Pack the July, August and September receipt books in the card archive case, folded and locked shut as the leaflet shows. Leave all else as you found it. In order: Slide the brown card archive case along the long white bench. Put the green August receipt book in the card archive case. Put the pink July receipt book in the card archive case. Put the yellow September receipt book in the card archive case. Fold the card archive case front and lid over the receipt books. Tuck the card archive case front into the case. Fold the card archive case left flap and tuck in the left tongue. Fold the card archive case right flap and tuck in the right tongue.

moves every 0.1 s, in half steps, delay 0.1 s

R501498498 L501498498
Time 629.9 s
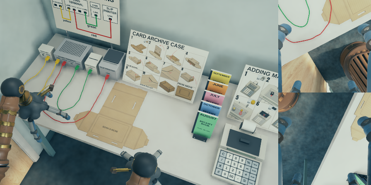C556 R499788347496597524568485572196t500390679i609500679m500609679r391500679e464746236 L387781410511599512599490491195t500610679i610500679m500390679r390500679e363746304

Ri503500499r497500499
Ri513500494r487500494
Ri523500489r477500489
Ri526500486r474500486
Ri521500486r479500486
Ri513500490r487500490
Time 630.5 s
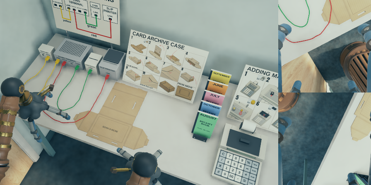C556 R499788347496597524568485572196t500390679i636500666m500609679r364500666e464746236 L387781410511599512599490491195t500610679i610500679m500390679r390500679e363746304

Ri505500496r495500496
Ri505500496r495500496
Ri504500497r496500497
hold
R500498500
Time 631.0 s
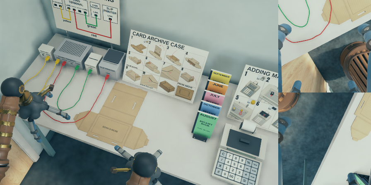C556 R499788347496597524568485572196t500390679i645500659m500609679r355500659e464746236 L387781410511599512599490491195t500610679i610500679m500390679r390500679e363746304

R501494502502502501500
R501488504504504501500
R502484509504506501500
R505482512504506501500
R506478514504508501500
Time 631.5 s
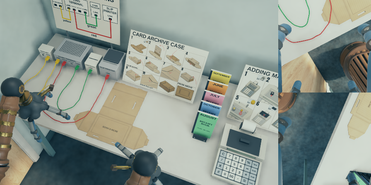C556 R499786349496596526570484569196t500390679i646500657m500609679r354500658e465746237 L387781410511599512599490491195t500610679i610500679m500390679r390500679e363746304

R507474519506510502500
R509470521508510502500
R510466522508512502500
R512462522508514502500
R514458525510514503500e515496521
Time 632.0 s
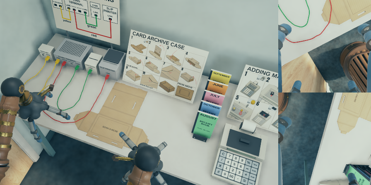C556 R502777356498595533578481559196t500390679i646500657m500609679r354500657e466745242 L387781410511599512599490491195t500610679i610500679m500390679r390500679e363746304

R516454525510516503500e519496520
R521448527512518503500e521496522
R523446527512518503500e520494524
R524446525512518503500e520494524
R526444524512518503500e523494523
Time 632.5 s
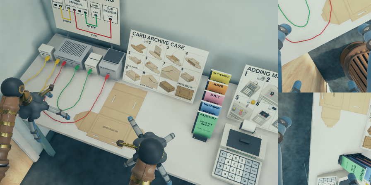C556 R508764364501591541587479544196t500390679i646500657m500609679r354500657e471744247 L387781410511599512599490491195t500610679i610500679m500390679r390500679e363746304

R527440522512518501500e525492522
R530438519512520501500e528492520
R532438518513520504500e532492519
R535440516513520504500e534492518
R538438513512520503500e537490517
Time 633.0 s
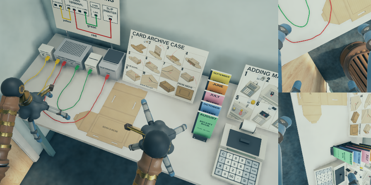C556 R517747370508586551594478524196t500390679i646500657m500609679r354500657e479742252 L387781410511599512599490491195t500610679i610500679m500390679r390500679e363746304

R537438508512520503500e538488513
R536438506513520504500e541488510
R537442502513522504500e542490506
R540444499512520501500e545488504
R539446494512520503500e545486502
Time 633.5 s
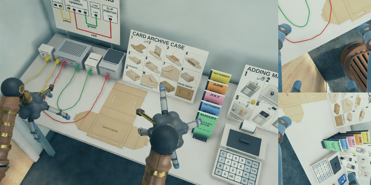C556 R527731372516580557598479502196t500390679i646500657m500609679r354500657e489739254 L387781410511599512599490491195t500610679i610500679m500390679r390500679e363746304

R538446492512520503500e546486499
R536452489510518503500e547486495
R535456485510518503500e546486492
R534458483510518503500e547486488
R533462480508518502500e546484486
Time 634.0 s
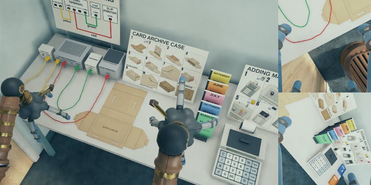C556 R537719370524576561597482484196t500390679i646500657m500609679r354500657e499736253 L387781410511599512599490491195t500610679i610500679m500390679r390500679e363746304

R531466478508518502500e544484483 L499498498
R529472477507518504500e543484479
R530476475507516504500e543484479
R526478474505514504500e540484476
R525482472505514504500e538484475
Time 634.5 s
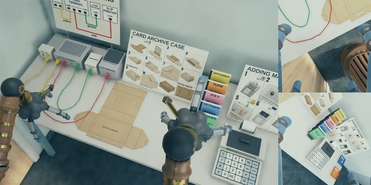C556 R546711364533572561593487466196t500390679i646500657m500609679r354500657e512732246 L387781410511599512599490491195t500610679i610500679m500390679r390500679e363746304

R523486471505514504500e537486473
R520488472503514503500e534486474
R518490472503514503500e532484474
R518494472503512503500e529484473
R516498473501510502500e526488474
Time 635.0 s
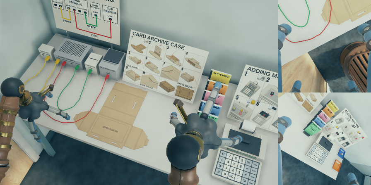C556 R552708357538571559588491454196t500390679i646500657m500609679r354500657e519729240 L387781410511599512599490491195t500610679i610500679m500390679r390500679e363746304

R513498475501510502500e524486475
R511498474501510504500e521488477
R511500476501510504500e519488478
R510502478501508502500e518490480
R508500479501506502500e516490482
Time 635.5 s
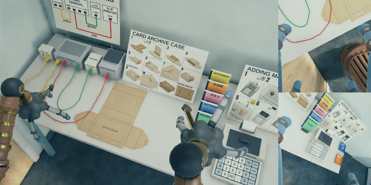C556 R556708350542571557583495445196t500390679i646500657m500609679r354500657e525726231 L387781410511599512599490491195t500610679i610500679m500390679r390500679e363746304

R505500483499506502500e513492485
R504500487499506502500e512492489
R501502488e509494490
R503500490500502500500e508496492
R500498494500502500500e505496497
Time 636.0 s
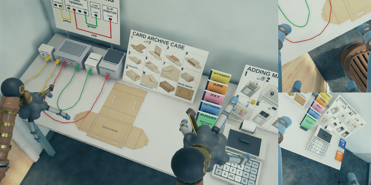C556 R558709347543571555581496442196t500390679i646500657m500609679r354500657e527725228 L387781410511599512599491491195t500610679i610500679m500390679r390500679e363746304

Re504496501
R499500498
R499500498
hold
hold
hold
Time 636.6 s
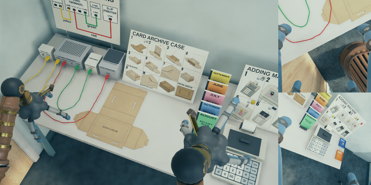C556 R558709346544571555581496441196t500390679i646500657m500609679r354500657e527725227 L387781410511599512599491491195t500610679i610500679m500390679r390500679e363746304

hold
R497496497
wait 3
L500498500
L506496502502502499500
L516492509503506497500
L529486514505512495500
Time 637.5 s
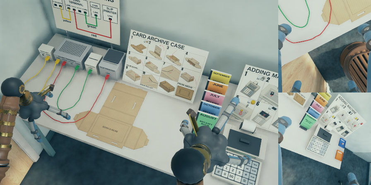C556 R558709346544571555581496441196t500390679i646500657m500609679r354500657e527725227 L388781410511598513599490490195t500610679i610500679m500390679r390500679e363746305

L542480522508518492500
L553474527509520490500
L564466533512524489500
L575458536516530488500
L585452537518534486500e508494544
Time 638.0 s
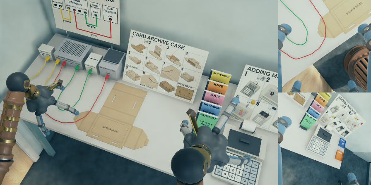C556 R558709346544571555581496441196t500390679i646500657m500609679r354500657e527725227 L400775417520596518595485473195t500610679i610500679m500390679r390500679e365745310

L593444537519538485500e507492550
L597436538521540485500e506488554
L605428534525544484500e507486556
L606424530527546485500e505484557
L610420523527550485500e503482561
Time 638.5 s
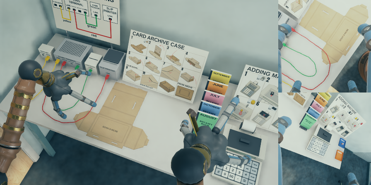C556 R558709346544571555581496441196t500390679i646500657m500609679r354500657e527725227 L428759428540589524576483438195t500610679i610500679m500390679r390500679e367743323

L610414516530552483500e500478565
L608414508532552484500e497476563
L604416498533552486500e494474565
L598420490532554488500e491470568
L590426482532554488500e487466569
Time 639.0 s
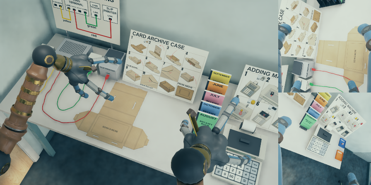C556 R558709346544571555581496441196t500390679i646500657m500609679r354500657e527725227 L462734431562575521531501405195t500610679i610500679m500390679r390500679e367735344

L582434473530554488500e481464565
L574444467530552490500e480462565
L563454462529550492500e476460564
L553466459527550493500e472456563
L541478458524548494500e470454560
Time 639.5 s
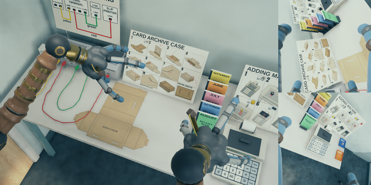C556 R558709346544571555581496441196t500390679i646500657m500609679r354500657e527725227 L482720424574567509489526404195t500610679i610500679m500390679r390500679e362727358

L530488459522546496500e467454557
L520500460519544497500e466452553
L508510463517540499500e463450550
L499516466515536500500e462450545
L490524470511534499500e463452542
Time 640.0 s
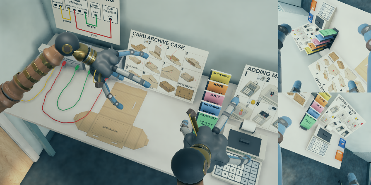C556 R558709346544571555581496441196t500390679i646500657m500609679r354500657e527725227 L490718412575565492453545424195t500610679i610500679m500390679r390500679e353714373

L484530475508530500500e462452537
L477534479508526502500e465454534
L471534484508524502500e467456530
L468536489506520502500e468458526
L467534493503518503500e471458523
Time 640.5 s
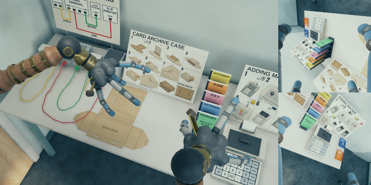C556 R558709346544571555581496441196t500390679i646500657m500609679r354500657e527725227 L485728405570568478433551445195t500610679i610500679m500390679r390500679e340701383

L464532494503514503500e476462520
L466530497501512502500e476466518
L468528497501510502500e481470515
L471524500501508502500e484474512
L475520501501506502500e489478509
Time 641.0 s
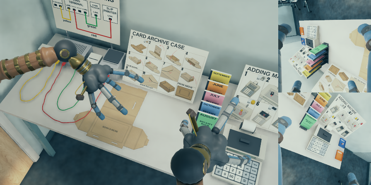C556 R558709346544571555581496441196t500390679i646500657m500609679r354500657e527725227 L476737405566570472427551455195t500610679i610500679m500390679r390500679e332692386

L479516500501504502500e493482509
L484510498e496486507
L490506497499502502500
L494502498
hold
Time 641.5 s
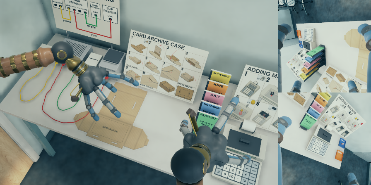C556 R557709346544571555581496441196t500390679i646500657m500609679r354500657e527725227 L472741405564571470425550457195t500610679i610500679m500390679r390500679e329689387

hold
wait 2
L499496496
hold
hold
L499498496
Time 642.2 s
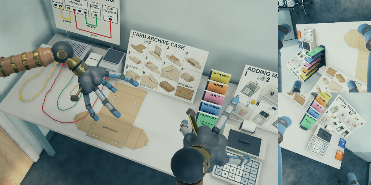C556 R558709346544571555581496441196t500390679i646500657m500609679r354500657e527725227 L472741405564571470424550457195t500610679i610500679m500390679r390500679e330689387

R499502498 L499502496
R499512498e501512502 L499510498e504512501
R499524498e503524503 L499522498e503524503
R499534498e505534504 L499534498e505536504
R501542498e501540502 L501542498e506542502
R501550498e494546500 L501550498e507548498
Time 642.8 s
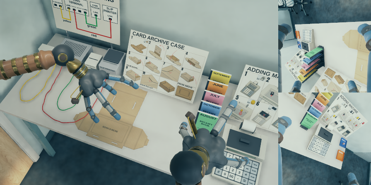C556 R557714346544571555581496441196t500390679i646500657m500609679r354500657e527730227 L472746405564571470424550457195t500610679i610500679m500390679r390500679e329694387

R499548498e492546500 L499548498e507548498
R499542496e498542501 L499542498e504544499
R499538496e503538503 L499538498e504540501
R499536498e505536504 L499536498e505538504
R499538498e505536504 L499538498e506540502
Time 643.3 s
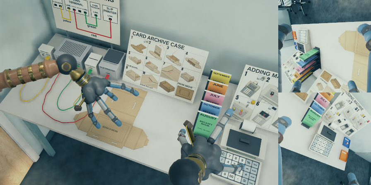C556 R557728346544571555581496441196t500390679i646500657m500609679r354500657e525744226 L472760405564571470425550457195t500610679i610500679m500390679r390500679e330708387

R499538498e505538504 L501536498e506540502
R499538498e503538503 L501538498e505540504
R499538498e503538503 L499538498e506540502
R501540498e501540502 L499540498e504542501
R501540498e503540503 L499538498e504542501
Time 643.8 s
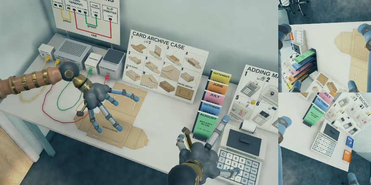C556 R557738346544571555581496441196t500390679i646500657m500609679r354500657e525753226 L472770405564571470424550457195t500610679i610500679m500390679r390500679e330717387

R499540498e503540503 L499540498e506542502
R499540498e501540502 L501540498e506542502
R499538498e503538503 L501538498e506540502
R499538498e503538503 L499538498e504540501
R499536498e503538503 L499536498e503540503
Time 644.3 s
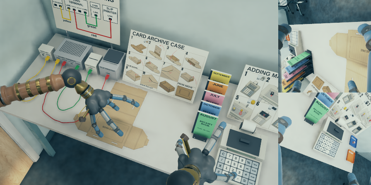C556 R557749346544571555581496441196t500390679i646500657m500609679r354500657e525764227 L472781405564571470424550457195t500610679i610500679m500390679r390500679e330729387

R499530498e509534505 L499530498e503536503
R501520498e515524506 L501520498e503528505
R501510498e509512505
hold
hold
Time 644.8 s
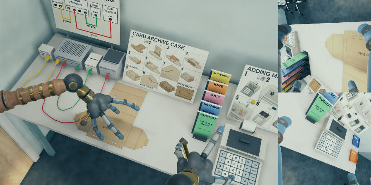C556 R558756346544571555581496441196t500390679i646500657m500609679r354500657e527772227 L472788405564571470425550457195t500610679i610500679m500390679r390500679e329736388

hold
hold
L498500499
B504496505
B513488514
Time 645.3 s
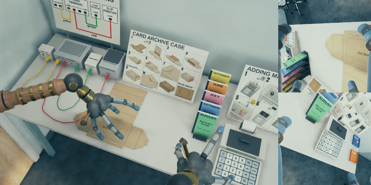C556 R557756346544571555581496441196t500390679i646500657m500609679r354500657e527772227 L472788405564571470425550457195t500610679i610500679m500390679r390500679e329737387

B524479525
B533472534
R508504500 B540467541
B544464545
B543464545
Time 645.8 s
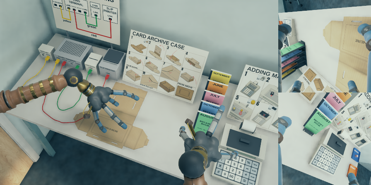C556 R566757375536572560588496453196t500390679i646500657m500609679r354500657e552772252 L473788421567571479431550447195t500610679i610500679m500390679r390500679e334737384

B539467542
B533473535
B524480526
B513488515
hold
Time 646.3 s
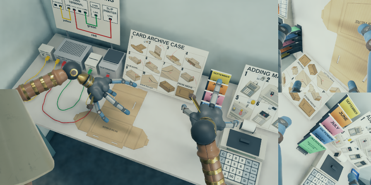C556 R570757399528572564593496463196t500390679i646500657m500609679r354500657e569772276 L472788434569571486437550440195t500610679i610500679m500390679r390500679e338737381

hold
hold
hold
hold
hold
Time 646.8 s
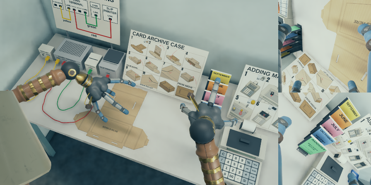C556 R568756398529571564593496463196t500390679i646500657m500609679r354500657e569772276 L471788433569571487438550440195t500610679i610500679m500390679r390500679e338737381

hold
hold
hold
hold
R501504502t500505500m500495500 L502518501
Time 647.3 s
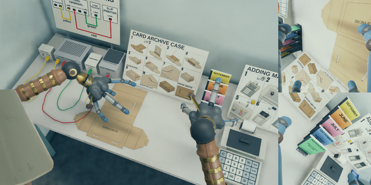C556 R569756398529571564593496463196t500390679i646500657m500609679r354500657e569772276 L471788434569571487438550440195t500610679i610500679m500390679r390500679e338737381

R504508507t500511500m500490500 L506538502
R506514514501500502500t500512500m500489500 L509558505500498500500
R510518517t500509500m500489500 L509568507e523530492
R510520517502500501500t500506500m500489500 L503558503e516522494
R510518517502500501500t500505500m500489500 L498540499502498501500e510516494
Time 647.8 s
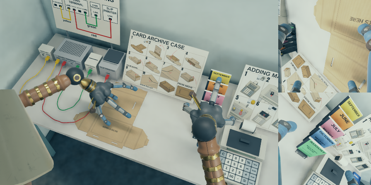C556 R571761403528571564593497463168t500406679i646500657m500593679r354500657e568773276 L473803435570570487438550439195t500610679i610500679m500390679r390500679e342743379

R508518517t500505500m500489500 L499526498e508512494
R507518519503500503500t500507500m500489500 L502518494e509508498
R509520519t500508500m500489500 L515514485
R512520518t500508500m500489500 L528514475
R508516515502500501500t500508500m500490500 L541512464r501503500
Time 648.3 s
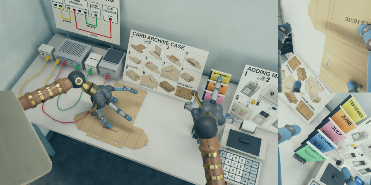C556 R573766408527571565593499463139t500417679i646500657m500576679r354500657e567774277 L474806434568573488437548439195t500608679i610500679m500390679r388498678e344744380

R506510510t500508500m500496500 L547512457t500502499r502504501
R503504503t500508500m500496500 L549512453t500502499e515524490
Rt500508500 L549510453t500502500r504504502e515524490
Rt500499500m500495500 L550510456t500503500r505505502e518528488
Rt500511498i495500504m500478496r505500504 L548510455r506505502e520532487
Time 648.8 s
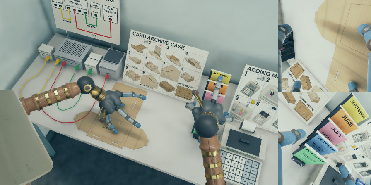C556 R574768410527571566593500463122t500428679i646500657m500568679r354500657e566774277 L485806424567574488436548440195t500610679i610500679m500390679r388499678e348744382

Rt500504500i501500500m500500499r499500500 L548512455r505504502e519530485
Ri501500499m500506500r499500499 L545510459r505504502e517530484
L534508468e513528485
R500500500t500499500 L523504477t500499500e504524485
L512496487
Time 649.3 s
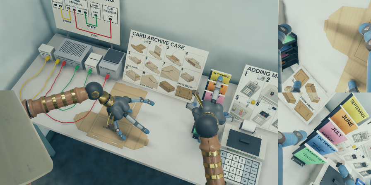C556 R574768410527571566593500463117t500431679i646500658m500568678r354500658e566774277 L494806417567573488436548440195t500611679i610500679m500390679r391501679e352745383

L500484494r503502501
L475466501t500499500
L448454506r498498499
L427456508503502497500r497497499e443482482
L416466510509506498500e438480476
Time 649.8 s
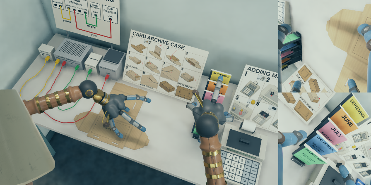C556 R574768410526571566593500463117t500431679i646500657m500568678r354500657e566774277 L487799418569571489438550439195t500610679i610500679m500390679r393502680e346745380

L405478513515512498500e433482466
L397488510519516497500e431486458
L393494511523516498500e431488451
L393494511523516500500e435486450
L393492511523516500500e439484450
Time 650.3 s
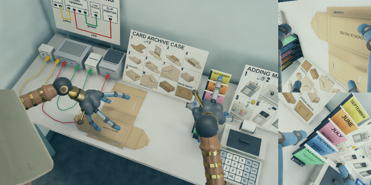C556 R574768410526571566593500463117t500431679i646500657m500568678r354500657e566774277 L457794422570571494433562459195t500610679i610500679m500390679r391500679e323740366

L395494512523516498500e444488447
L395494512525516499500e449490444
L393494511523516500500e453490445
L392494513523516500500e459490447
L399494513523516500500e465492448
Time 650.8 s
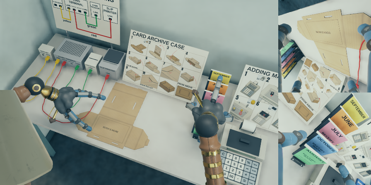C556 R574768410526571566593500463117t500431679i646500657m500568678r354500657e566774277 L428793426570571500430570485195t500610679i610500679m500390679r391500679e308737349

L419494508519512499500e476494460
L443496505513508499500
L470498502506504502500
hold
hold
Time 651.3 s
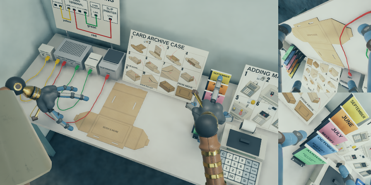C556 R574768410527571566593500463117t500431679i646500657m500568678r354500657e566774277 L414792428571571503429571497195t500610679i610500679m500390679r391500679e303737341

hold
hold
R501498496
R504498495 L502498499
hold
hold
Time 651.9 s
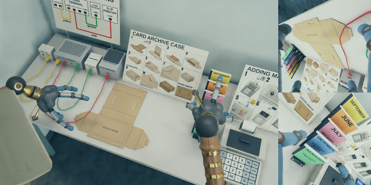C556 R574768410527571566593500463117t500431679i646500657m500568678r354500657e566774277 L414792428571571503429571497195t500610679i610500679m500390679r391500679e303736341

R501500498
hold
Lt500493503i496500502m500504502r503500501
Lt500460512i478498508m500522508r519499507
Lt500422509i451497512m499549512r545498512
Lt500396490i437496509m499563509r566497509
Lt500404469i445496502m499555503r553497504
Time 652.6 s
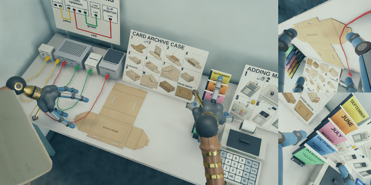C556 R574768410527571566593500463117t500431679i646500657m500568678r354500657e566774277 L414792428571571503429571497106t500549691i578498689m500423689r420499689e303736341

Lt500443472i470498499m500530499r528498500
Lt500478485i489499499m500511499r510499499
Lt500497498i497500499m500503499r504500499
Lt500507506i485502489m500510491r517501489
Lt500514510i491504471m501509472r510503470
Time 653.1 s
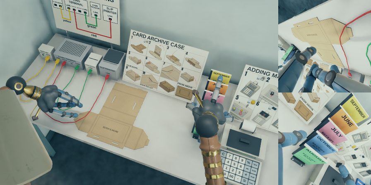C556 R574768410527571566593500463117t500431679i646500657m500568678r354500657e566774276 L414792428571571503429571497000t500474662i537495690m499463690r461496691e303736341

Lt500519512i497504452m501502451r505503451
Lt500520512i507503457m501494452r490502455
Lt500523514i511501478m501502463
Lt500512506i508501494m500496489
Lt500505502i506500497m500498497r496500498
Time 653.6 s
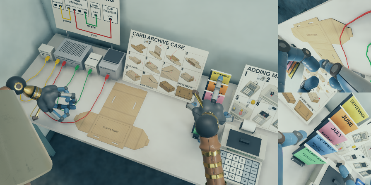C556 R574768410527571566593500463117t500431679i646500657m500568678r354500657e566774277 L414792428571571503429571497008t500496676i528500636m500467636r469500634e303736341

Lt500503502i503500496
L514504496500502500500
L535512493501502498500m500500499
L552518494501502498500
L556520493
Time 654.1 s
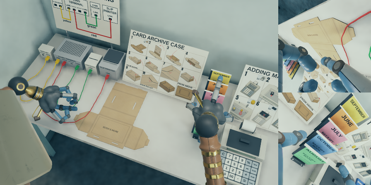C556 R574768410527571566593500463117t500431679i646500657m500568678r354500657e566774277 L419794427571570502430571498015t500500678i534500632m500466633r466500633e306739344

L556520493501502498500e525514528
L556518493
L556518493501502498500
L556518493
L554520492502502499500
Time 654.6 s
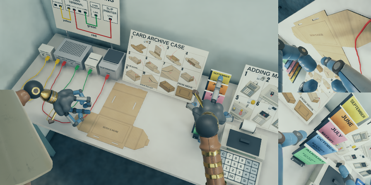C556 R574768410527571566593500463117t500431679i646500657m500568678r354500657e566774277 L435800426572569500431572499015t500500678i534500632m500466632r466500633e314744350

L554520492
L554520492501502498500e530514525
L557518491
L554518492
L554520494501500498500
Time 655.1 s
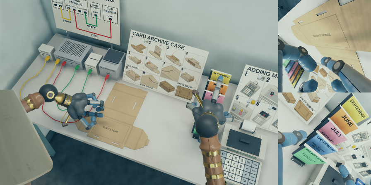C556 R574768410527571566593500463117t500431679i646500657m500568678r354500657e566774276 L448805425573568499432573500015t500500678i534500632m500466632r466500633e320748355

L562526493501502498500
L578534489501502498500e552524529
L580540487e554526528
L568542486502500499500e551526519
L544538490
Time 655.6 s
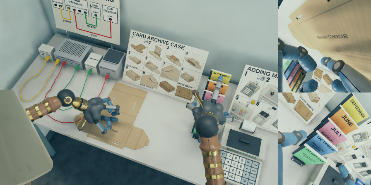C556 R574768410527571566593500463117t500431679i646500657m500568678r354500657e566774277 L469815423574567497433574501015t500500678i534500632m500466632r466500633e335755362

L521530493
L505522495
L504514493
L512510487t500501501
L523506477
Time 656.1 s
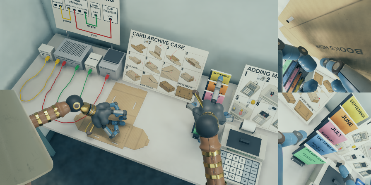C556 R574768410527571566593500463117t500431679i646500657m500568678r354500657e566774276 L474821421575566498434575502011t500496676i534500632m500466632r466500633e338758362

L533504472t500505503
L536502469t500508505
L537502465t500510506
L537502465t500511506
L537502465t500509505e521506508
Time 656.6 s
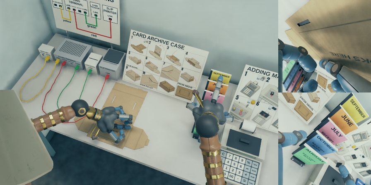C556 R574768410527571566593500463117t500431679i646500657m500568678r354500657e566774276 L481822415575567499433575502009t500494676i534500632m500466632r466500633e341760361

L537504465499502502500t500509505e522506510
L539504465t500510505
L539504465t500509505
L534504468t500511505
L527504472t500512506
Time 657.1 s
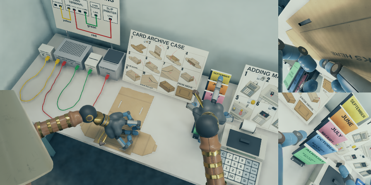C556 R574768410527571566593500463117t500431679i646500657m500568678r354500657e566774276 L491821407574567498433574502010t500495676i534500632m500466632r466500633e346763362

L516504482t500515507
Lt500515508
Lt500516508
L502506494t500516508
hold
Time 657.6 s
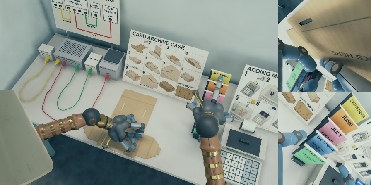C556 R574768410527571566593500463117t500431679i646500657m500568678r354500657e566774276 L495821404574567498433574502011t500497677i534500632m500466632r466500633e348764361

L504508493t500517508
L510508488t500518508
L515508483499502504500
L518508480500502508500t500519508
L521508479500500508500
L521508477500500506500t500517508
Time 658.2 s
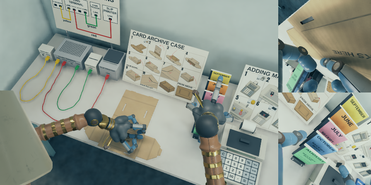C556 R574768410527571566593500463117t500431679i646500657m500568678r354500657e566774277 L497821402573568498432573502013t500498677i534500632m500466632r466500633e350765362

L519510478500500506500
L518510480498500506500
L513510483t500517509
L507510490
L504510493499502502500
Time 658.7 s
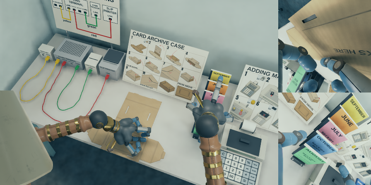C556 R574768410527571566593500463117t500431679i646500657m500568678r354500657e566774276 L501821398570571498429570502013t500498677i534500632m500466632r466500633e354766363

Lt500520509
hold
L504508493t500521509
L508502494
L508492494
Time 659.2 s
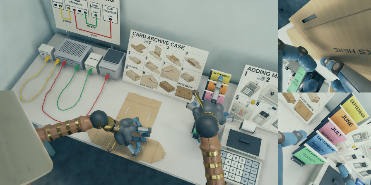C556 R574768410527571566593500463117t500431679i646500657m500568678r354500657e566774276 L501820398570571498429570502014t500499678i534500632m500466632r466500633e354765364

L504480495
L484470498500498500500t500517507
R499500498 L457458504501496498500t500509504
R497508497e501500496 L430454513501496498500t500502501
R496522499 L408458524501496498500t500486495e424464489
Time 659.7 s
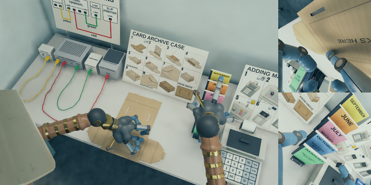C556 R575768410526571566593500463117t500431679i646500657m500568678r354500657e566774276 L498813398570571499429570501034t500520687i534500632m500466632r466500633e350764363

R500534500 L393466532t500485494e415456484
R500540500 L383472538498498499500t500488495
R501540498 L380472541t500494497
R501536496 L380472541t500496497
R500530494 L380474541500500500500t500497498
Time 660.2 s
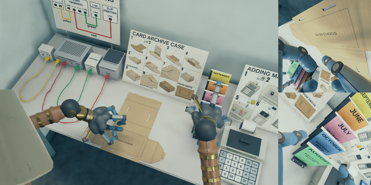C556 R574777410526571566593500463117t500431679i646500657m500568678r354500657e561778273 L469804407571571502429571499018t500503681i534500632m500466632r466500633e328754357

R498526493e489510488 L380474541500498500500
R500522494 L380472541
R499518496 L381472539498498501500
R499512498 L381474539e454462470
R501504496 L380474541500498500500e460464472
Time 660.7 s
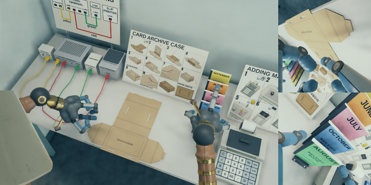C556 R574784409526571566593500463117t500431679i646500657m500568678r354500657e557781270 L437797419571571503429571498015t500500679i534500632m500466632r466500633e310743346

L394476537e469470477
L420480527
L450488515
L482494505
L498498499
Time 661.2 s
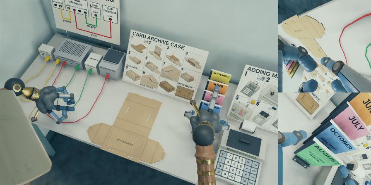C556 R574785409527571566593500463117t500431679i646500657m500568678r354500657e556781269 L412792427571570504430571497015t500500679i534500632m500466632r466500633e303737339

hold
hold
Rt500506500m500494501
Rt500511500m500489501
Rt500512500m500488500
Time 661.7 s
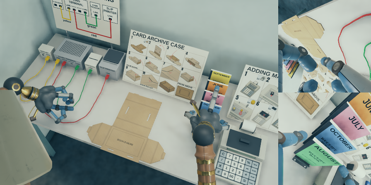C556 R574785409527571566593500463106t500437679i646500657m500563679r354500657e556781269 L412792428571570503430571497015t500500679i534500632m500466632r466500633e303737339

Rt500512500m500488500
Rt500503499i500500501m500496499r500500501
Rt500505498i496500504m500492498r504500504
Rt500509497i492500506m500485496r508500506
Rt500512497i492500506m500483495r508500506
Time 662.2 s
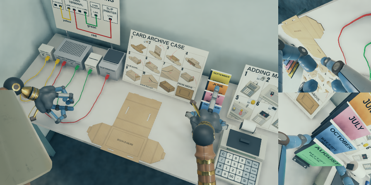C556 R574785409527571566593500463091t500445678i644500659m500555679r356500659e556781269 L412792428571571503430571497015t500500679i534500632m500466632r466500633e303737339

Rt500513497i492500506m500482495r508500506
Ri492500506r508500506
Rt500513497i492500505r508500505
Ri492500505r508500505
Ri492500505r508500505
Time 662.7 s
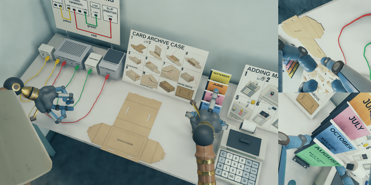C556 R574785409527571566593500463090t500445678i630500669m500554678r370500669e556781269 L412792428571571503430571497015t500500679i534500632m500466632r466500633e303737339

R502492499i492500505r508500505
R502480501i491500505r509500505
R499464504500498500500
R493446510500494500500i495500502r505500502e546470530
R474444518496486499500i496500502r504500502e556462539
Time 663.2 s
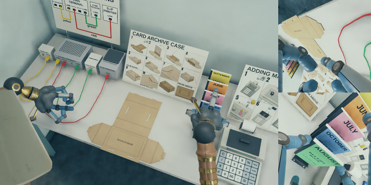C556 R573778411525571566594499465090t500445678i618500676m500554678r382500676e562778273 L412792428571571503430571497015t500500679i534500632m500466632r466500633e303737339

R447456525492474498500e551458546
R423472530490464497500e544458550
R408482532489458495500e539458553
R401494518487452494500e533462547
R401504497485446494500e528468533
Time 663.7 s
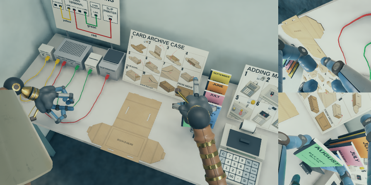C556 R555771418509576564600494493089t500445678i616500677m499554678r384500677e572769283 L412792428571571503430571497015t500500679i534500632m500466632r466500633e303737339

R402512472485442496500e524474517
R403518454483440495500e522478510
R406522444483438493500e520478512
R404524442481438495500e517476519
R402524441481438495500e514474531
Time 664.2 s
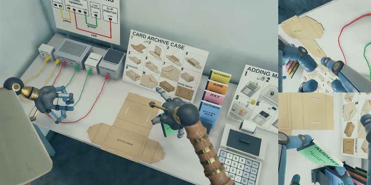C556 R527776409483585550587489547090t500445678i615500677m500554678r385500677e578762288 L412792427571571503430571497015t500500679i534500632m500466632r466500633e302737339

R402524441481438495500e509472540
R404524444481438495500e503472549
R409524447481442495500e496472557
R423520455485452496500e493478554
R447512466488466497500
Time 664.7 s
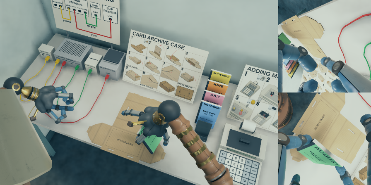C556 R498783392469593519545497589090t500445678i615500677m500554678r385500677e580754302 L412792428571571503430571497015t500500679i534500632m500466632r466500633e303737339

R471506479492480498500
R489502488
R497500495499498502500
hold
hold
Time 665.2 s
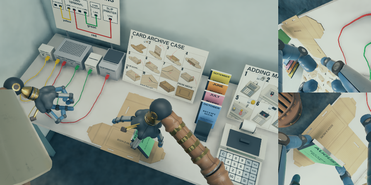C556 R494784390468594513537500593090t500445678i615500677m500554678r385500677e579753305 L412792428571571503430571497015t500500679i534500632m500466632r466500633e302737339

hold
R496502499
R487506503
R473508509
R456510515
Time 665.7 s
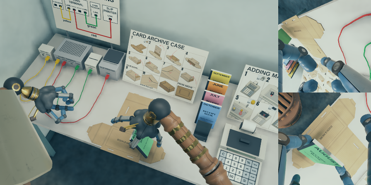C556 R492785391468594513537500593090t500445678i615500677m500554678r385500677e578754305 L412792428571571503430571497015t500500679i534500632m500466632r466500633e302737339

R438512522499500498500
R423514528498500493500e457486571
R417524530497500487500e447476585
R418536531495500482500m501482496e435476590
R429552524492500477500e426478585
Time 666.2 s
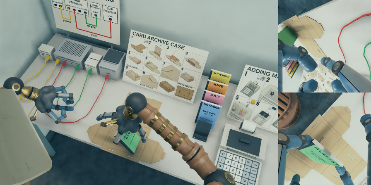C556 R471793399477597508536501593090t500445678i615500677m500554678r385500677e563750327 L412792428571571503429571497015t500500679i534500632m500466632r466500633e302737339

R445566518491500473500e425480574
R468576510491500473500e432486556
R486578504493500475500e442494538
R496572499495500480500e454500522
R501560498496500484500
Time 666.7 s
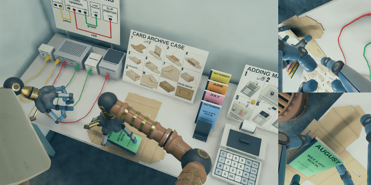C556 R463811402499600500536501593090t500445678i615500677m501554679r385500677e548747339 L412792428571571503430571497015t500500679i534500632m500466632r466500633e302737339

R501540498498500491500
R499524496t500509498m499486497
R501510496t500503499m500495499
R503502497500500500500t500499500m500501500
Rt500499500m500501500
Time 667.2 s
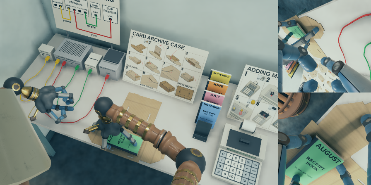C556 R463819402505600498536500593092t500444679i616500677m501555679r384500677e543748340 L412792427571571503430571497015t500500679i534500632m500466632r466500633e303736339

R501500498t500499500m500502500
Rt500498500m500502500
Rt500495500i505500498m500506500r495500497
Rt500492500i512500494m499511500r483500491
Ri522500486m499512500r480500489
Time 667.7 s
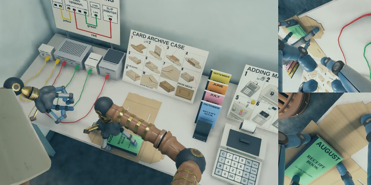C556 R463819402504600498537500593100t500440679i619500676m501559679r382500676e543748340 L412792428571571503430571497015t500500679i534500632m500466632r466500633e303737339

Rt500496500i521500486m499511500r482500488
Ri517500488m499507500r489500492
Ri509500492r491500492
Rr491500492
Ri503500497r495500496
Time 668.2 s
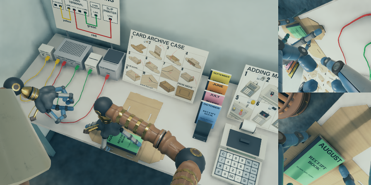C556 R463819402505600498536500593114t500435679i641500662m500568678r359500662e543748341 L412792428571571503430571497015t500500679i534500632m500466632r466500633e303736339

Rm499501500r495500496
Ri505500496r496500496
Ri505500496m499500501
Rr497500497
Ri501500499m499499501
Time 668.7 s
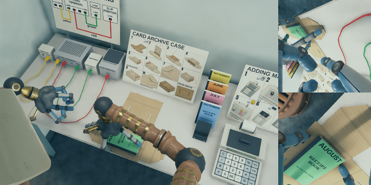C556 R463819402505600498536500593114t500435679i645500659m500568679r357500660e543748341 L412792428571571503430571497015t500500679i534500632m500466632r466500633e303736339

R502492499t500497500i501500499m499503500
R501480498
R504460499502502501500i502500498m500501500
R514438502504504501500m501499500e516480509
R535426510507512504500e535478502
R560424517511524505500e552484486
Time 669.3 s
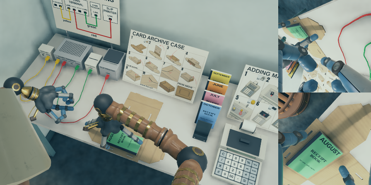C556 R465809403504600500539498592118t500432679i644500659m500569679r356500660e548745341 L412792428571570503430571497015t500500679i534500632m500466632r466500633e302737339

R582428525516532509500e563492470
R595430531520536510500i503500497e568498457
R601432531522538510500e563502453
R603432531523540508500e559500454
R603432533523540508500e552500456
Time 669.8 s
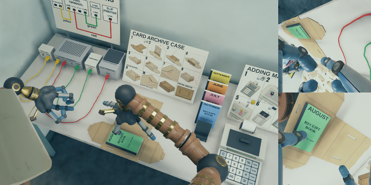C556 R489789411498598518567488574118t500432679i644500660m500569679r356500660e566744329 L412792428571570503430571497015t500500679i534500632m500466632r466500633e302737339

R602430535524540509500e545500459
R601432533524540509500e539500459
R601432533523540508500e533498464
R603432533522540510500e530498469
R601432533524540509500e525500472
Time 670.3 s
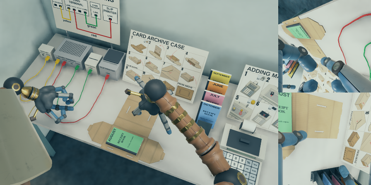C556 R514772421500593537588483543118t500432679i644500660m500569679r356500660e575744319 L412792428571570503430571497015t500500679i534500632m500466632r466500633e302736339

R601432533524540509500e521498477
R601432533524540509500e518496480
R604440529524540509500e514500479
R604456521523538508500e511506474
R609478510521534508500e511520462
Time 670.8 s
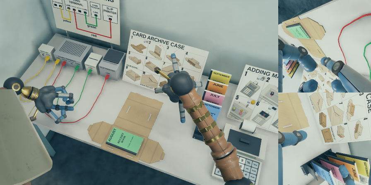C556 R542754431509583555599487503118t500432679i644500660m500569679r356500660e582744312 L412792428571570503430571497015t500500679i534500632m500466632r466500633e302737339

R615500497521532506500e506534448
R615516489519530505500e500540440
R612522486517530505500e495540443
R593520487515524504500e494532457
R565516491512516503500e494524471
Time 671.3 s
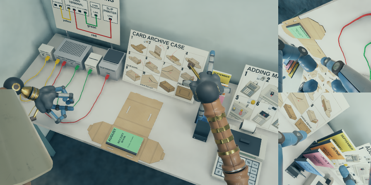C556 R573754432522574564596497472118t500432679i644500660m500569679r356500660e583752299 L412792428571571503430571497015t500500679i534500632m500466632r466500633e302737339

R537510494506510502500e494512486
R514504496
hold
hold
hold
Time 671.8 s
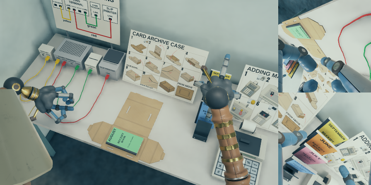C556 R583756431525571566593500464118t500432679i644500660m500569679r356500660e582756294 L412792428571571503430571497015t500500679i534500632m500466632r466500633e303737339

R501512498
R502526499
R502542499
R501550498e485522485
R499552498e486522484
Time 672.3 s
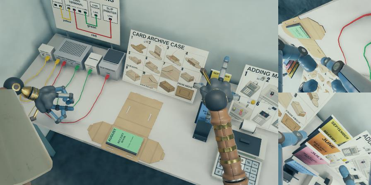C556 R583761431526571566593500464118t500432679i644500660m500569679r356500660e580758293 L412792428571571503430571497015t500500679i534500632m500466632r466500633e303737339

R500544494e483522485
R500532492e485518487
R500522494e491510493
hold
hold
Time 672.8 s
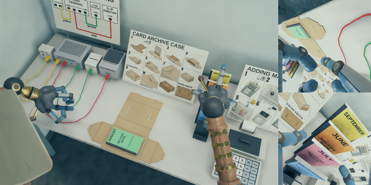C556 R582772430526571566593500464118t500432679i644500660m500569679r356500660e576764289 L412792428571571503430571497015t500500679i534500632m500466632r466500633e302737339

hold
Rt500506500i502500498m500494500r498500498
Rt500511500m500489500
Rt500512500m500488500
Rt500512500i503500497m500488500
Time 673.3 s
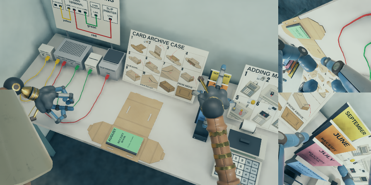C556 R582773430526571566593500464099t500442679i643500661m500560679r357500661e576764289 L412792428571571503430571497015t500500679i534500632m500466632r466500633e302737339

Rt500501500m500497500
Rt500503499i502500498m500494498r499500499
R501500496t500507497i498500502m500487496r502500502
Rt500511497i494500505m500484496r506500505
Rt500511497i492500506m500486496r508500506
R501498498t500514497i492500506m500483496r508500506
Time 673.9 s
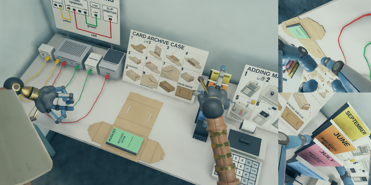C556 R582773430526571566593500464090t500445678i638500664m500554678r362500664e576764288 L412792428571571503430571497015t500500679i534500632m500466632r466500633e302737339

Ri494500504r506500504
Rt500513497i494500504r506500504
Ri495500503r505500503
R502492499i495500503r506500504
R502478501
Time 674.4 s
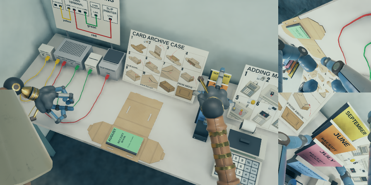C556 R582773430526571565593500464090t500446678i628500671m500555678r371500671e576764289 L412792428571571503430571497015t500500679i534500632m500466632r466500633e302737339

R498462506501498498500i496500502r504500502
R488446511501494498500e523466529
R468444518496484499500i496500502e529456537
R440456527492472498500i496500502r503500501e524452548
R417472530489462495500i496500502r504500502e517454551
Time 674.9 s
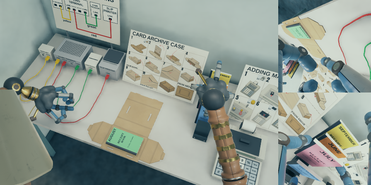C556 R575761435519573566597497475090t500446678i622500675m500555678r377500674e582755297 L412792428571571503430571497015t500500679i534500632m500466632r466500633e302737339

R403484527487456494500r505500502e512456551
R398498507487454496500i497500501r505500502e509470536
R403512477487452496500e504486514
R406520449487450496500e504498495
R411528431487450496500i498500501r502500501e504504485
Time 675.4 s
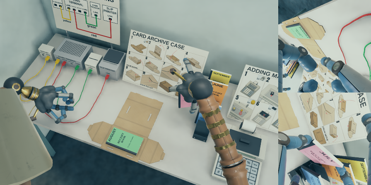C556 R550761435498580560599491514090t500446678i617500676m500555678r383500676e584748304 L412792428571570503430571497015t500500679i534500632m500466632r466500633e302737339

R412534423485450496500e504506485
R410534421485452496500e503504488
R410534422485452496500e501502496
R410534422483450495500e499500502
R410534421483450495500e495498509
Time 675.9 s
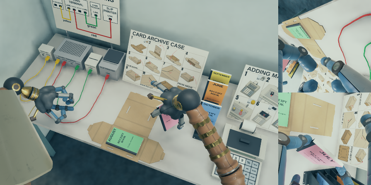C556 R521772413477588542578491562090t500446678i616500677m500555678r385500677e584750300 L412792428571570503430571497015t500500679i534500632m500466632r466500633e302737339

R408534420483452495500e494496515
R410532422485452496500e492496523
R414530428485454496500e488496528
R430526439487462496500e488496528
R450520455490472497500
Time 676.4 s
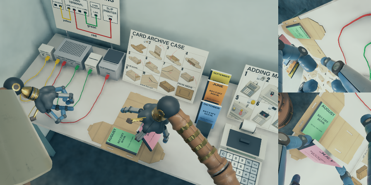C556 R498780393470593519546497589090t500446678i616500677m500555678r385500677e582749304 L412792428571571503430571497015t500500679i534500632m500466632r466500633e303737339

R472510473494484500500
R489502487
hold
hold
hold
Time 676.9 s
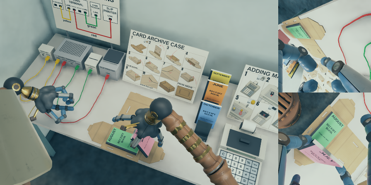C556 R494782390468594514539500592090t500446678i616500677m500555678r385500677e581750306 L412792428571571503430571497015t500500679i534500632m500466632r466500633e303737339

R496502501
R486506504
R474510509
R461510514
R444508522499500498500e469492551
R430510526499500496500e460486568
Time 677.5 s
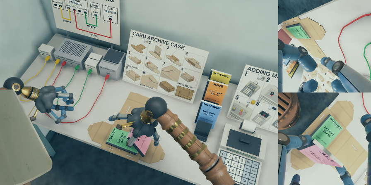C556 R487784393469594513539500592090t500446678i616500677m500555678r385500677e576750313 L412792428571571503430571497015t500500679i534500632m500466632r466500633e303737339

R423520530497500489500e446484580
R420532532494500484500e434480587
R428546527493500479500e426476585
R440558522491500474500e424478576
R461568514491500473500e429486561
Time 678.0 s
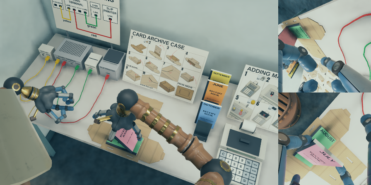C556 R468792401480598508539501592090t500446678i616500677m500555678r385500677e562745331 L412792428571571503430571497015t500500679i534500632m500466632r466500633e303736339

R480576505491500474500e437492545
R494574500491500479500
R499566498495500482500
R501552498499500489500
R501538498499500496500
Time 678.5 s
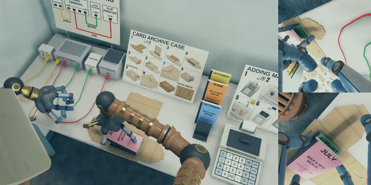C556 R463812403502600498539501592089t500446678i616500677m500555678r385500677e546744343 L412792428571571503430571497015t500500679i534500632m500466632r466500633e302737339

R502524499501500498500
R501516498t500509498m500486497
Rt500503499m500495499
Rt500499500m501500500
Rt500499500m500501500
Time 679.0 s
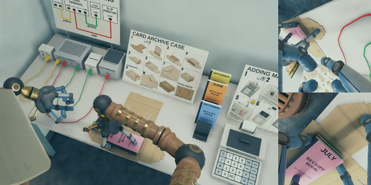C556 R463818403507600497539500592090t500446678i616500677m500556679r383500677e543745343 L412792427571571503430571497015t500500679i534500632m500466632r466500633e302737339

R501504496t500499500m500502500
Rt500498500m500502500
Rt500494500i506500497m500505500r496500498
Rt500491500i512500494m500508500r492500496
Ri523500486r482500490
Ri519500487m500504500r473500481
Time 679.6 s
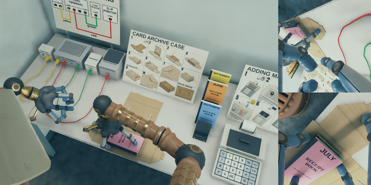C556 R463818403506600498539500592104t500438679i621500675m500562679r379500674e543745343 L412792428571570503430571497015t500500679i534500632m500466632r466500633e303737339

Ri517500487r478500483
Rr488500491
Rr497500498
hold
Ri501500499
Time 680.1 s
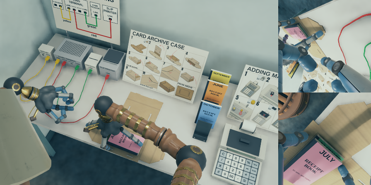C556 R463819403505600498539500592111t500435679i645500658m500565679r353500656e544746342 L412792428571571503430571497015t500500679i534500632m500466632r466500633e302737339

Rr501500501
hold
R501496498t500497500m500503500
R501486498t500496500e500488508
R502470499e503482511
R510450503500502500500e509480511
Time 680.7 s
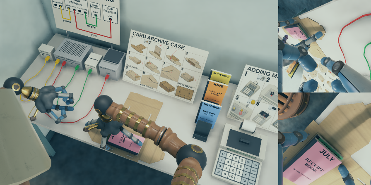C556 R463816403505600498539500592117t500431679i645500658m500568679r354500657e545744343 L412792428571571503430571497015t500500679i534500632m500466632r466500633e303736339

R517434507502506501500m500501500e514478510
R538426519504514501500e526474505
R560426530503522503500e535474500
R578428541505528504500e541476495
R589430546508532502500e544474492
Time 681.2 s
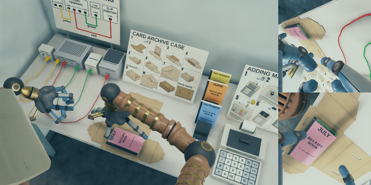C556 R475797410503600501553497585118t500431679i645500658m500568679r354500657e554738343 L412792428571570503430571497015t500500679i534500632m500466632r466500633e302737339

R593432547508534502500e541472493
R590432548507534504500e539472494
R590432548508534502500e535470495
R590432548508534502500e530468498
R592430549508532502500e530466498
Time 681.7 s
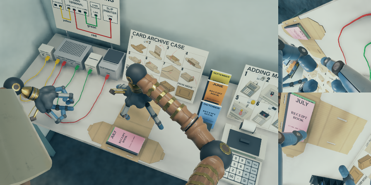C556 R500778424501600508578494563118t500431679i645500658m500568679r354500657e565730340 L412792428571571503430571497015t500500679i534500632m500466632r466500633e302736339

R592432549508532502500e527466499
R590432548510534503500e525464501
R591430546510534503500
R591430546508532502500
R591432546508532502500
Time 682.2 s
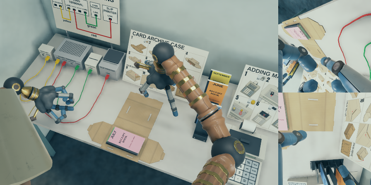C556 R525760438501599514593494535118t500431679i645500658m500568679r354500657e572721340 L412792428571571503430571497015t500500679i534500632m500466632r466500633e302737339

R590432548510534501500e514452510
R590432548510534501500
R591430546510534503500
R591434545510532503500
R596448535510532501500e509456507
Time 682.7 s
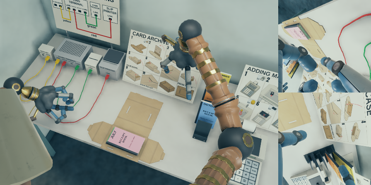C556 R550741452504598520600495504118t500431679i645500658m500568679r354500657e574708343 L412792428571571503430571497015t500500679i534500632m500466632r466500633e302737339

R600468522510532501500
R609492506510532501500
R614512495510530503500
R612522488508528502500e527512470
R602524485506526500500e524508475
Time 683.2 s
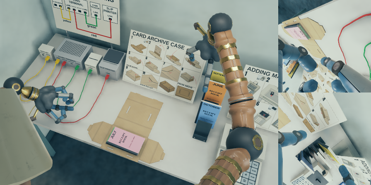C556 R579740455508596525597499474118t500431679i645500658m500568679r354500657e581706338 L412792428571571503430571497015t500500679i534500632m500466632r466500633e302737339

R579516487506520500500e518506482
R548510491504512499500e509504490
R523504494502506499500
hold
R501498498
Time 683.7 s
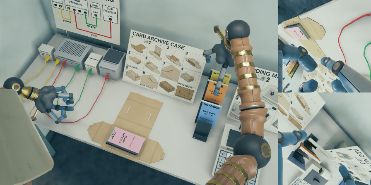C556 R591743453511596527593500464118t500431679i645500658m500568679r354500657e584707334 L412792428571571503430571497015t500500679i534500632m500466632r466500633e302737339

hold
R501502496
R501512496
R501526496
R500544494
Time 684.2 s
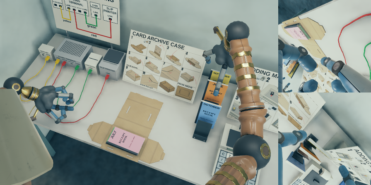C556 R591746453511596527593500464118t500431679i645500658m500568679r354500657e584709334 L412792428571571503430571497015t500500679i534500632m500466632r466500633e302737339

R498554493
R498552491
R500546492e498520493
R500534492
R500522492
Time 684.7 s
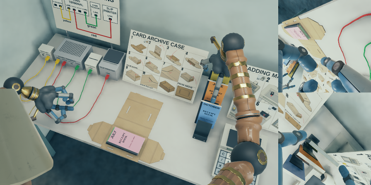C556 R591758452511596527593499464118t500431679i645500658m500568679r354500657e584715332 L412792428571571503430571497015t500500679i534500632m500466632r466500633e302737339

R500510494
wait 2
Rt500503500m500497500
Rt500508500m500492500
Rt500512500m500488500
Rt500512500m500488500
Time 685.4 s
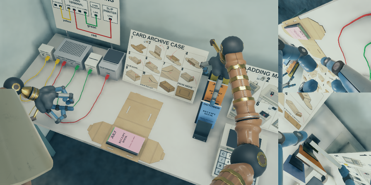C556 R591760452511596527593500464108t500437679i645500658m500564679r354500657e584717331 L412792428571571503430571497015t500500679i534500632m500466632r466500633e302737339

Rt500511500m500488500
Rt500502499i499500501m500496499r501500501
Rt500504498i496500504m500491497r504500503
Rt500510497i493500506m500484495r508500507
Rt500511497i492500506r508500506
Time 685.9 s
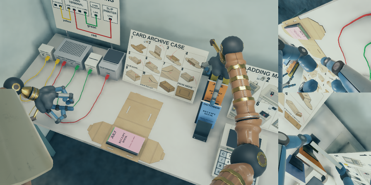C556 R591760452511596527593500464091t500444678i643500660m500554678r357500660e584717331 L412792428571571503430571497015t500500679i534500632m500466632r466500633e302737339

Rt500514497i492500506m500483496r508500506
Ri492500506r508500506
Ri492500505r508500505
Rt500512497i492500505r508500505
R501496498i492500505m500482495r508500505
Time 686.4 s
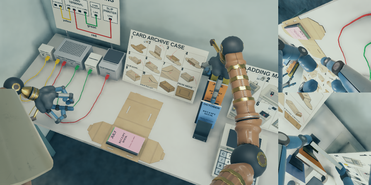C556 R591760452511596527593500464090t500446678i630500669m500555678r370500670e584717331 L412792428571571503430571497015t500500679i534500632m500466632r466500633e302737339

R502486501i492500505r508500505
R501470502i491500505r508500504
R496452507500498500500
R484442512500492500500i495500502
R457450521502480501500i496500502r504500501
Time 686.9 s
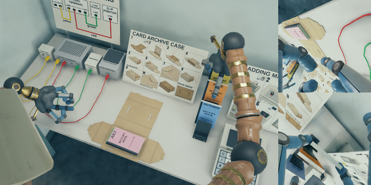C556 R590755453511596527594500465090t500446678i619500676m500555678r381500676e583714332 L412792428571571503430571497015t500500679i534500632m500466632r466500633e302737339

R430464528502468501500e479474531
R409482528502460501500e474482532
R403490520502456501500e474494526
R404504494502456501500
R411518462501458502500
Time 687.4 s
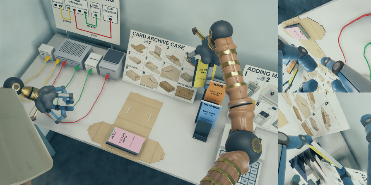C556 R570747460502595530600500494090t500446678i616500677m499555678r385500677e579709339 L412792428571571503430571497015t500500679i534500632m500466632r466500633e302737339

R419530435501460502500
R423536418501462502500e516560457
R423538412501464502500e517556453
R423538412499464502500e511554455
R423538414499462504500e505552460
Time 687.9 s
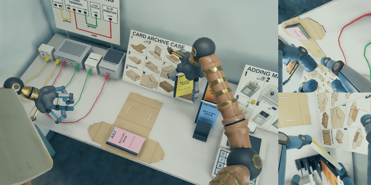C556 R547754444490595531595499531090t500446678i616500677m500555678r385500677e582724329 L412792427571571503430571497015t500500679i534500632m500466632r466500633e302737339

R423540414497462503500e501552461
R423540412498462501500e498548464
R421538413499462502500e495546465
R423538414499462502500e493544467
R423538414499462502500e490542470
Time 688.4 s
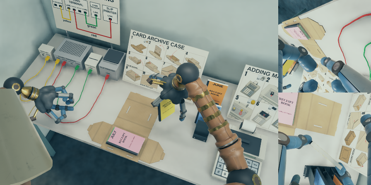C556 R522766419479594526576499565090t500446678i616500677m500555678r385500677e583740315 L412792428571570503430571497015t500500679i534500632m500466632r466500633e302737339

R423538414498462501500e489538472
R423538414498462501500e489536474
R424536416499464502500e488534478
R431534422499468502500e486530482
R450524442498476501500e489520488
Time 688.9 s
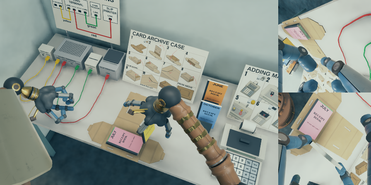C556 R502776399472594518551499586090t500446678i616500677m500555678r385500677e580749309 L412792428571570503430571497015t500500679i534500632m500466632r466500633e302737339

R467516462498484501500m501482495e491512495
R485508479498492501500e496506499
hold
hold
hold
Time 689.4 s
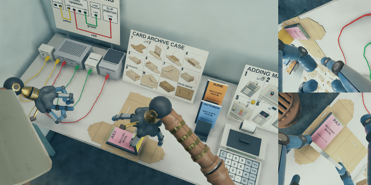C556 R494780390469594514539500592090t500446678i616500677m500555678r385500677e579752306 L412792428571571503430571497015t500500679i534500632m500466632r466500633e303737339

R496502499
R489506503
R474508509
R460510516
R444510522
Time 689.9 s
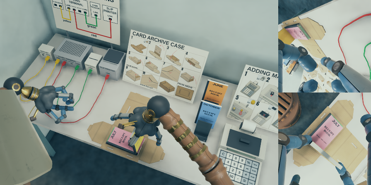C556 R490781392469594513539500592090t500446678i616500677m500555678r385500677e575753310 L412792428571571503430571497015t500500679i534500632m500466632r466500633e302737339

R430510526499500496500e462488562
R423520530496500491500e450478580
R420532532494500484500e441474585
R427546529493500479500e430476584
R440558522493500475500e427478575
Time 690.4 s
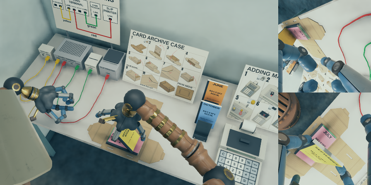C556 R472787399476597509539501592089t500446678i616500677m501554678r385500677e564749327 L412792428571571503429571497015t500500679i534500632m500466632r466500633e303737339

R461570514491500474500e432484558
R479576507491500474500e440490541
R494572500491500479500e453498528
R501564498495500482500e462502518
R501552498497500489500e473506509
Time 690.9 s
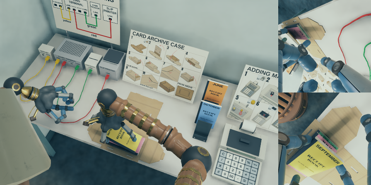C556 R463808403501600499539501592089t500446678i616500677m501554678r385500677e545745342 L412792428571571503430571497015t500500679i534500632m500466632r466500633e302737339

R501540498500500494500e482508503
R501526498m499483496e492506500
R501514498t500509498m499487497
R501506498t500503499m500495499
R501504496t500499500m501500500
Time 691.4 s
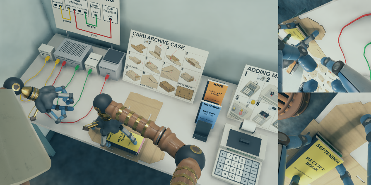C556 R463816403506600497539500592090t500445678i616500677m500555678r383500676e542746343 L412792428571571503430571497015t500500679i534500632m500466632r466500633e302737339

Rt500499500m501501500
Rt500498500m501501500
Rt500498500m500502500
Rt500494500i507500496m500505500r495500498
Rt500492500i517500491m500508500r485500493
Ri523500486r479500489
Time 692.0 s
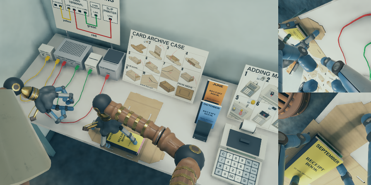C556 R463816403507600498539500592101t500440678i619500675m500560679r380500675e542746343 L412792428571570503430571497015t500500679i534500632m500466632r466500633e302737339

Ri518500488r480500486
Ri512500490r486500489
Ri508500493r491500493
hold
hold
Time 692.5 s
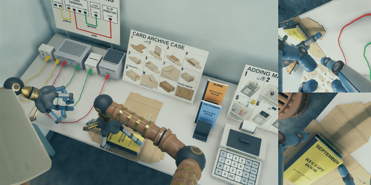C556 R463817403505600498539500592110t500435678i643500659m500565679r355500658e543747342 L412792428571571503430571497015t500500679i534500632m500466632r466500633e302737339

R501480498i502500499
R501464498
R501470498e504476516
Re507468519
Re507466521
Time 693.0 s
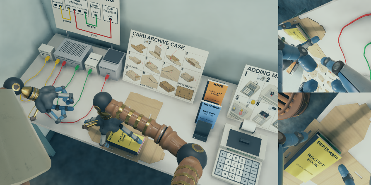C556 R463811403505600498539499592111t500435678i646500657m500565679r354500658e545742344 L412792428571570503430571497015t500500679i534500632m500466632r466500633e302737339

Rt500501500m500499500e507466519
R509482507t500506500m500493500
R521460521t500511500m500488500e513470514
R542468541501498502500t500511500m500488500e518472511
R561490565t500511500m500488500e517478505
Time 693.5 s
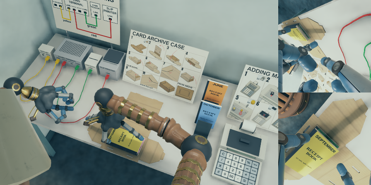C556 R467806408505600499539499592090t500445679i646500658m500555679r354500658e549734348 L412792428571570503430571497015t500500679i534500632m500466632r466500633e302737339

R570506576503500503500t500511498m500488497e511482505 L515506498
R571510578504500501500t500511493m500488492e507482506 L534518499500502500500
R571510578504498501500t500510491m500490490e502484507 L561532498500504500500
R571510578506498502500t500510489m500490488e497484510 L582544498500506500500
R573510579t500506493m500496494e492482512 L592552497500506500500
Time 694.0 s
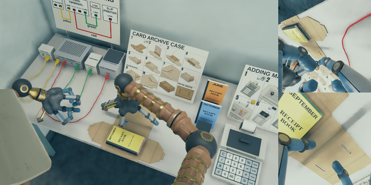C556 R487809430503600501538498593054t500463668i646500658m500537668r354500658e551729349 L424799428571570501430571499015t500500679i534500632m500466632r466500633e308741346

R571510578506500502500t500503495m500496495e485484515 L594554498502506501500
R569510578506498502500e478484519 L594552498502506501500
R568510575e469482522 L592552497502504501500
R552512560499500502500t500501499e453484526 L576544497502504501500
R531518538493500504500t500499503i499500501m500497499r501500501e437486530 L553534496
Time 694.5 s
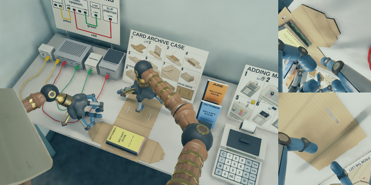C556 R504812450501600502537498593048t500466663i646500658m500533663r354500658e547725353 L447813427571570497430571503015t500500679i534500632m500466632r466500633e321748356

R518520526491500504500t500498503i500499500m499500500r500500499 L536528498
R512518522491500504500t500501499i500500499 L524524494502500501500
R510516517491500504500r499500499 L513516491
R506514508491500504500i502500498 L501514490
R501508496493500502500 L495510488500498500500
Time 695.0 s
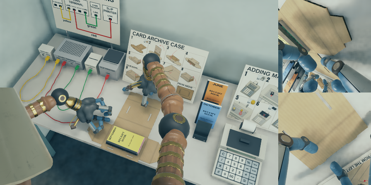C556 R508818457496600491537510593046t500467663i642500661m500533663r354500657e527721362 L454820427571571496430571504015t500500679i534500632m500466632r466500633e328752359

R498500491 L494504486500496500500
L496500484
L499496489t500502501
L499488496
L501468498500498500500t500502501e492484512
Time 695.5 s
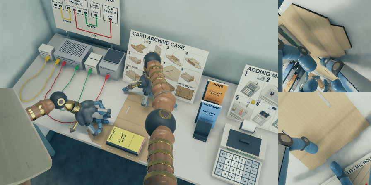C556 R508819457496599489537512592046t500467663i644500659m499533663r354500657e515718364 L453821424571571498430571503014t500499678i534500632m500466632r466500633e326753356

L500450485500496500500e482480505
L496450455500490500500
L495460424500484500500
L495476401500480500500
L495488393500478500500
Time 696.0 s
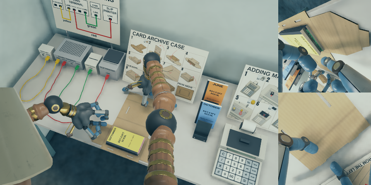C556 R508819457496599489537512592046t500467663i644500659m499533663r354500657e516718364 L451810410570571506429571494015t500501679i534500632m500466632r466500633e317752345

L499492392500480500500t500499500
L516494401498486499500e484508446
L548502418498498499500e506504500
L572510435499510502500e533520530
L589514442499516502500e553536542
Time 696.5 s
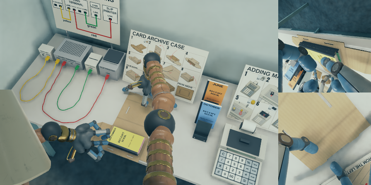C556 R508819457496599489537512592046t500467663i644500659m499533663r354500657e515718364 L459810386570571512430571489014t500500679i534500632m500466632r466500633e316757333

L587516450500518500500e559536542
L571526464500514500500
L548534478500510500500
L523538492
L506534500
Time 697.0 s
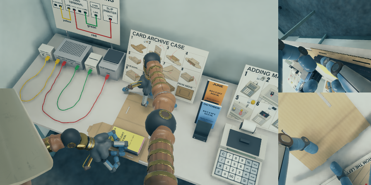C556 R508819457496599489537512592046t500467663i644500659m499533663r354500657e515718364 L475817378571571504429571496014t500500679i534500632m500466632r466500633e327764340

L500524500
L501514498
L501510498t500502501
Lt500502501r500503501
hold
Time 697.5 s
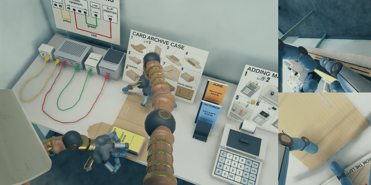C556 R508819457496599489537512592046t500467663i644500659m499533663r354500657e515718364 L475821379571571506429571497012t500497678i534500632m500466632r466497631e328765339

Lt500504501r500504501
R502500492 Lt500504502
R502510492502500499500 Lt500505502r500505502
R502518492504500499500 Lr500505502
R503520490504500499500 Lt500505503r500505502
R501516488 Lt500503502r500505502
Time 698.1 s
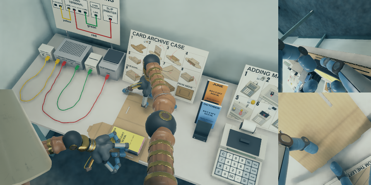C556 R508822457496600491537510592046t500467663i645500659m499533663r354500657e518721363 L476820379571571506429571497013t500499677i534500632m500466632r466499631e328765340

R498508485 Lt500504502r500505502
R497500482m501500501 Lt500505503
R497496482498500501500 Lr500506502
R498492485m501500501 Lt500505503
R497488489m500498500
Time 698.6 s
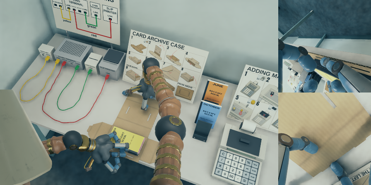C556 R508823455497600491537509593048t500467663i645500659m500535663r354500657e524723361 L476820379570571506429571498014t500499678i534500632m500466632r466500632e328765340

R497484489498500501500m500496499 Lt500505503
R496476491m500494498
R498468491498500501500m500492497 Lt500506503
R499462489m500491495 Lt500507503
R496456484498500501500m500490495 Lt500508503
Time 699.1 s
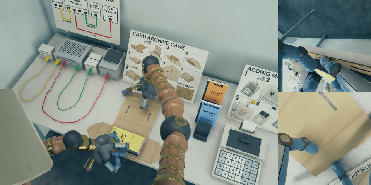C556 R507817453496599490537511592052t500467663i645500659m500539666r354500657e531722360 L476820379571571506429571498014t500499679i534500632m500466632r466500632e328765340

R493446479m500488494e534484499 Lt500507503r499505501
R491438474m500486493e541480495 Lt500506503
R489436466m500485492e544486492
R484436460m500484491e543488489
R481438455m501483491
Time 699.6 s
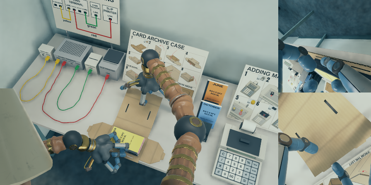C556 R506802449497600491537510592053t500467663i645500659m499539665r354500657e545718357 L476820379571571506429571498014t500500678i534500632m500466632r467501631e328765339

R479444450m501483492
R479452448m501484494
R485472465 Lt500506503
R500506500m501494499
R512536530m502499501 Lr498504503
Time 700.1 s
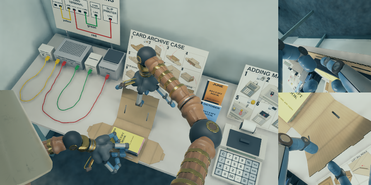C556 R502789439496600491537510592038t500467663i645500659m499524657r354500657e553718354 L476820379571571506429571498015t500500678i534500632m500466632r467501631e328765339

R518550547m502502503 Lr498503503
R519550549m502504504
R517542542500500500500m501504504
R513520529m500506503 L501508498t500507504r497503503
R506488510m499506502 L504502499
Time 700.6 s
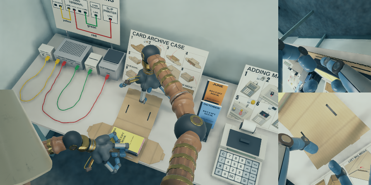C556 R506800451495599488537513592040t500467663i645500659m501526661r354500657e539717360 L476820379571571506429571498014t500500678i534500632m500466632r467500631e328765339

R500462492504500499500e523486500 L502492501
R493448473507500498500e557486483 L495478505496502499500
R487450459512500495500e568500473 L483466510496504499500t500505502r500500501
R480468446516500494500e568516465 L465462513498506499500t500497498r501497499e470464518
R478488440519500493500e561524461 L449464517500506500500t500494497r501497498
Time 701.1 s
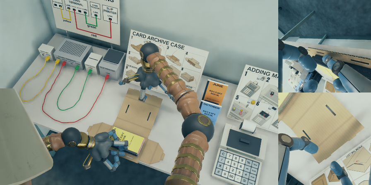C556 R504791447499600495537505593046t500467663i645500659m500532663r354500657e553716354 L473815381571571503429571497021t500506682i534500632m500466632r464503634e324760342

R475496435521498493500e555528459 L440468527500506500500r501498498
R471500427523494494500e554530455 L434474542500508500500
R467502420524488494500e553532451 L430480555500510500500
R460504414528478497500e553534444 L427486567498510499500
R455506410531468500500e553536438 L425488574498510499500
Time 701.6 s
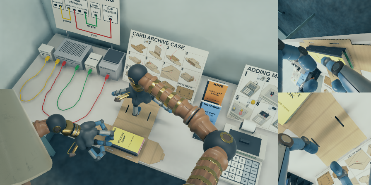C556 R497790431505599516533483593046t500467663i645500659m500532663r354500657e566723344 L457808390570571499429570502015t500500679i534500632m500466632r465500632e314747347

R450506405533460501500e552536434 L425490581500512500500
R446508397535458502500e551534431 L432494587500512500500
R446508397537456502500e547532430 L461498593500512500500
R445508399537456502500e543532429 L496500601500512500500
R445510399535456502500e536528431 L530504606499512502500
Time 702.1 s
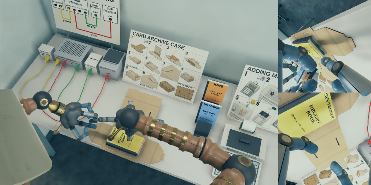C556 R483792406493588547499452588046t500467663i642501661m500532663r354500657e581732325 L439806413570570491430571509015t500500679i534500632m501466632r465500632e310736354

R450508405535458502500i503500497e533522435 L546506609501512502500
R462506423529466502500 L551508608502512501500
R472504444518476501500 L548506603502510501500
R485502471508488500500 L538504579502508501500e583494565
L527504553502504501500e562490547
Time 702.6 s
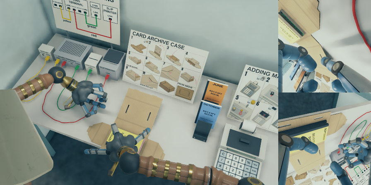C556 R469793384473571565472430565046t500467663i644500660m500532663r354500657e588739309 L451807445569570481432571518015t500500679i534500632m500466632r465500632e338736382

L513502527
hold
hold
L499498498502500501500
hold
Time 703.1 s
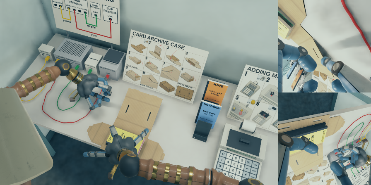C556 R469793384473571565472430565046t500467663i644500660m500532663r354500657e588738309 L453808450569570481432571519015t500500679i534500632m500466632r465500632e341735384

hold
hold
hold
Rt500503501i500501500m500500502r504500503
Rt500517505i479501515m500499511r525501518
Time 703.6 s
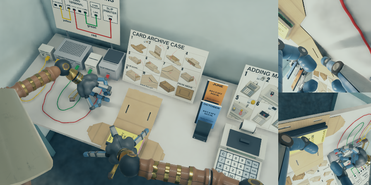C556 R469793384473571565472430565046t500467663i644500660m500532663r354500658e588738309 L453808450568570481432571520015t500500679i534500632m500466632r465500632e341735384

Rt500538506i436503530m499499520r566502532
Rt500552497i415504528m499498521r590503528
Rt500541491i423504513m499498514r581503514
Ri452502500
Rt500506496i476501498
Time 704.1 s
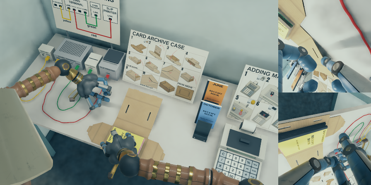C556 R469793384473571565472430565000t500525663i543505692m499534690r454504691e588738309 L453808450568570481432571520015t500500679i534500632m500466632r465500632e341735384

Rt500501500i499500500m500494498r514500498
Rt500498502i491499493m500491490r513499491
Rt500489508i493497476m501493472r511497473
Rt500481513i497496451m501501453r502497453
Rt500476516i510496452m501502455r491498454
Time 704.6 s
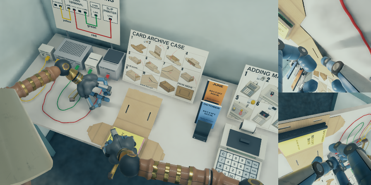C556 R469793384473571565472430565000t500525663i522503674m499532676r478502671e588738309 L453808450568570481432571520015t500500679i534500632m500466632r465500632e341735384

Rt500476515m500495462r488499472
Rt500492504m500504486
Rt500496501i504500496m500505495r496500497
Rt500498501
R497504497502496501500t500499501 L509504505
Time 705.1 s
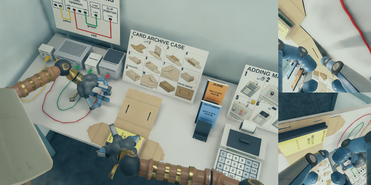C556 R469793384473571565472430565014t500500678i534500633m500534632r466500633e588738309 L453808450568570481432571520015t500500679i534500632m500466632r465500632e341735384

R489514495506488500500 L528516520499502502500
R483524495511480497500 L547528534499506502500
R479532494514474496500 L560536544500506500500
R475536493514468496500 L562540536502506501500
R471536492513466497500e505482512 L556536516502508501500e589502529
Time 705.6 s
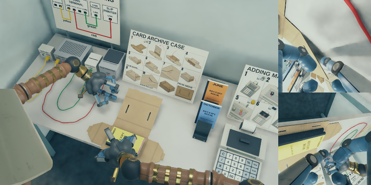C556 R464799383464567565460426554015t500500679i535500632m500535632r465500632e589738308 L463815459567570477433571522015t500500679i534500632m500466632r465500632e356736391

R471536492515468498500e502484515 L551524504502506501500e571498522
R471536492516468496500e498488516 L549510503
R469536491514466496500 L545500502
R471536494514468496500 L539498503
R475540493513472497500 L526500503
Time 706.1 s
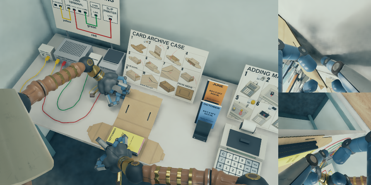C556 R456809382447560560444422528015t500500679i535500632m500535632r465500632e588735312 L477820461566570475434571525015t500500679i534500632m500466632r465500632e374736396

R483544495509480498500 L513498499
R492546498504488499500
R498542501
R501536502
R503522503
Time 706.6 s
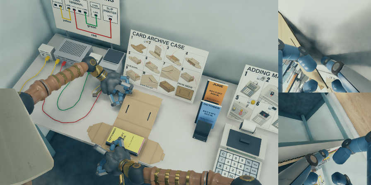C556 R452821382440557556440421516015t500500679i535500632m500535632r465500632e585739312 L479820461566571475434571525015t500500679i534500632m500466632r465500632e377736396

R503510503 L499492498499502496500
R502506501 L497476495495506488500
Rr500498501 L493458490491508479500
Rr500497501 L488442484486510467500
Rr500496501 L484434475482510460500
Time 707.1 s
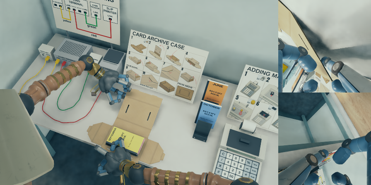C556 R453823382441557557440422516015t500500679i535500632m500535632r466502631e585741311 L479813460573561469444579524015t500501679i534500632m500466632r465500632e377737396

L483434464480508455500e500524485
Rr500496502 L480438455481504457500t500499499e482532476
Rr500495502 L475442449485502467500e462538466
L475446443488502476500t500498499e449538459
L474450439491502481500e446536456
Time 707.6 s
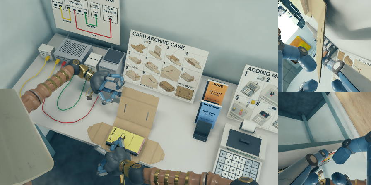C556 R453823382441557557439422516015t500500679i535500632m500535632r466501632e585741311 L473794448587526459476596512016t500501679i534500632m500466632r465500632e366748386

L473456434494502486500e445534453
Rr499495502 L472464430494502492500e444530449
L471472427t500498499e446528447
L471476427t500498499e448524448
L471484427499502502500e451522447
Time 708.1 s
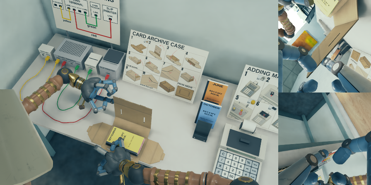C556 R453823382441557557439422515015t500500679i535500632m500535632r466501632e585741311 L466786431589520459482598508014t500499678i534500632m500466632r465500632e351755374

Rr500495502 L471494427503502505500e453518447
L471504425504502507500e455514448
L471510425505502512500t500501500e455508452
L472516430509502519500t500502501e451494461
L475522435514502533500t500503501
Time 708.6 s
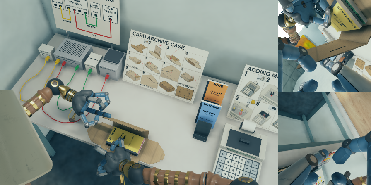C556 R453823382441557557439422515015t500500679i535500632m500535632r466500632e585741311 L458786412587528460475596512012t500497677i534500632m500466632r465500632e336760357

L481524443518502538500
L487520457515502533500t500503502
L491514473510502524500t500503502
L497506487505502512500t500503502
Rr500495501 Lt500503502
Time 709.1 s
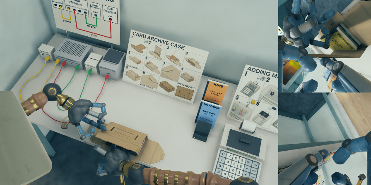C556 R453823382441557557439422515015t500500679i535500632m500535632r466500632e585741312 L454793400575555465450583524014t500499678i534500632m500466632r465500632e324752354

L501498498
Lt500503501
R501502496 Lt500503501
R497498489
R490494470
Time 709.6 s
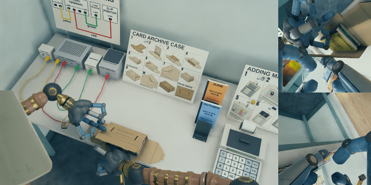C556 R452822382441557557439422515015t500500679i535500632m500535632r465499633e585741312 L453793400575555464450583524015t500500679i534500632m500466632r465500632e324752355

R480490445e501512484
R475484433495508503500 L501500496501500502500
R476476437490522506500r501503499 L500504494503500505500
R479470448483538510500r500504499 L499514489504498509500e494488507
R484466460478550512500r500504499 L499526483506494514500e488484505
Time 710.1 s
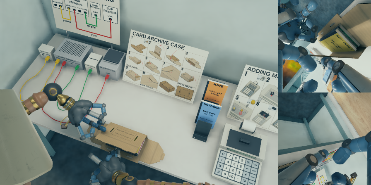C556 R447818367447560561446421531015t500500679i535500632m500535632r466498633e582751302 L453794400573559466447581525015t500501679i534500632m500466632r465500632e323750355

R488462468476554512500 L497534481510494517500
R493458475477552508500 L497540482508496517500t500501501
R500454485482548505500 L498538485506498514500
R506448500489544501500 L499532489504500509500
R514446510494538498500 L500522494502500507500
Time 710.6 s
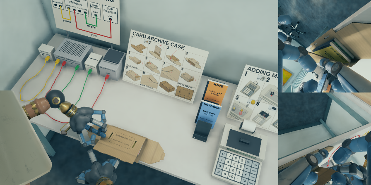C556 R446806363472568568475427563015t500500679i535500632m500535632r466500632e566771289 L452804396566570472436572527011t500496677i534500632m500466632r465500632e321748355

R525454515497532497500 Lt500506503
R537466517499526498500 Lt500506503
R552482521499520498500
R556494522499512498500
R546498519498508499500
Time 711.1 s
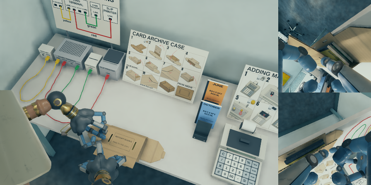C556 R458799368487570570487429569015t500500679i535500632m500535632r466500632e562774286 L452805396565571472435571528015t500500679i534500632m500466632r465500632e321748356

R532498511500506500500
hold
hold
hold
hold
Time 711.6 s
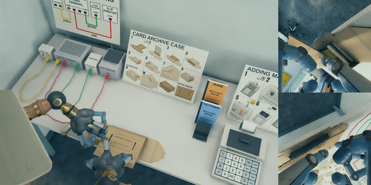C556 R462799370489571570489429570015t500500679i535500632m500535632r466500632e564773285 L452805396565571472435571528015t500501679i534500632m500466632r465500632e321748356

R504508495
R509516490500502500500
R513522485 L502498499
R513524483500502500500 L506492502
R511524484500502500500 L514482508501500502500t500502501
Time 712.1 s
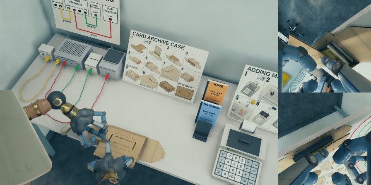C556 R463803368490570570490429570015t500501679i535500632m500535632r466500632e566773284 L452805396565571472435571528017t500502680i534500632m500466632r465500632e321748356

R508520488500502500500 L526474518t500498499
R506510493 L547484534501498502500t500497498
Rt500498501 L568500546e559498562
L583510553e574500569
Rt500497501 L583514551e578502562
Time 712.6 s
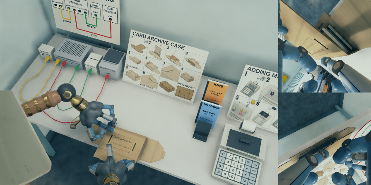C556 R465806366491571570491429570014t500501678i535500632m500535632r466500632e568772282 L466803407564572472434569528015t500500679i534500632m500466632r465500632e334747370

R501500496 L571522535e567508542
L554526513
L535528493504500501500
L520526481
Rt500499501 L508516479503502503500
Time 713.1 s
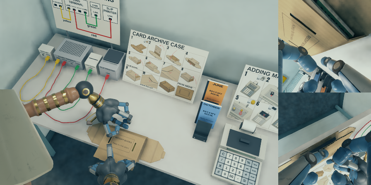C556 R465806366491571570491429570015t500500678i535500632m500535632r466500632e568772282 L480810410563573472433569529015t500500679i534500632m500466632r465500632e346749376

R501500498 L499506483503504505500
R501506498 L496502486
R499512498t500498501 L498502491502502501500
R499516496 L498502491
R498520493 L498502491
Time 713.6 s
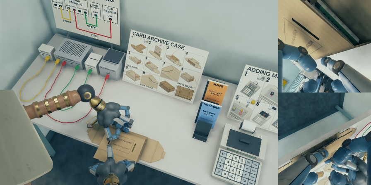C556 R465809366491571570491429570016t500499679i535500632m500535632r466500632e568772282 L479812407561574472433567531015t500500678i534500632m500466632r465500632e345749376

R497524495 L498502491
R499528496 L498502493
R501530498
R500528500t500500501 L499500496t500500501
R503526503
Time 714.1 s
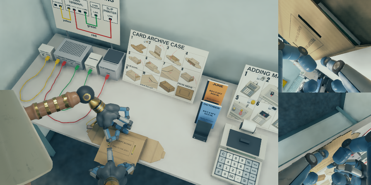C556 R464815365491570570491429570013t500502678i535500632m500535632r466500632e568772281 L479812406561574472433567531014t500499678i534500632m500466632r465500632e345750375

R505526505t500495503
R504528509t500490505 L502502494t500499500
R505528512t500488506 Lt500504502
R506524514
R508520515t500489506 Lt500511506
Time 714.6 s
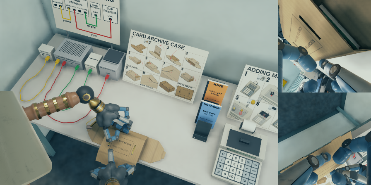C556 R465821367491570571491429569007t500509674i535500632m500535632r466500632e568772281 L479812406561574473433567531009t500494676i534500632m500466632r465500632e345750375

R506518514t500486508 Lt500510505
R507514512t500485509 Lt500511505
R506508508t500485508 L498502493t500511505
Rt500489505 Lt500506502
Rt500492503
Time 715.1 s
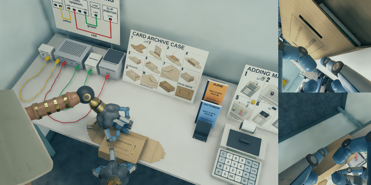C556 R465824369491571570491429570023t500493683i535500632m500535632r466500632e569772281 L479812406561574473433567531014t500500678i534500632m500466632r465500632e345750375

hold
Rt500499500 Lt500503502
R502498501500502500500 L500502494t500506504
R500496500 L500504494499502502500t500505503
R500494500500502500500t500501500
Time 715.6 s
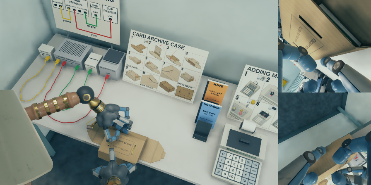C556 R465824369491571570491429570024t500491683i535500632m500535632r466500632e568772281 L479812406561574473433567531014t500499678i534500632m500466632r465500632e345750375

R502492501t500502499 L502504494499504502500
R501484502501502498500t500504498
R503478505t500507497 L504500495
R504478509502502501500t500511495 L503500497
R505480512t500512494 L502498499500500500500
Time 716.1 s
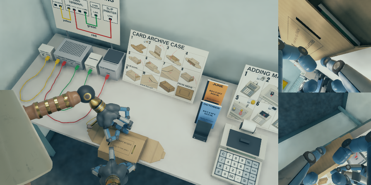C556 R465820369492571570492430571022t500494682i535500632m500535632r466500632e567772282 L479812406560574471433567532014t500499678i534500632m500466632r465500632e346749376

R505482512t500510495 L502498499
R505484512t500509495 L502498499
Rt500509495 Lt500505503
hold
R503498505
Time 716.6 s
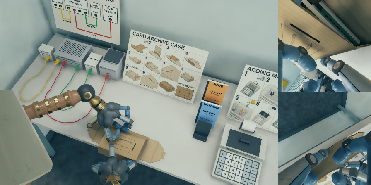C556 R466817371493571570492430571015t500500679i535500632m500535632r467500631e567772282 L479811407561574472433567532014t500500678i534500632m500466632r465500632e346749376

Rr499500502 Lt500506504
hold
R501498502499502504500r498500502 L502504494497502503500
R501498504496516515500 L504508499491502510500t500508504e523484527
R498496506492530527500r498500502 L507512504487502515500e539476540
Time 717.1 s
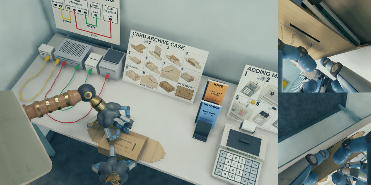C556 R466817371494572569499430572013t500503677i535500632m500535632r466500632e565774280 L479812407558575469431566530014t500499679i534500632m500466632r465500632e348748379

R498496506489540532500 L509514507482504520500t500507503
R499496504488546536500t500502499r501500500 L510514509479504523500t500509504
R497496503487548538500t500501499r501500499 L511516512481504524500t500508504
R498496506488546536500 L511516513483504522500
R502496509489540530500t500500499 L511516513484504520500t500508504
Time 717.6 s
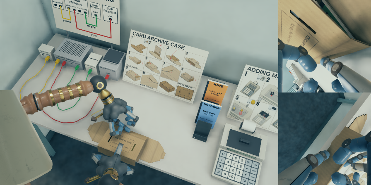C556 R465817371496577563545445570012t500503677i535500632m500535632r466500632e554782271 L481815410544578455421557523013t500499678i534500632m500466632r465500632e360742388

R504496514490536526500t500500501 L510518515484504518500
R506498516492532523500t500501500 L510518515487502517500
R508498517495526519500t500501499 L507514510490502514500t500509504
R508498517496520515500t500501499 L505510505t500510504
R508498517497514512500 L504506501
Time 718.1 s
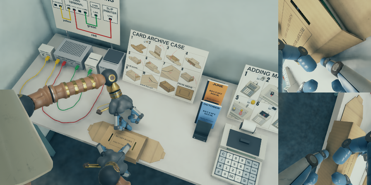C556 R466817375496581558574463557015t500500679i535500632m500535632r466500632e543787266 L483818414532577444414549518014t500499678i534500632m500466632r465500632e377738395

R508500517498508506500 L502504501
R508500517 Lt500507504
R508500515 L501504498
R507498512
R504498507
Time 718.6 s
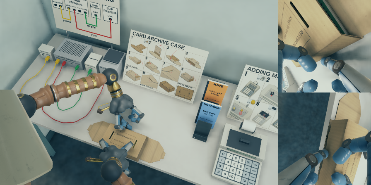C556 R467817378496582557578467554015t500500679i535500632m500535632r466500632e539788266 L483819415532577444414548518015t500500678i534500632m500466632r465500632e379738396

Rm500500501
hold
hold
R503498503503500503500
R503498503505500505500
R504498501507502506500m500500501e515498490 Lt500508504
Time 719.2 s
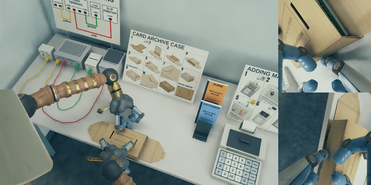C556 R467817379495581558578467553015t500500679i535500632m500534632r466500632e541788266 L483819415532577445414548518015t500500678i534500632m500466632r465500632e379738396

R502498501510502509500
R502502501515500513500
R504506499518498516500
R504506499508498515500
R506504502492500514500m498500501
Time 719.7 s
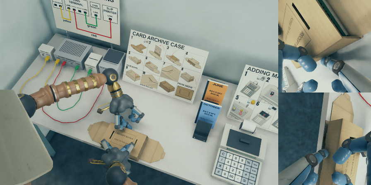C556 R467818379488575565581469550016t500499679i535500632m501534632r466500632e549785262 L483819415532577445414548518015t500500678i534500632m500466632r465500632e379738396

R505502505482500514500t500504498
R504502507478500512500 Lt500507504
R504506507476500512500t500504497m496501503
R504508507478500510500t500505497
R503510505485500508500
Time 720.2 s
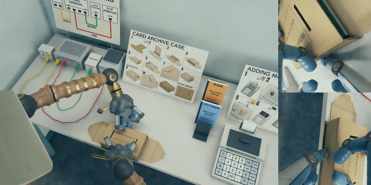C556 R468817380481582553584486553015t500499679i535500632m503533630r466500632e544787265 L483819415532577445414548518014t500500679i534500632m500466632r465500632e379738396

Rm495502504
Rt500505497m494501505
hold
Rm493501505
R503512503
R505512505m492501505
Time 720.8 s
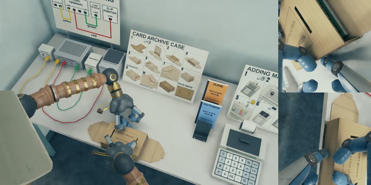C556 R468817380481584551584487553015t500499679i535500632m503534631r466500632e542788265 L483819416532577445414548518014t500499679i534500632m500466632r465500632e379738396

R504512507t500505497m492501505
R504512507500500506500m491501505
R506514508505500505500
R506516508507500504500t500506497m491501504e512496489
R506516508507502504500m490500503 Lt500509504
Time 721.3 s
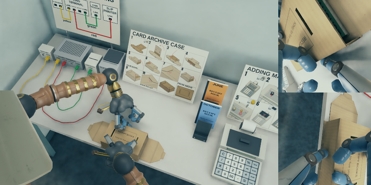C556 R468817381481583552583485554016t500499679i535500632m502534633r466500632e543787265 L483819416532577445414548518014t500499679i534500632m500466632r465500632e379738396

R506516510507502504500t500507497m490500502
hold
R506514508m490499501
Rt500507496m490498500
Rt500507495
Rm490498499
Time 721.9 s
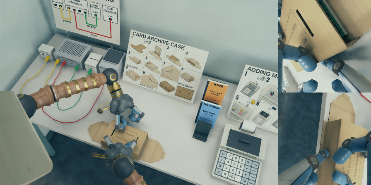C556 R468817381481580556582481554016t500500679i535500632m501536635r466500632e545787264 L484819416532577445414548518015t500500678i534500632m500466632r465500632e379738396

R508516508503504503500t500505497 Lt500508504
R507516510508504502500m490497498
R507516510510504503500t500506497m490497498 Lt500507504
R509516511508504502500m490497498
R508512508505504504500
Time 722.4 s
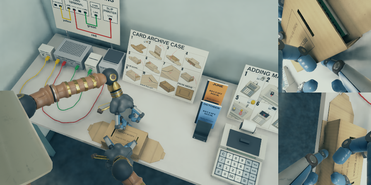C556 R468817382483578560582477553016t500499679i535500632m498535633r466500632e547786263 L484819416532577445414548518015t500500678i534500632m500466632r465500632e379738396

Rt500506496m493497498
Rm494497498
hold
R506512508498504506500t500507496m495497499
R507512506491504510500 L500502492
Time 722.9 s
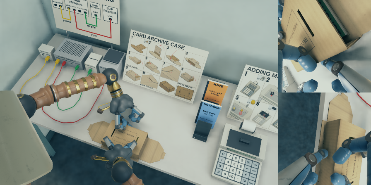C556 R468817382484577562582476552016t500499679i535500632m498535632r466500632e548786263 L484819416532577445414548518014t500499678i534500632m500466632r465500632e379738396

R505510504482504514500m496497499 L500502494t500508504e507494504
R502508499473504515500t500508496 L498496499503502497500
R498506491468504516500m496497501 L494488507510500488500
R494500486477500514500t500507496 L486470513522498473500
R492494483490496507500m494497502 L476454518534496462500t500498499
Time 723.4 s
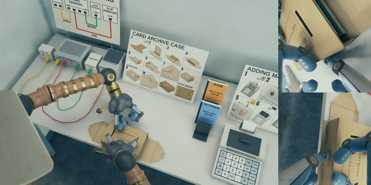C556 R468816381478586546584492554010t500505676i535500632m500534631r466500632e539789266 L483816418540578452419555522022t500507682i534500632m500466632r465500632e370739394

R492490483504486495500t500502498 L464450517534494460500t500494497e385528445
R496486486513472483500t500495503 L451456513529494464500t500494497e395528437
R503482490519462476500t500493504m502501500e546480513 L429468509517492476500t500496498e407524438
R504482493523458471500m505503500e555476518 L408482501504492487500e417516439
R506482493523456469500e562472524 L397488498498492493500e425510443
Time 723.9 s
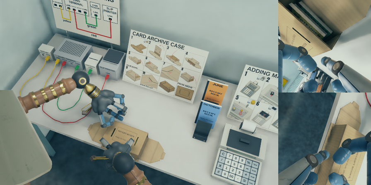C556 R468813378480585550566474570011t500501678i535500632m496532632r466500632e546786268 L469806422562573471434568532015t500500679i534500632m500466632r465500632e346744381

R504484493523456469500m503502500 L396492493497494495500e431508443
R504484493523456469500 L397502481497498497500e437506443
R505482491524456467500 L400510472e444504441
R505484491526456468500 L400514470498500501500e448502442
R504484493525456470500 L405520469e454502443
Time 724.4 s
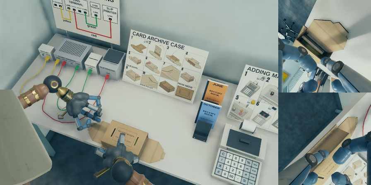C556 R469808377483578560520443579015t500500679i535500632m500534632r466500632e563776276 L441806418566571473435571528015t500500679i534500632m500466632r465500632e326746363

R507486496523456471500 L425532472e469506456
R509486498520454472500 L446540478e484510468
R516490509514450481500e570430526 L467540484e497510482
R523494521507448491500e565436500 L482530491e502506492
R529496529502446499500e560436494 L491518493
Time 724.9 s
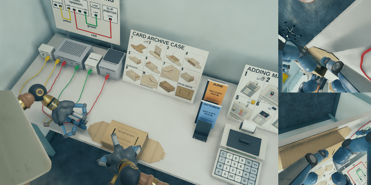C556 R471805379469572563468430564015t500500679i535500632m500534632r466500632e584757284 L425816413566570473435571527015t500500679i534500632m500466632r465500632e317749349

R529496531501444502500e559428511
R529498531501448502500e559408540
R525500530499454502500e549404555
R517508521499468504500e523444536
R509518511e504488509
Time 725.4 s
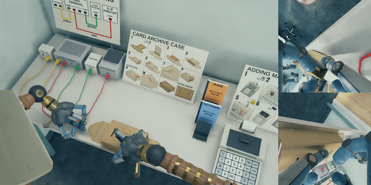C556 R476805386447571546445430545015t500500679i535500632m500534632r466500632e596740291 L424817413565571473435571527015t500500679i534500632m500466632r465500632e317749349

R504522499499496502500e496506501
R501516496e496506501
R501512498e497504503
R501508498t500495503e497502503
Rt500493504e497502503
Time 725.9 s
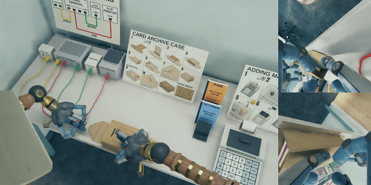C556 R477809386444571543444429543009t500506675i535500632m500534632r466500632e596739292 L424817413565571473435571528015t500500679i534500632m500466632r465500632e317749349

Rt500491505
Rt500490506
Rt500489506 L503506497
Rt500487507 L505516495
Rt500486507 L505520495
Rt500485508 L505516495
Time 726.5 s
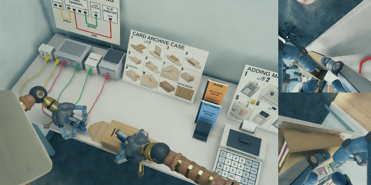C556 R477809386444570543444429543009t500505675i535500632m500534632r466500632e596739291 L425819412565571472435571527015t500500679i534500632m500466632r465500632e318750349

L507510496
Rt500485508 L512502495
Rt500483508 L514500494
Rt500482509 L515498492t500502501
L510496493
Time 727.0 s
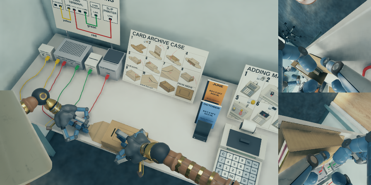C556 R477808386444570543444429543011t500504676i535500632m500534632r466500632e596739291 L428821411565571473435571528013t500499678i534500632m500466632r465500632e320752349

Rt500481509 L508492494t500502501
Rt500482508 L508486494
Rt500481509 L506480493
Rt500480510 L508474494
Rt500479510 L510468493t500496498e495488511
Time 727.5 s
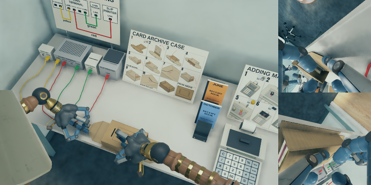C556 R477808386444570543444429543012t500503677i535500632m500534632r466500632e596739291 L428818411565571473434570528019t500504681i534500632m500466632r465500632e319751349

Rt500478510 L515462492t500495497e494486513
L522460490t500494497e499490512
L527462487t500494497e501492511
Rt500477510 L529466485t500495497
L524478488t500497498
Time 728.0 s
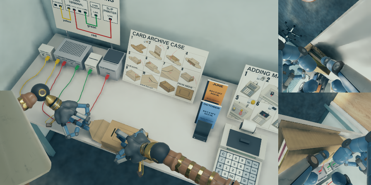C556 R477808386444570544444429542013t500502678i535500632m500534632r466500632e596739291 L431808410565571473434570528013t500498678i534500632m500466632r465500632e317747351

L512494493
Rt500476510 L496512499
L482528505t500503502
Rt500475510 L470532512
L458524515t500504503
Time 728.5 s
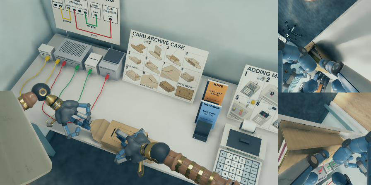C556 R477808386443570544444429542013t500502678i535500632m500534632r466500632e596739291 L431809410565571473435571527010t500496676i534500632m500466632r465500632e317748351

Rt500474510 L460518522t500503502
Rt500476511 L472516525
Rt500475511 L494514529e515494529
Rt500475511 L513512535
Rt500476510 L516508525
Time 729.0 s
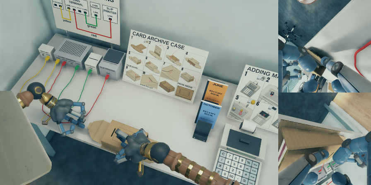C556 R477807386443570544444429542014t500501678i535500632m500534632r466500632e596739291 L424815417565570472435571527015t500500679i534500632m500466632r465500632e319748354

Rt500477510 L508502508
Rt500478510
hold
hold
L505496497
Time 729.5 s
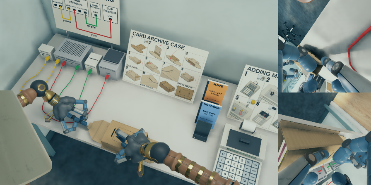C556 R477808386443570544444429542014t500501677i535500632m500534632r466500632e596739291 L425816420565571473435571527015t500500679i534500632m500466632r465500632e320748355

Rt500479510 L512492493
L515494492
Rt500478510 L513496491
Rt500476510 L510496494
L509492496
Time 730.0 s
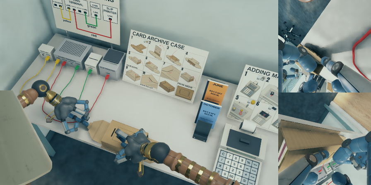C556 R477808386443570544444429542013t500502677i535500632m500534632r466500632e596739291 L427815419565571473435571528015t500500679i534500632m500466632r465500632e321748355

L510490494
Rt500479510 L510492493t500499499
Rt500479510 L510498493
L512506493
Rt500477510 L510514494
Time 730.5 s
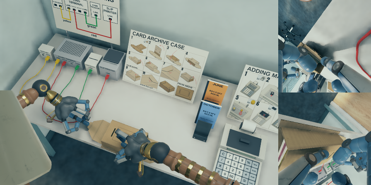C556 R477808386444570544444429542014t500501677i535500632m500534632r466500632e596738291 L429814418565571473434570528014t500500678i534500632m500466632r465500632e321748355

L510520494
Rt500478510 L510524493
Rt500479510 L510524493e510508503
L510518493e507504504
Rt500478510 L512510493
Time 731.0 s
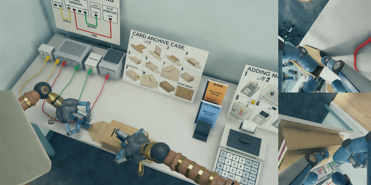C556 R477808386444570544444429542013t500502678i535500632m500534632r466500632e596738291 L429818418565571473435570527015t500501679i534500632m500466632r465500632e322750355

L517506490
Rt500476509 L519504491
L517502490t500503502
Rt500476510 L517504490t500503502
Rt500474512 L512504493t500503502
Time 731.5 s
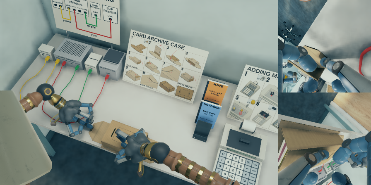C556 R477808386443570544444429542014t500501677i535500632m500534632r466500632e596739291 L432820417565571473435571527013t500498678i534500632m500466632r465500632e324751355

Rt500474512 L507502496
Rt500477510 L498496499t500504502
Rt500479509 L489488503
L479488509t500504502
Rt500480510 L474496509
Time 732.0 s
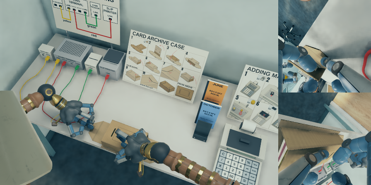C556 R477808386443570544444429542013t500501677i535500632m500534632r466500632e596739291 L433819417565571473435571527015t500500679i534500632m500466632r465500632e323751355

Rt500481509 L477504506
Rt500480509 L486510504t500499499
L495510503t500498499
Lt500498499
Rt500482509
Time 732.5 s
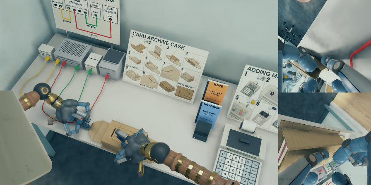C556 R477808386444570544444429542013t500502677i535500632m500534632r466500632e596739291 L428820419565571473435571527016t500501679i534500632m500466632r465500632e323751354

Rt500483509
hold
Rt500480509 L503500497
Rt500481508 L511500497e504496509
Rt500480509 L520498495
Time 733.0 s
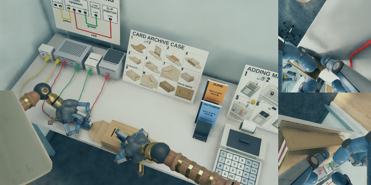C556 R477808386444570544444429542012t500503677i535500632m500534632r466500632e596739291 L428820419565571473435571527015t500500679i534500632m500466632r465500632e323751354

Rt500479509 L520490495
L519476493
Rt500478510 L519460491
Rt500480510 L524450488
L533446485e498484516
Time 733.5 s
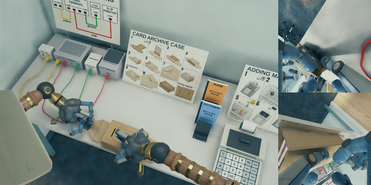C556 R477808386443570544444429542013t500502677i535500632m500534632r466500632e596739291 L433816417565571473435571528015t500501679i534500632m500466632r465500632e323749356

Rt500479509 L543448479499500498500e501488517
Rt500478509 L552458477498500493500t500499499e511502512
L555470476495500488500t500498499e519516505
L557482475495500488500
Rt500480510 L553490475496500491500
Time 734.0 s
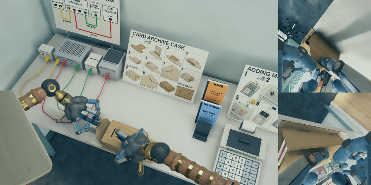C556 R477808386443570544444429542013t500502677i535500632m500534632r466500632e596739291 L446803412568567471438574526015t500500679i534500632m500466632r465500632e325750359

L545494480
L538496484
Rt500479509 L533500485501500498500
Rt500478509 L532502484
L529504485e514504508
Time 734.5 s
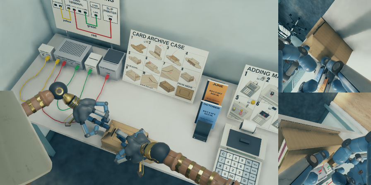C556 R477808386444570544444429542013t500502677i535500632m500534632r466500632e596739291 L456802408570565471440576525015t500500679i534500632m500466632r465500632e328752360

Rt500481509 L524506488e512500510
Rt500480510 L517504490t500502501
L510502494
Rt500483509 L505502495t500504502
Rt500481509
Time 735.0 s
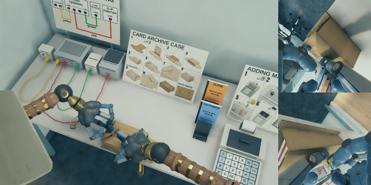C556 R477808386443570544444429542013t500502677i535500632m500534632r466500632e596739291 L462803405571564470441577525012t500497677i534500632m500466632r465500632e331753361

L501500498t500505503
hold
Lt500505503
L498500501
L495500503
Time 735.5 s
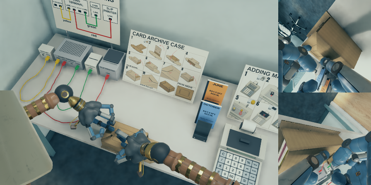C556 R477808386443570544444429542012t500503677i535500632m500534632r466500632e596739291 L462803405571564470441577525013t500499678i534500632m500466632r465500632e331753361

Rt500479509 L496504501t500505502
L498508501
Rt500478510 L500508500
Rt500477510 L500506500t500505503
L501506498t500505503
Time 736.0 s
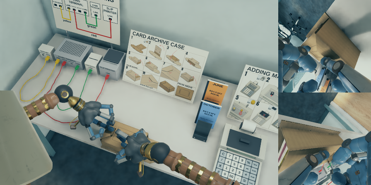C556 R477808386443570544444429542012t500503677i535500632m500534632r466500632e596739291 L461804405571564470441577525015t500500678i534500632m500466632r465500632e331753360

Rt500477510 L501506498
Rt500476510
hold
Rt500476510 L500502500
hold
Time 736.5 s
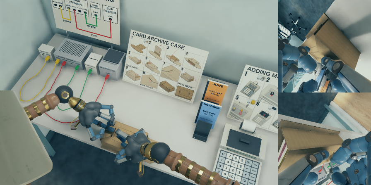C556 R477808386443570544444428542013t500502677i535500632m500534632r466500632e596739291 L462805405571564470441577525016t500501679i534500632m500466632r465500632e331754360

Rt500478510 Lt500503502
Rt500477510
L501504498t500504502
L502508499t500503501
L503514497
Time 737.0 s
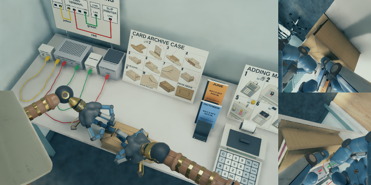C556 R477808386443570544444429542014t500501677i535500632m500534632r466500632e596739291 L462805405571564470441577525015t500500679i534500632m500466632r465500632e332754360

Rt500478510 L505516497t500505502
L505514497t500505502
L503510497
Rt500477510 L503508497500502500500
hold
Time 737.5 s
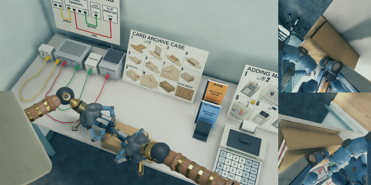C556 R477808386443570544444429542014t500501678i535500632m500534632r466500632e596738291 L462808405571564471441577525010t500495676i534500632m500466632r465500632e332755360

Rt500478510 Lt500512506
R499510498 Lt500512507
R496502501 Lt500513507
R493492502
R490478506t500480508 Lt500514507
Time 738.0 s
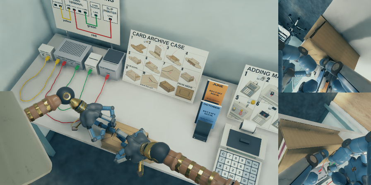C556 R477807387444570544444429542016t500499679i535500632m500534632r466500632e596738292 L462808405570565470441576526011t500496676i534500632m500466632r465500632e332755360

R499472502498498499500t500482506 Lt500515507
R524472494498490499500t500487504 Lt500515508
R546476486500482500500t500494502e542408514
R559482481500478500500t500511497e543408502 Lt500517508
R566488481499474502500t500516494e539404501 Lt500515507
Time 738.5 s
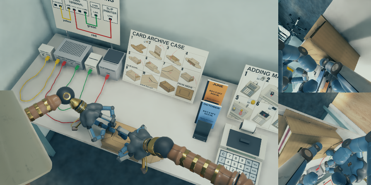C556 R482800385441571538440430538037t500478687i535500632m500534632r466500632e604723294 L462807405571564470441577525011t500496677i534500632m500466632r465500632e332755360

R577496478499476502500t500517493e535406493 Lt500516508
R589504473500482500500t500511494 Lt500518509
R593514466500490500500t500506497 Lt500519509
R596522463 Lt500518508
R591528464e511522416 Lt500516507
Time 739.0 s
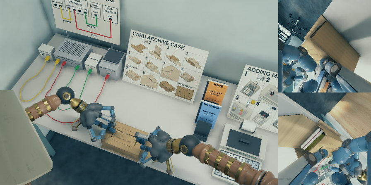C556 R505801378435571528435429528016t500499679i535500632m500534632r466500632e611710281 L462807405571564470441577525011t500497677i534500632m500466632r465500632e332755360

R585532466e504526426 Lt500519508
R566542473e497534443 Lt500521509
R547552480e491538464
R530550488e491534481 Lt500519509
R521540491e492526492
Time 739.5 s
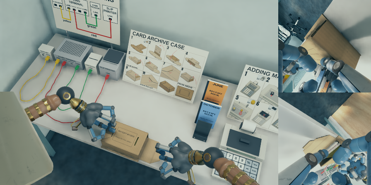C556 R523812370435570528435429528015t500500679i535500632m500534632r466500632e611719266 L463807405570564470441576526014t500499677i534500632m500466632r465500632e332755360

R512522495
R505508497 Lt500522510
L501510496
Lt500523510
hold
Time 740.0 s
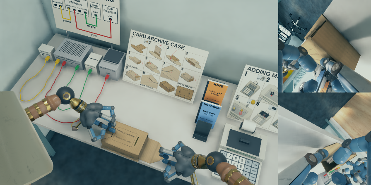C556 R526817369435571528435429528015t500500679i535500632m500534632r466500632e610721265 L463807405571564470441577525013t500498678i534500632m500466632r465500632e332755360

Lt500523510
hold
R498498501 Lt500524510
hold
Lt500525510
R500500500
hold
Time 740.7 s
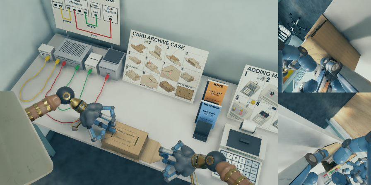C556 R525817370435571528435429528015t500500679i535500632m500534632r466500632e610720265 L463807405571564470442577525013t500498678i534500632m500466632r465500632e332755360

R498502499 Lt500525510
R496510501500498500500 Lt500525510
R493520502
R491520504 Lt500523510
R491516504
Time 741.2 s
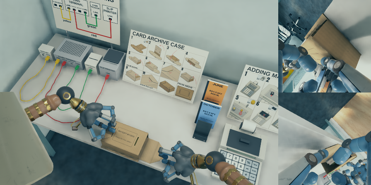C556 R525820370435571528435429527015t500500679i535500632m500534632r466500632e609724266 L463807405571564470441577526015t500500678i534500632m500466632r465500632e332755360

R491508504
R489502503 Lt500525510
R484500504
R486498504e500496515 Lt500526511
R489494503e501494513 Lt500523510
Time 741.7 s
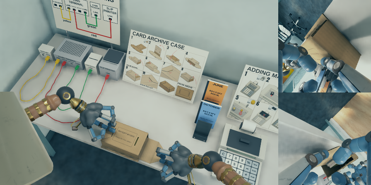C556 R522821371435571528435429527014t500501678i535500632m500534632r466500632e609724268 L463807405571564470441577525015t500500678i534500632m500466632r465500632e332755360

R489490501t500498501e502494509 Lt500523510
R489484501 Lt500525510
R489478501t500502499
R489472503
R484466504t500506497
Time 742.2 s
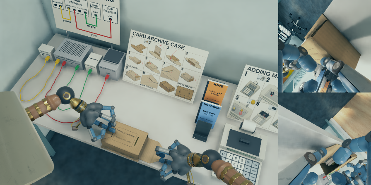C556 R522818372435571528434430527020t500495681i535500632m500534632r466500632e610721269 L463807405571564470441577525014t500500678i534500632m500466632r465500632e332755360

R479462507t500507497e504482514 Lt500524510
R474462509t500508496e505478518 Lt500523510
R470464510t500508496e502484521
R470470510t500505497e500490521
Rt500502499 Lt500525510
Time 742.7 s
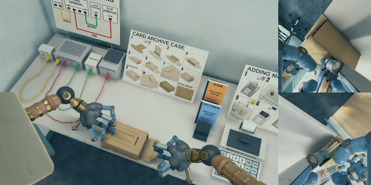C556 R518807373436571528434430527011t500504677i535500632m500534632r466500632e612713273 L463807405571564470441577526014t500499678i534500632m500466632r465500632e332755360

R491502502
R508520494t500498501
R522532488t500498501
R534532483t500497502
R542522483t500494503e497516466
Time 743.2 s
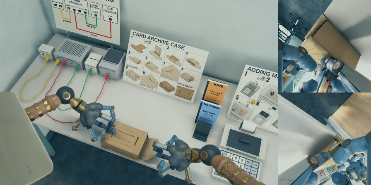C556 R520810372435571528435429527009t500506676i535500632m500534632r466500632e611716270 L463807405571564470441577525014t500499678i534500632m500466632r465500632e332755360

R544518492e498510477
R534516505
R525516524 Lt500524510
R514510533
R504504522
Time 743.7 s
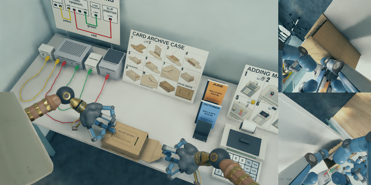C556 R530816374435570527435429527015t500500679i535500632m500534632r466500632e610722267 L463807405571564470441577526014t500499678i534500632m500466632r465500632e332755360

hold
R500500500
hold
R498498501
R491496504
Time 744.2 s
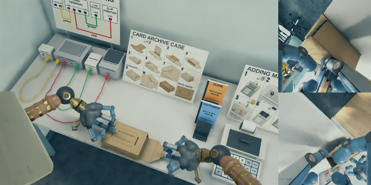C556 R530816376435571527435429527015t500500679i535500632m500534632r466500632e610722268 L463807405571564470441577526014t500499678i534500632m500466632r465500632e332755360

R486494504 Lt500523510
R486494504e500494515
R486496504e500494515
R489494503
R491492502
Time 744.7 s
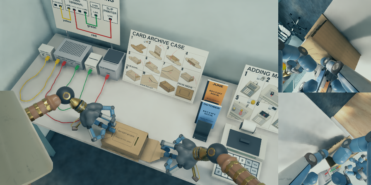C556 R527815377435571528435429527016t500499679i535500632m500534632r466500632e610721270 L463807405571564470441577525014t500499678i534500632m500466632r465500632e332755360

R489492501
R487494503t500501500
R487502503
R487510503
R489518503
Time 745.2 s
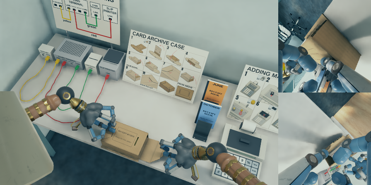C556 R527814377435571528434430527016t500499679i535500632m500534632r466500632e610720271 L463807405571564470441577525014t500499678i534500632m500466632r465500632e332755360

R489522501
R491524502 Lt500524510
R492522500t500502499e493514509
R492514500t500501499
R491506502
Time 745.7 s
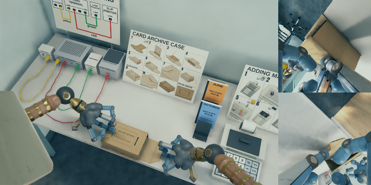C556 R525819378435571527435429527013t500502678i535500632m500534632r466500632e608724272 L463807405571564470442577525014t500499678i534500632m500466632r465500632e332755360

R486502504t500498501 Lt500525510
R481502507t500497501
R481504507t500497501
R484504506t500497502
Rt500499501
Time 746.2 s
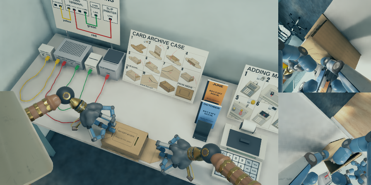C556 R522820379435571527435429527013t500502677i535500632m500534632r466500632e608724275 L463807405571564470441577525014t500499678i534500632m500466632r465500632e332755360

Rt500498502
R505494495t500496502
R515488492
R524490490t500496502
R524498488
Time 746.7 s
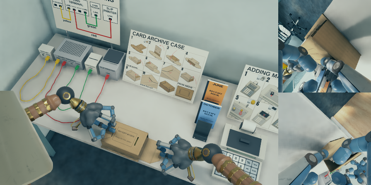C556 R525819378435571528435429527016t500499679i535500632m500534632r466500632e608724272 L463807405571564470441577525014t500499678i534500632m500466632r465500632e332755360

R517508490e500504492 Lt500525510
R509512496t500502499
R502508499 Lt500524510
Rt500502499 Lt500522509
Lt500523510
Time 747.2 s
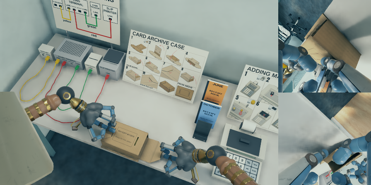C556 R527820377435571528435429527015t500500679i535500632m500534632r466500632e608725271 L463807405570564470441576526015t500500678i534500632m500466632r465500632e332755360

Lt500522510
Lt500521509
R495500503 Lt500521509
R489500509
R484496512 Lt500520509
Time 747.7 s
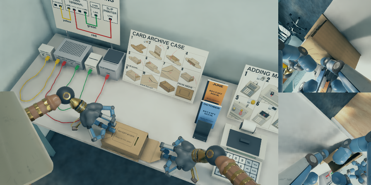C556 R527821377435571527435429527015t500500679i535500632m500534632r466500632e608725271 L463807405571564470441577526014t500499678i534500632m500466632r465500632e332755360

R483486510
R482472505 Lt500519509
R477458506e509470519
R473448509e509462526
R463446514e507462533 Lt500521509
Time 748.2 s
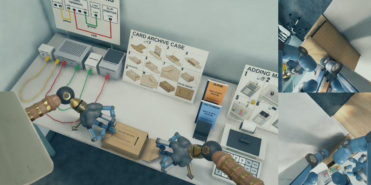C556 R521812380435571528435430527016t500499679i535500632m500534632r466500632e610719277 L463807405571564470441577525013t500498678i534500632m500466632r465500632e332755360

R453452518501500502500
R446462520504500509500
R444474522505500512500 Lt500522510
R444486522505500512500t500501499e484526527
R448490521e485518531
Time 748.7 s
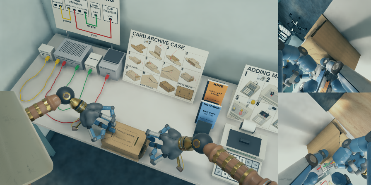C556 R508803385431566529439425526015t500500679i535500632m500534632r466500632e609718282 L463807405571564470441577525013t500498678i534500632m500466632r465500632e332755360

R458494517501500504500e487512532 Lt500523509
R465498513501500502500e489506530
R468500512t500502499e489504530
R468504512t500502499e490504528 Lt500521509
R472506511e491504524 Lt500522510
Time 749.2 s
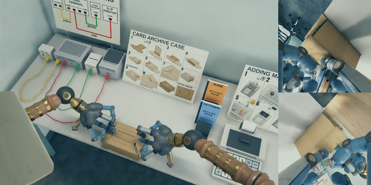C556 R499802390429564530441423525014t500501678i535500632m500534632r466500632e606719290 L463807405570564470441576526015t500500678i534500632m500466632r465500632e332755360

R479504507e493504517
R484502506e494504515 Lt500520509
R489502503t500498502e494504513 Lt500522509
Rt500497502e496504507
Rt500496503 Lt500523510
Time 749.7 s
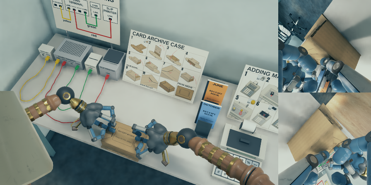C556 R494803392429564530441423525012t500503677i535500632m500534632r466500632e604720295 L463807405571564470441577525013t500499677i534500632m500466632r465500632e332755360

Rt500497502 Lt500520509
Rt500496502 Lt500519509
Rt500494502
R502500499 Lt500520509
R503500497t500493503 Lt500521509
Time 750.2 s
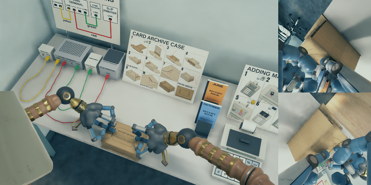C556 R494803392429564530441423525013t500502677i535500632m500534632r466500632e605720295 L463807405571564470441577525012t500498678i534500632m500466632r465500632e332755360

R503504497t500494503 Lt500522509
R501508498t500496503
R501510498t500497502 Lt500522510
R500508500t500496503 Lt500519509
R498506499t500495503 Lt500520509
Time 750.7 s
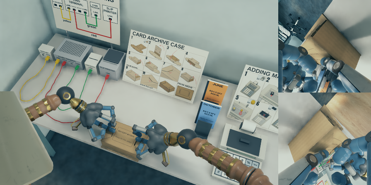C556 R494804392429564530441423525014t500501678i535500632m500534632r466500632e604721294 L463807405571564470441577526013t500498678i534500632m500466632r465500632e332755360

R498506499
Rt500497501 Lt500522509
hold
Rt500494502 Lt500522510
Rt500495502 Lt500519509
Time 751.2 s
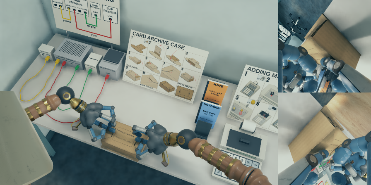C556 R494805392429564530441423525015t500500678i535500632m500534632r466500632e604721295 L463807405571564470441577526014t500499678i534500632m500466632r465500632e332755360

hold
Rt500496502 Lt500521509
Rt500497502 Lt500522509
R498504499
R496510501
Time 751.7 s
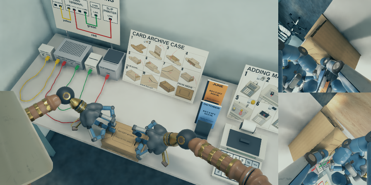C556 R494805392429564530441423525015t500500679i535500632m500534632r466500632e604721295 L463807405571564470441577525014t500499678i534500632m500466632r465500632e332755360

R496514501t500496502 Lt500518509
R496518501 Lt500517508
R496514501t500495503
Lt500520509
Rt500491505 Lt500519509
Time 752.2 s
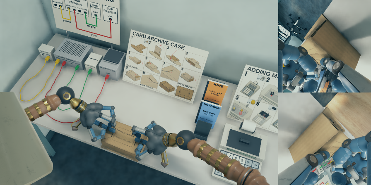C556 R493808392429564530441423525011t500504676i535500632m500534632r466500632e603723295 L463807405571564470441577526013t500498677i534500632m500466632r465500632e332755360

R496508499t500490506
Rt500489506
R494500500t500491505 L504506495t500520509
R492492500t500483508 L505498495
R489482501 L508486494t500521509
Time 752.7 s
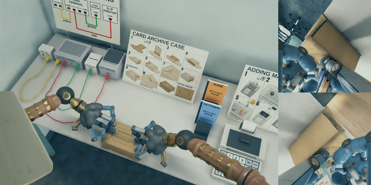C556 R493807392429564530441423525012t500503678i535500632m500534632r466500632e603723295 L463807405571564470441577525014t500499679i534500632m500466632r465500632e332755360

R489470501 L510474493t500521508e500486515
R498462493500502500500t500491504 L500464492500496500500
R509456482501506498500t500502499e520448495 L481460493499492502500
R529454463499512496500t500507497 L452454493501488502500t500497499
R545454444497518495500t500508496 L427452494503482505500t500487495
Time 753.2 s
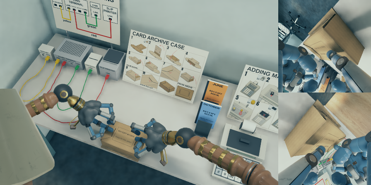C556 R494798391431565532441424527024t500491683i535500632m500534632r466500632e606715296 L461798404571565473439576523035t500521687i534500632m500466632r465500632e329752360

R555454432497522497500t500507496 L415454493501478504500t500486494
R557454431497524497500 L413454492501478504500t500487494e433472442
R558456433497524495500 L412456494500478506500t500491496
R556458435495522495500 L414456494500478506500
R549462443497520497500 L426462496499482504500
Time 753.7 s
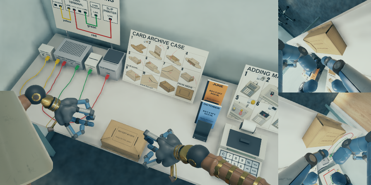C556 R511785371444569545446428543015t500500679i535500632m500534632r466500632e616699267 L435785403572569491431572509015t500501679i534500632m500466632r465500632e307744340

R537472457497514497500 L443472496499486504500
R522484473499508498500 L465484498499492504500
L485494500
L498500499500500500500
hold
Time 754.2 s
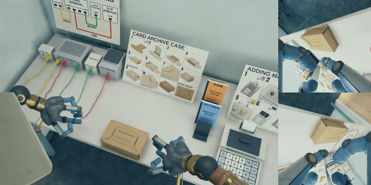C556 R517781365448571548448429548015t500500679i535500632m500534632r466500632e616698255 L427781403571571496429571503015t500500679i534500632m500466632r465500632e303741333

hold
hold
R499498496
L496500499
R501500496
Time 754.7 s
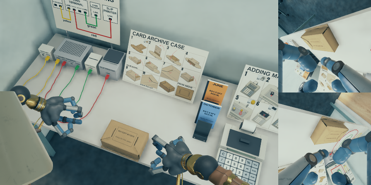C556 R517781365448571548448429548015t500500679i535500632m500534632r466500632e616698255 L427781403571571496429571504015t500500679i534500632m500466632r465500632e303741333

hold
hold
hold
hold
hold
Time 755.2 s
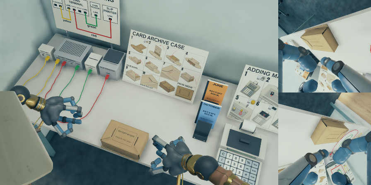C556 R517781365448571548448429548015t500500679i535500632m500534632r466500632e616698255 L427781403571571496429571504015t500500679i534500632m500466632r465500632e303741333

hold
hold
hold
hold
hold
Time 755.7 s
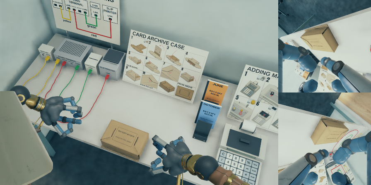C556 R517781365448571548448429548015t500500679i535500632m500534632r466500632e616698255 L427781403571571496429571504015t500500679i534500632m500466632r465500632e303741333

done
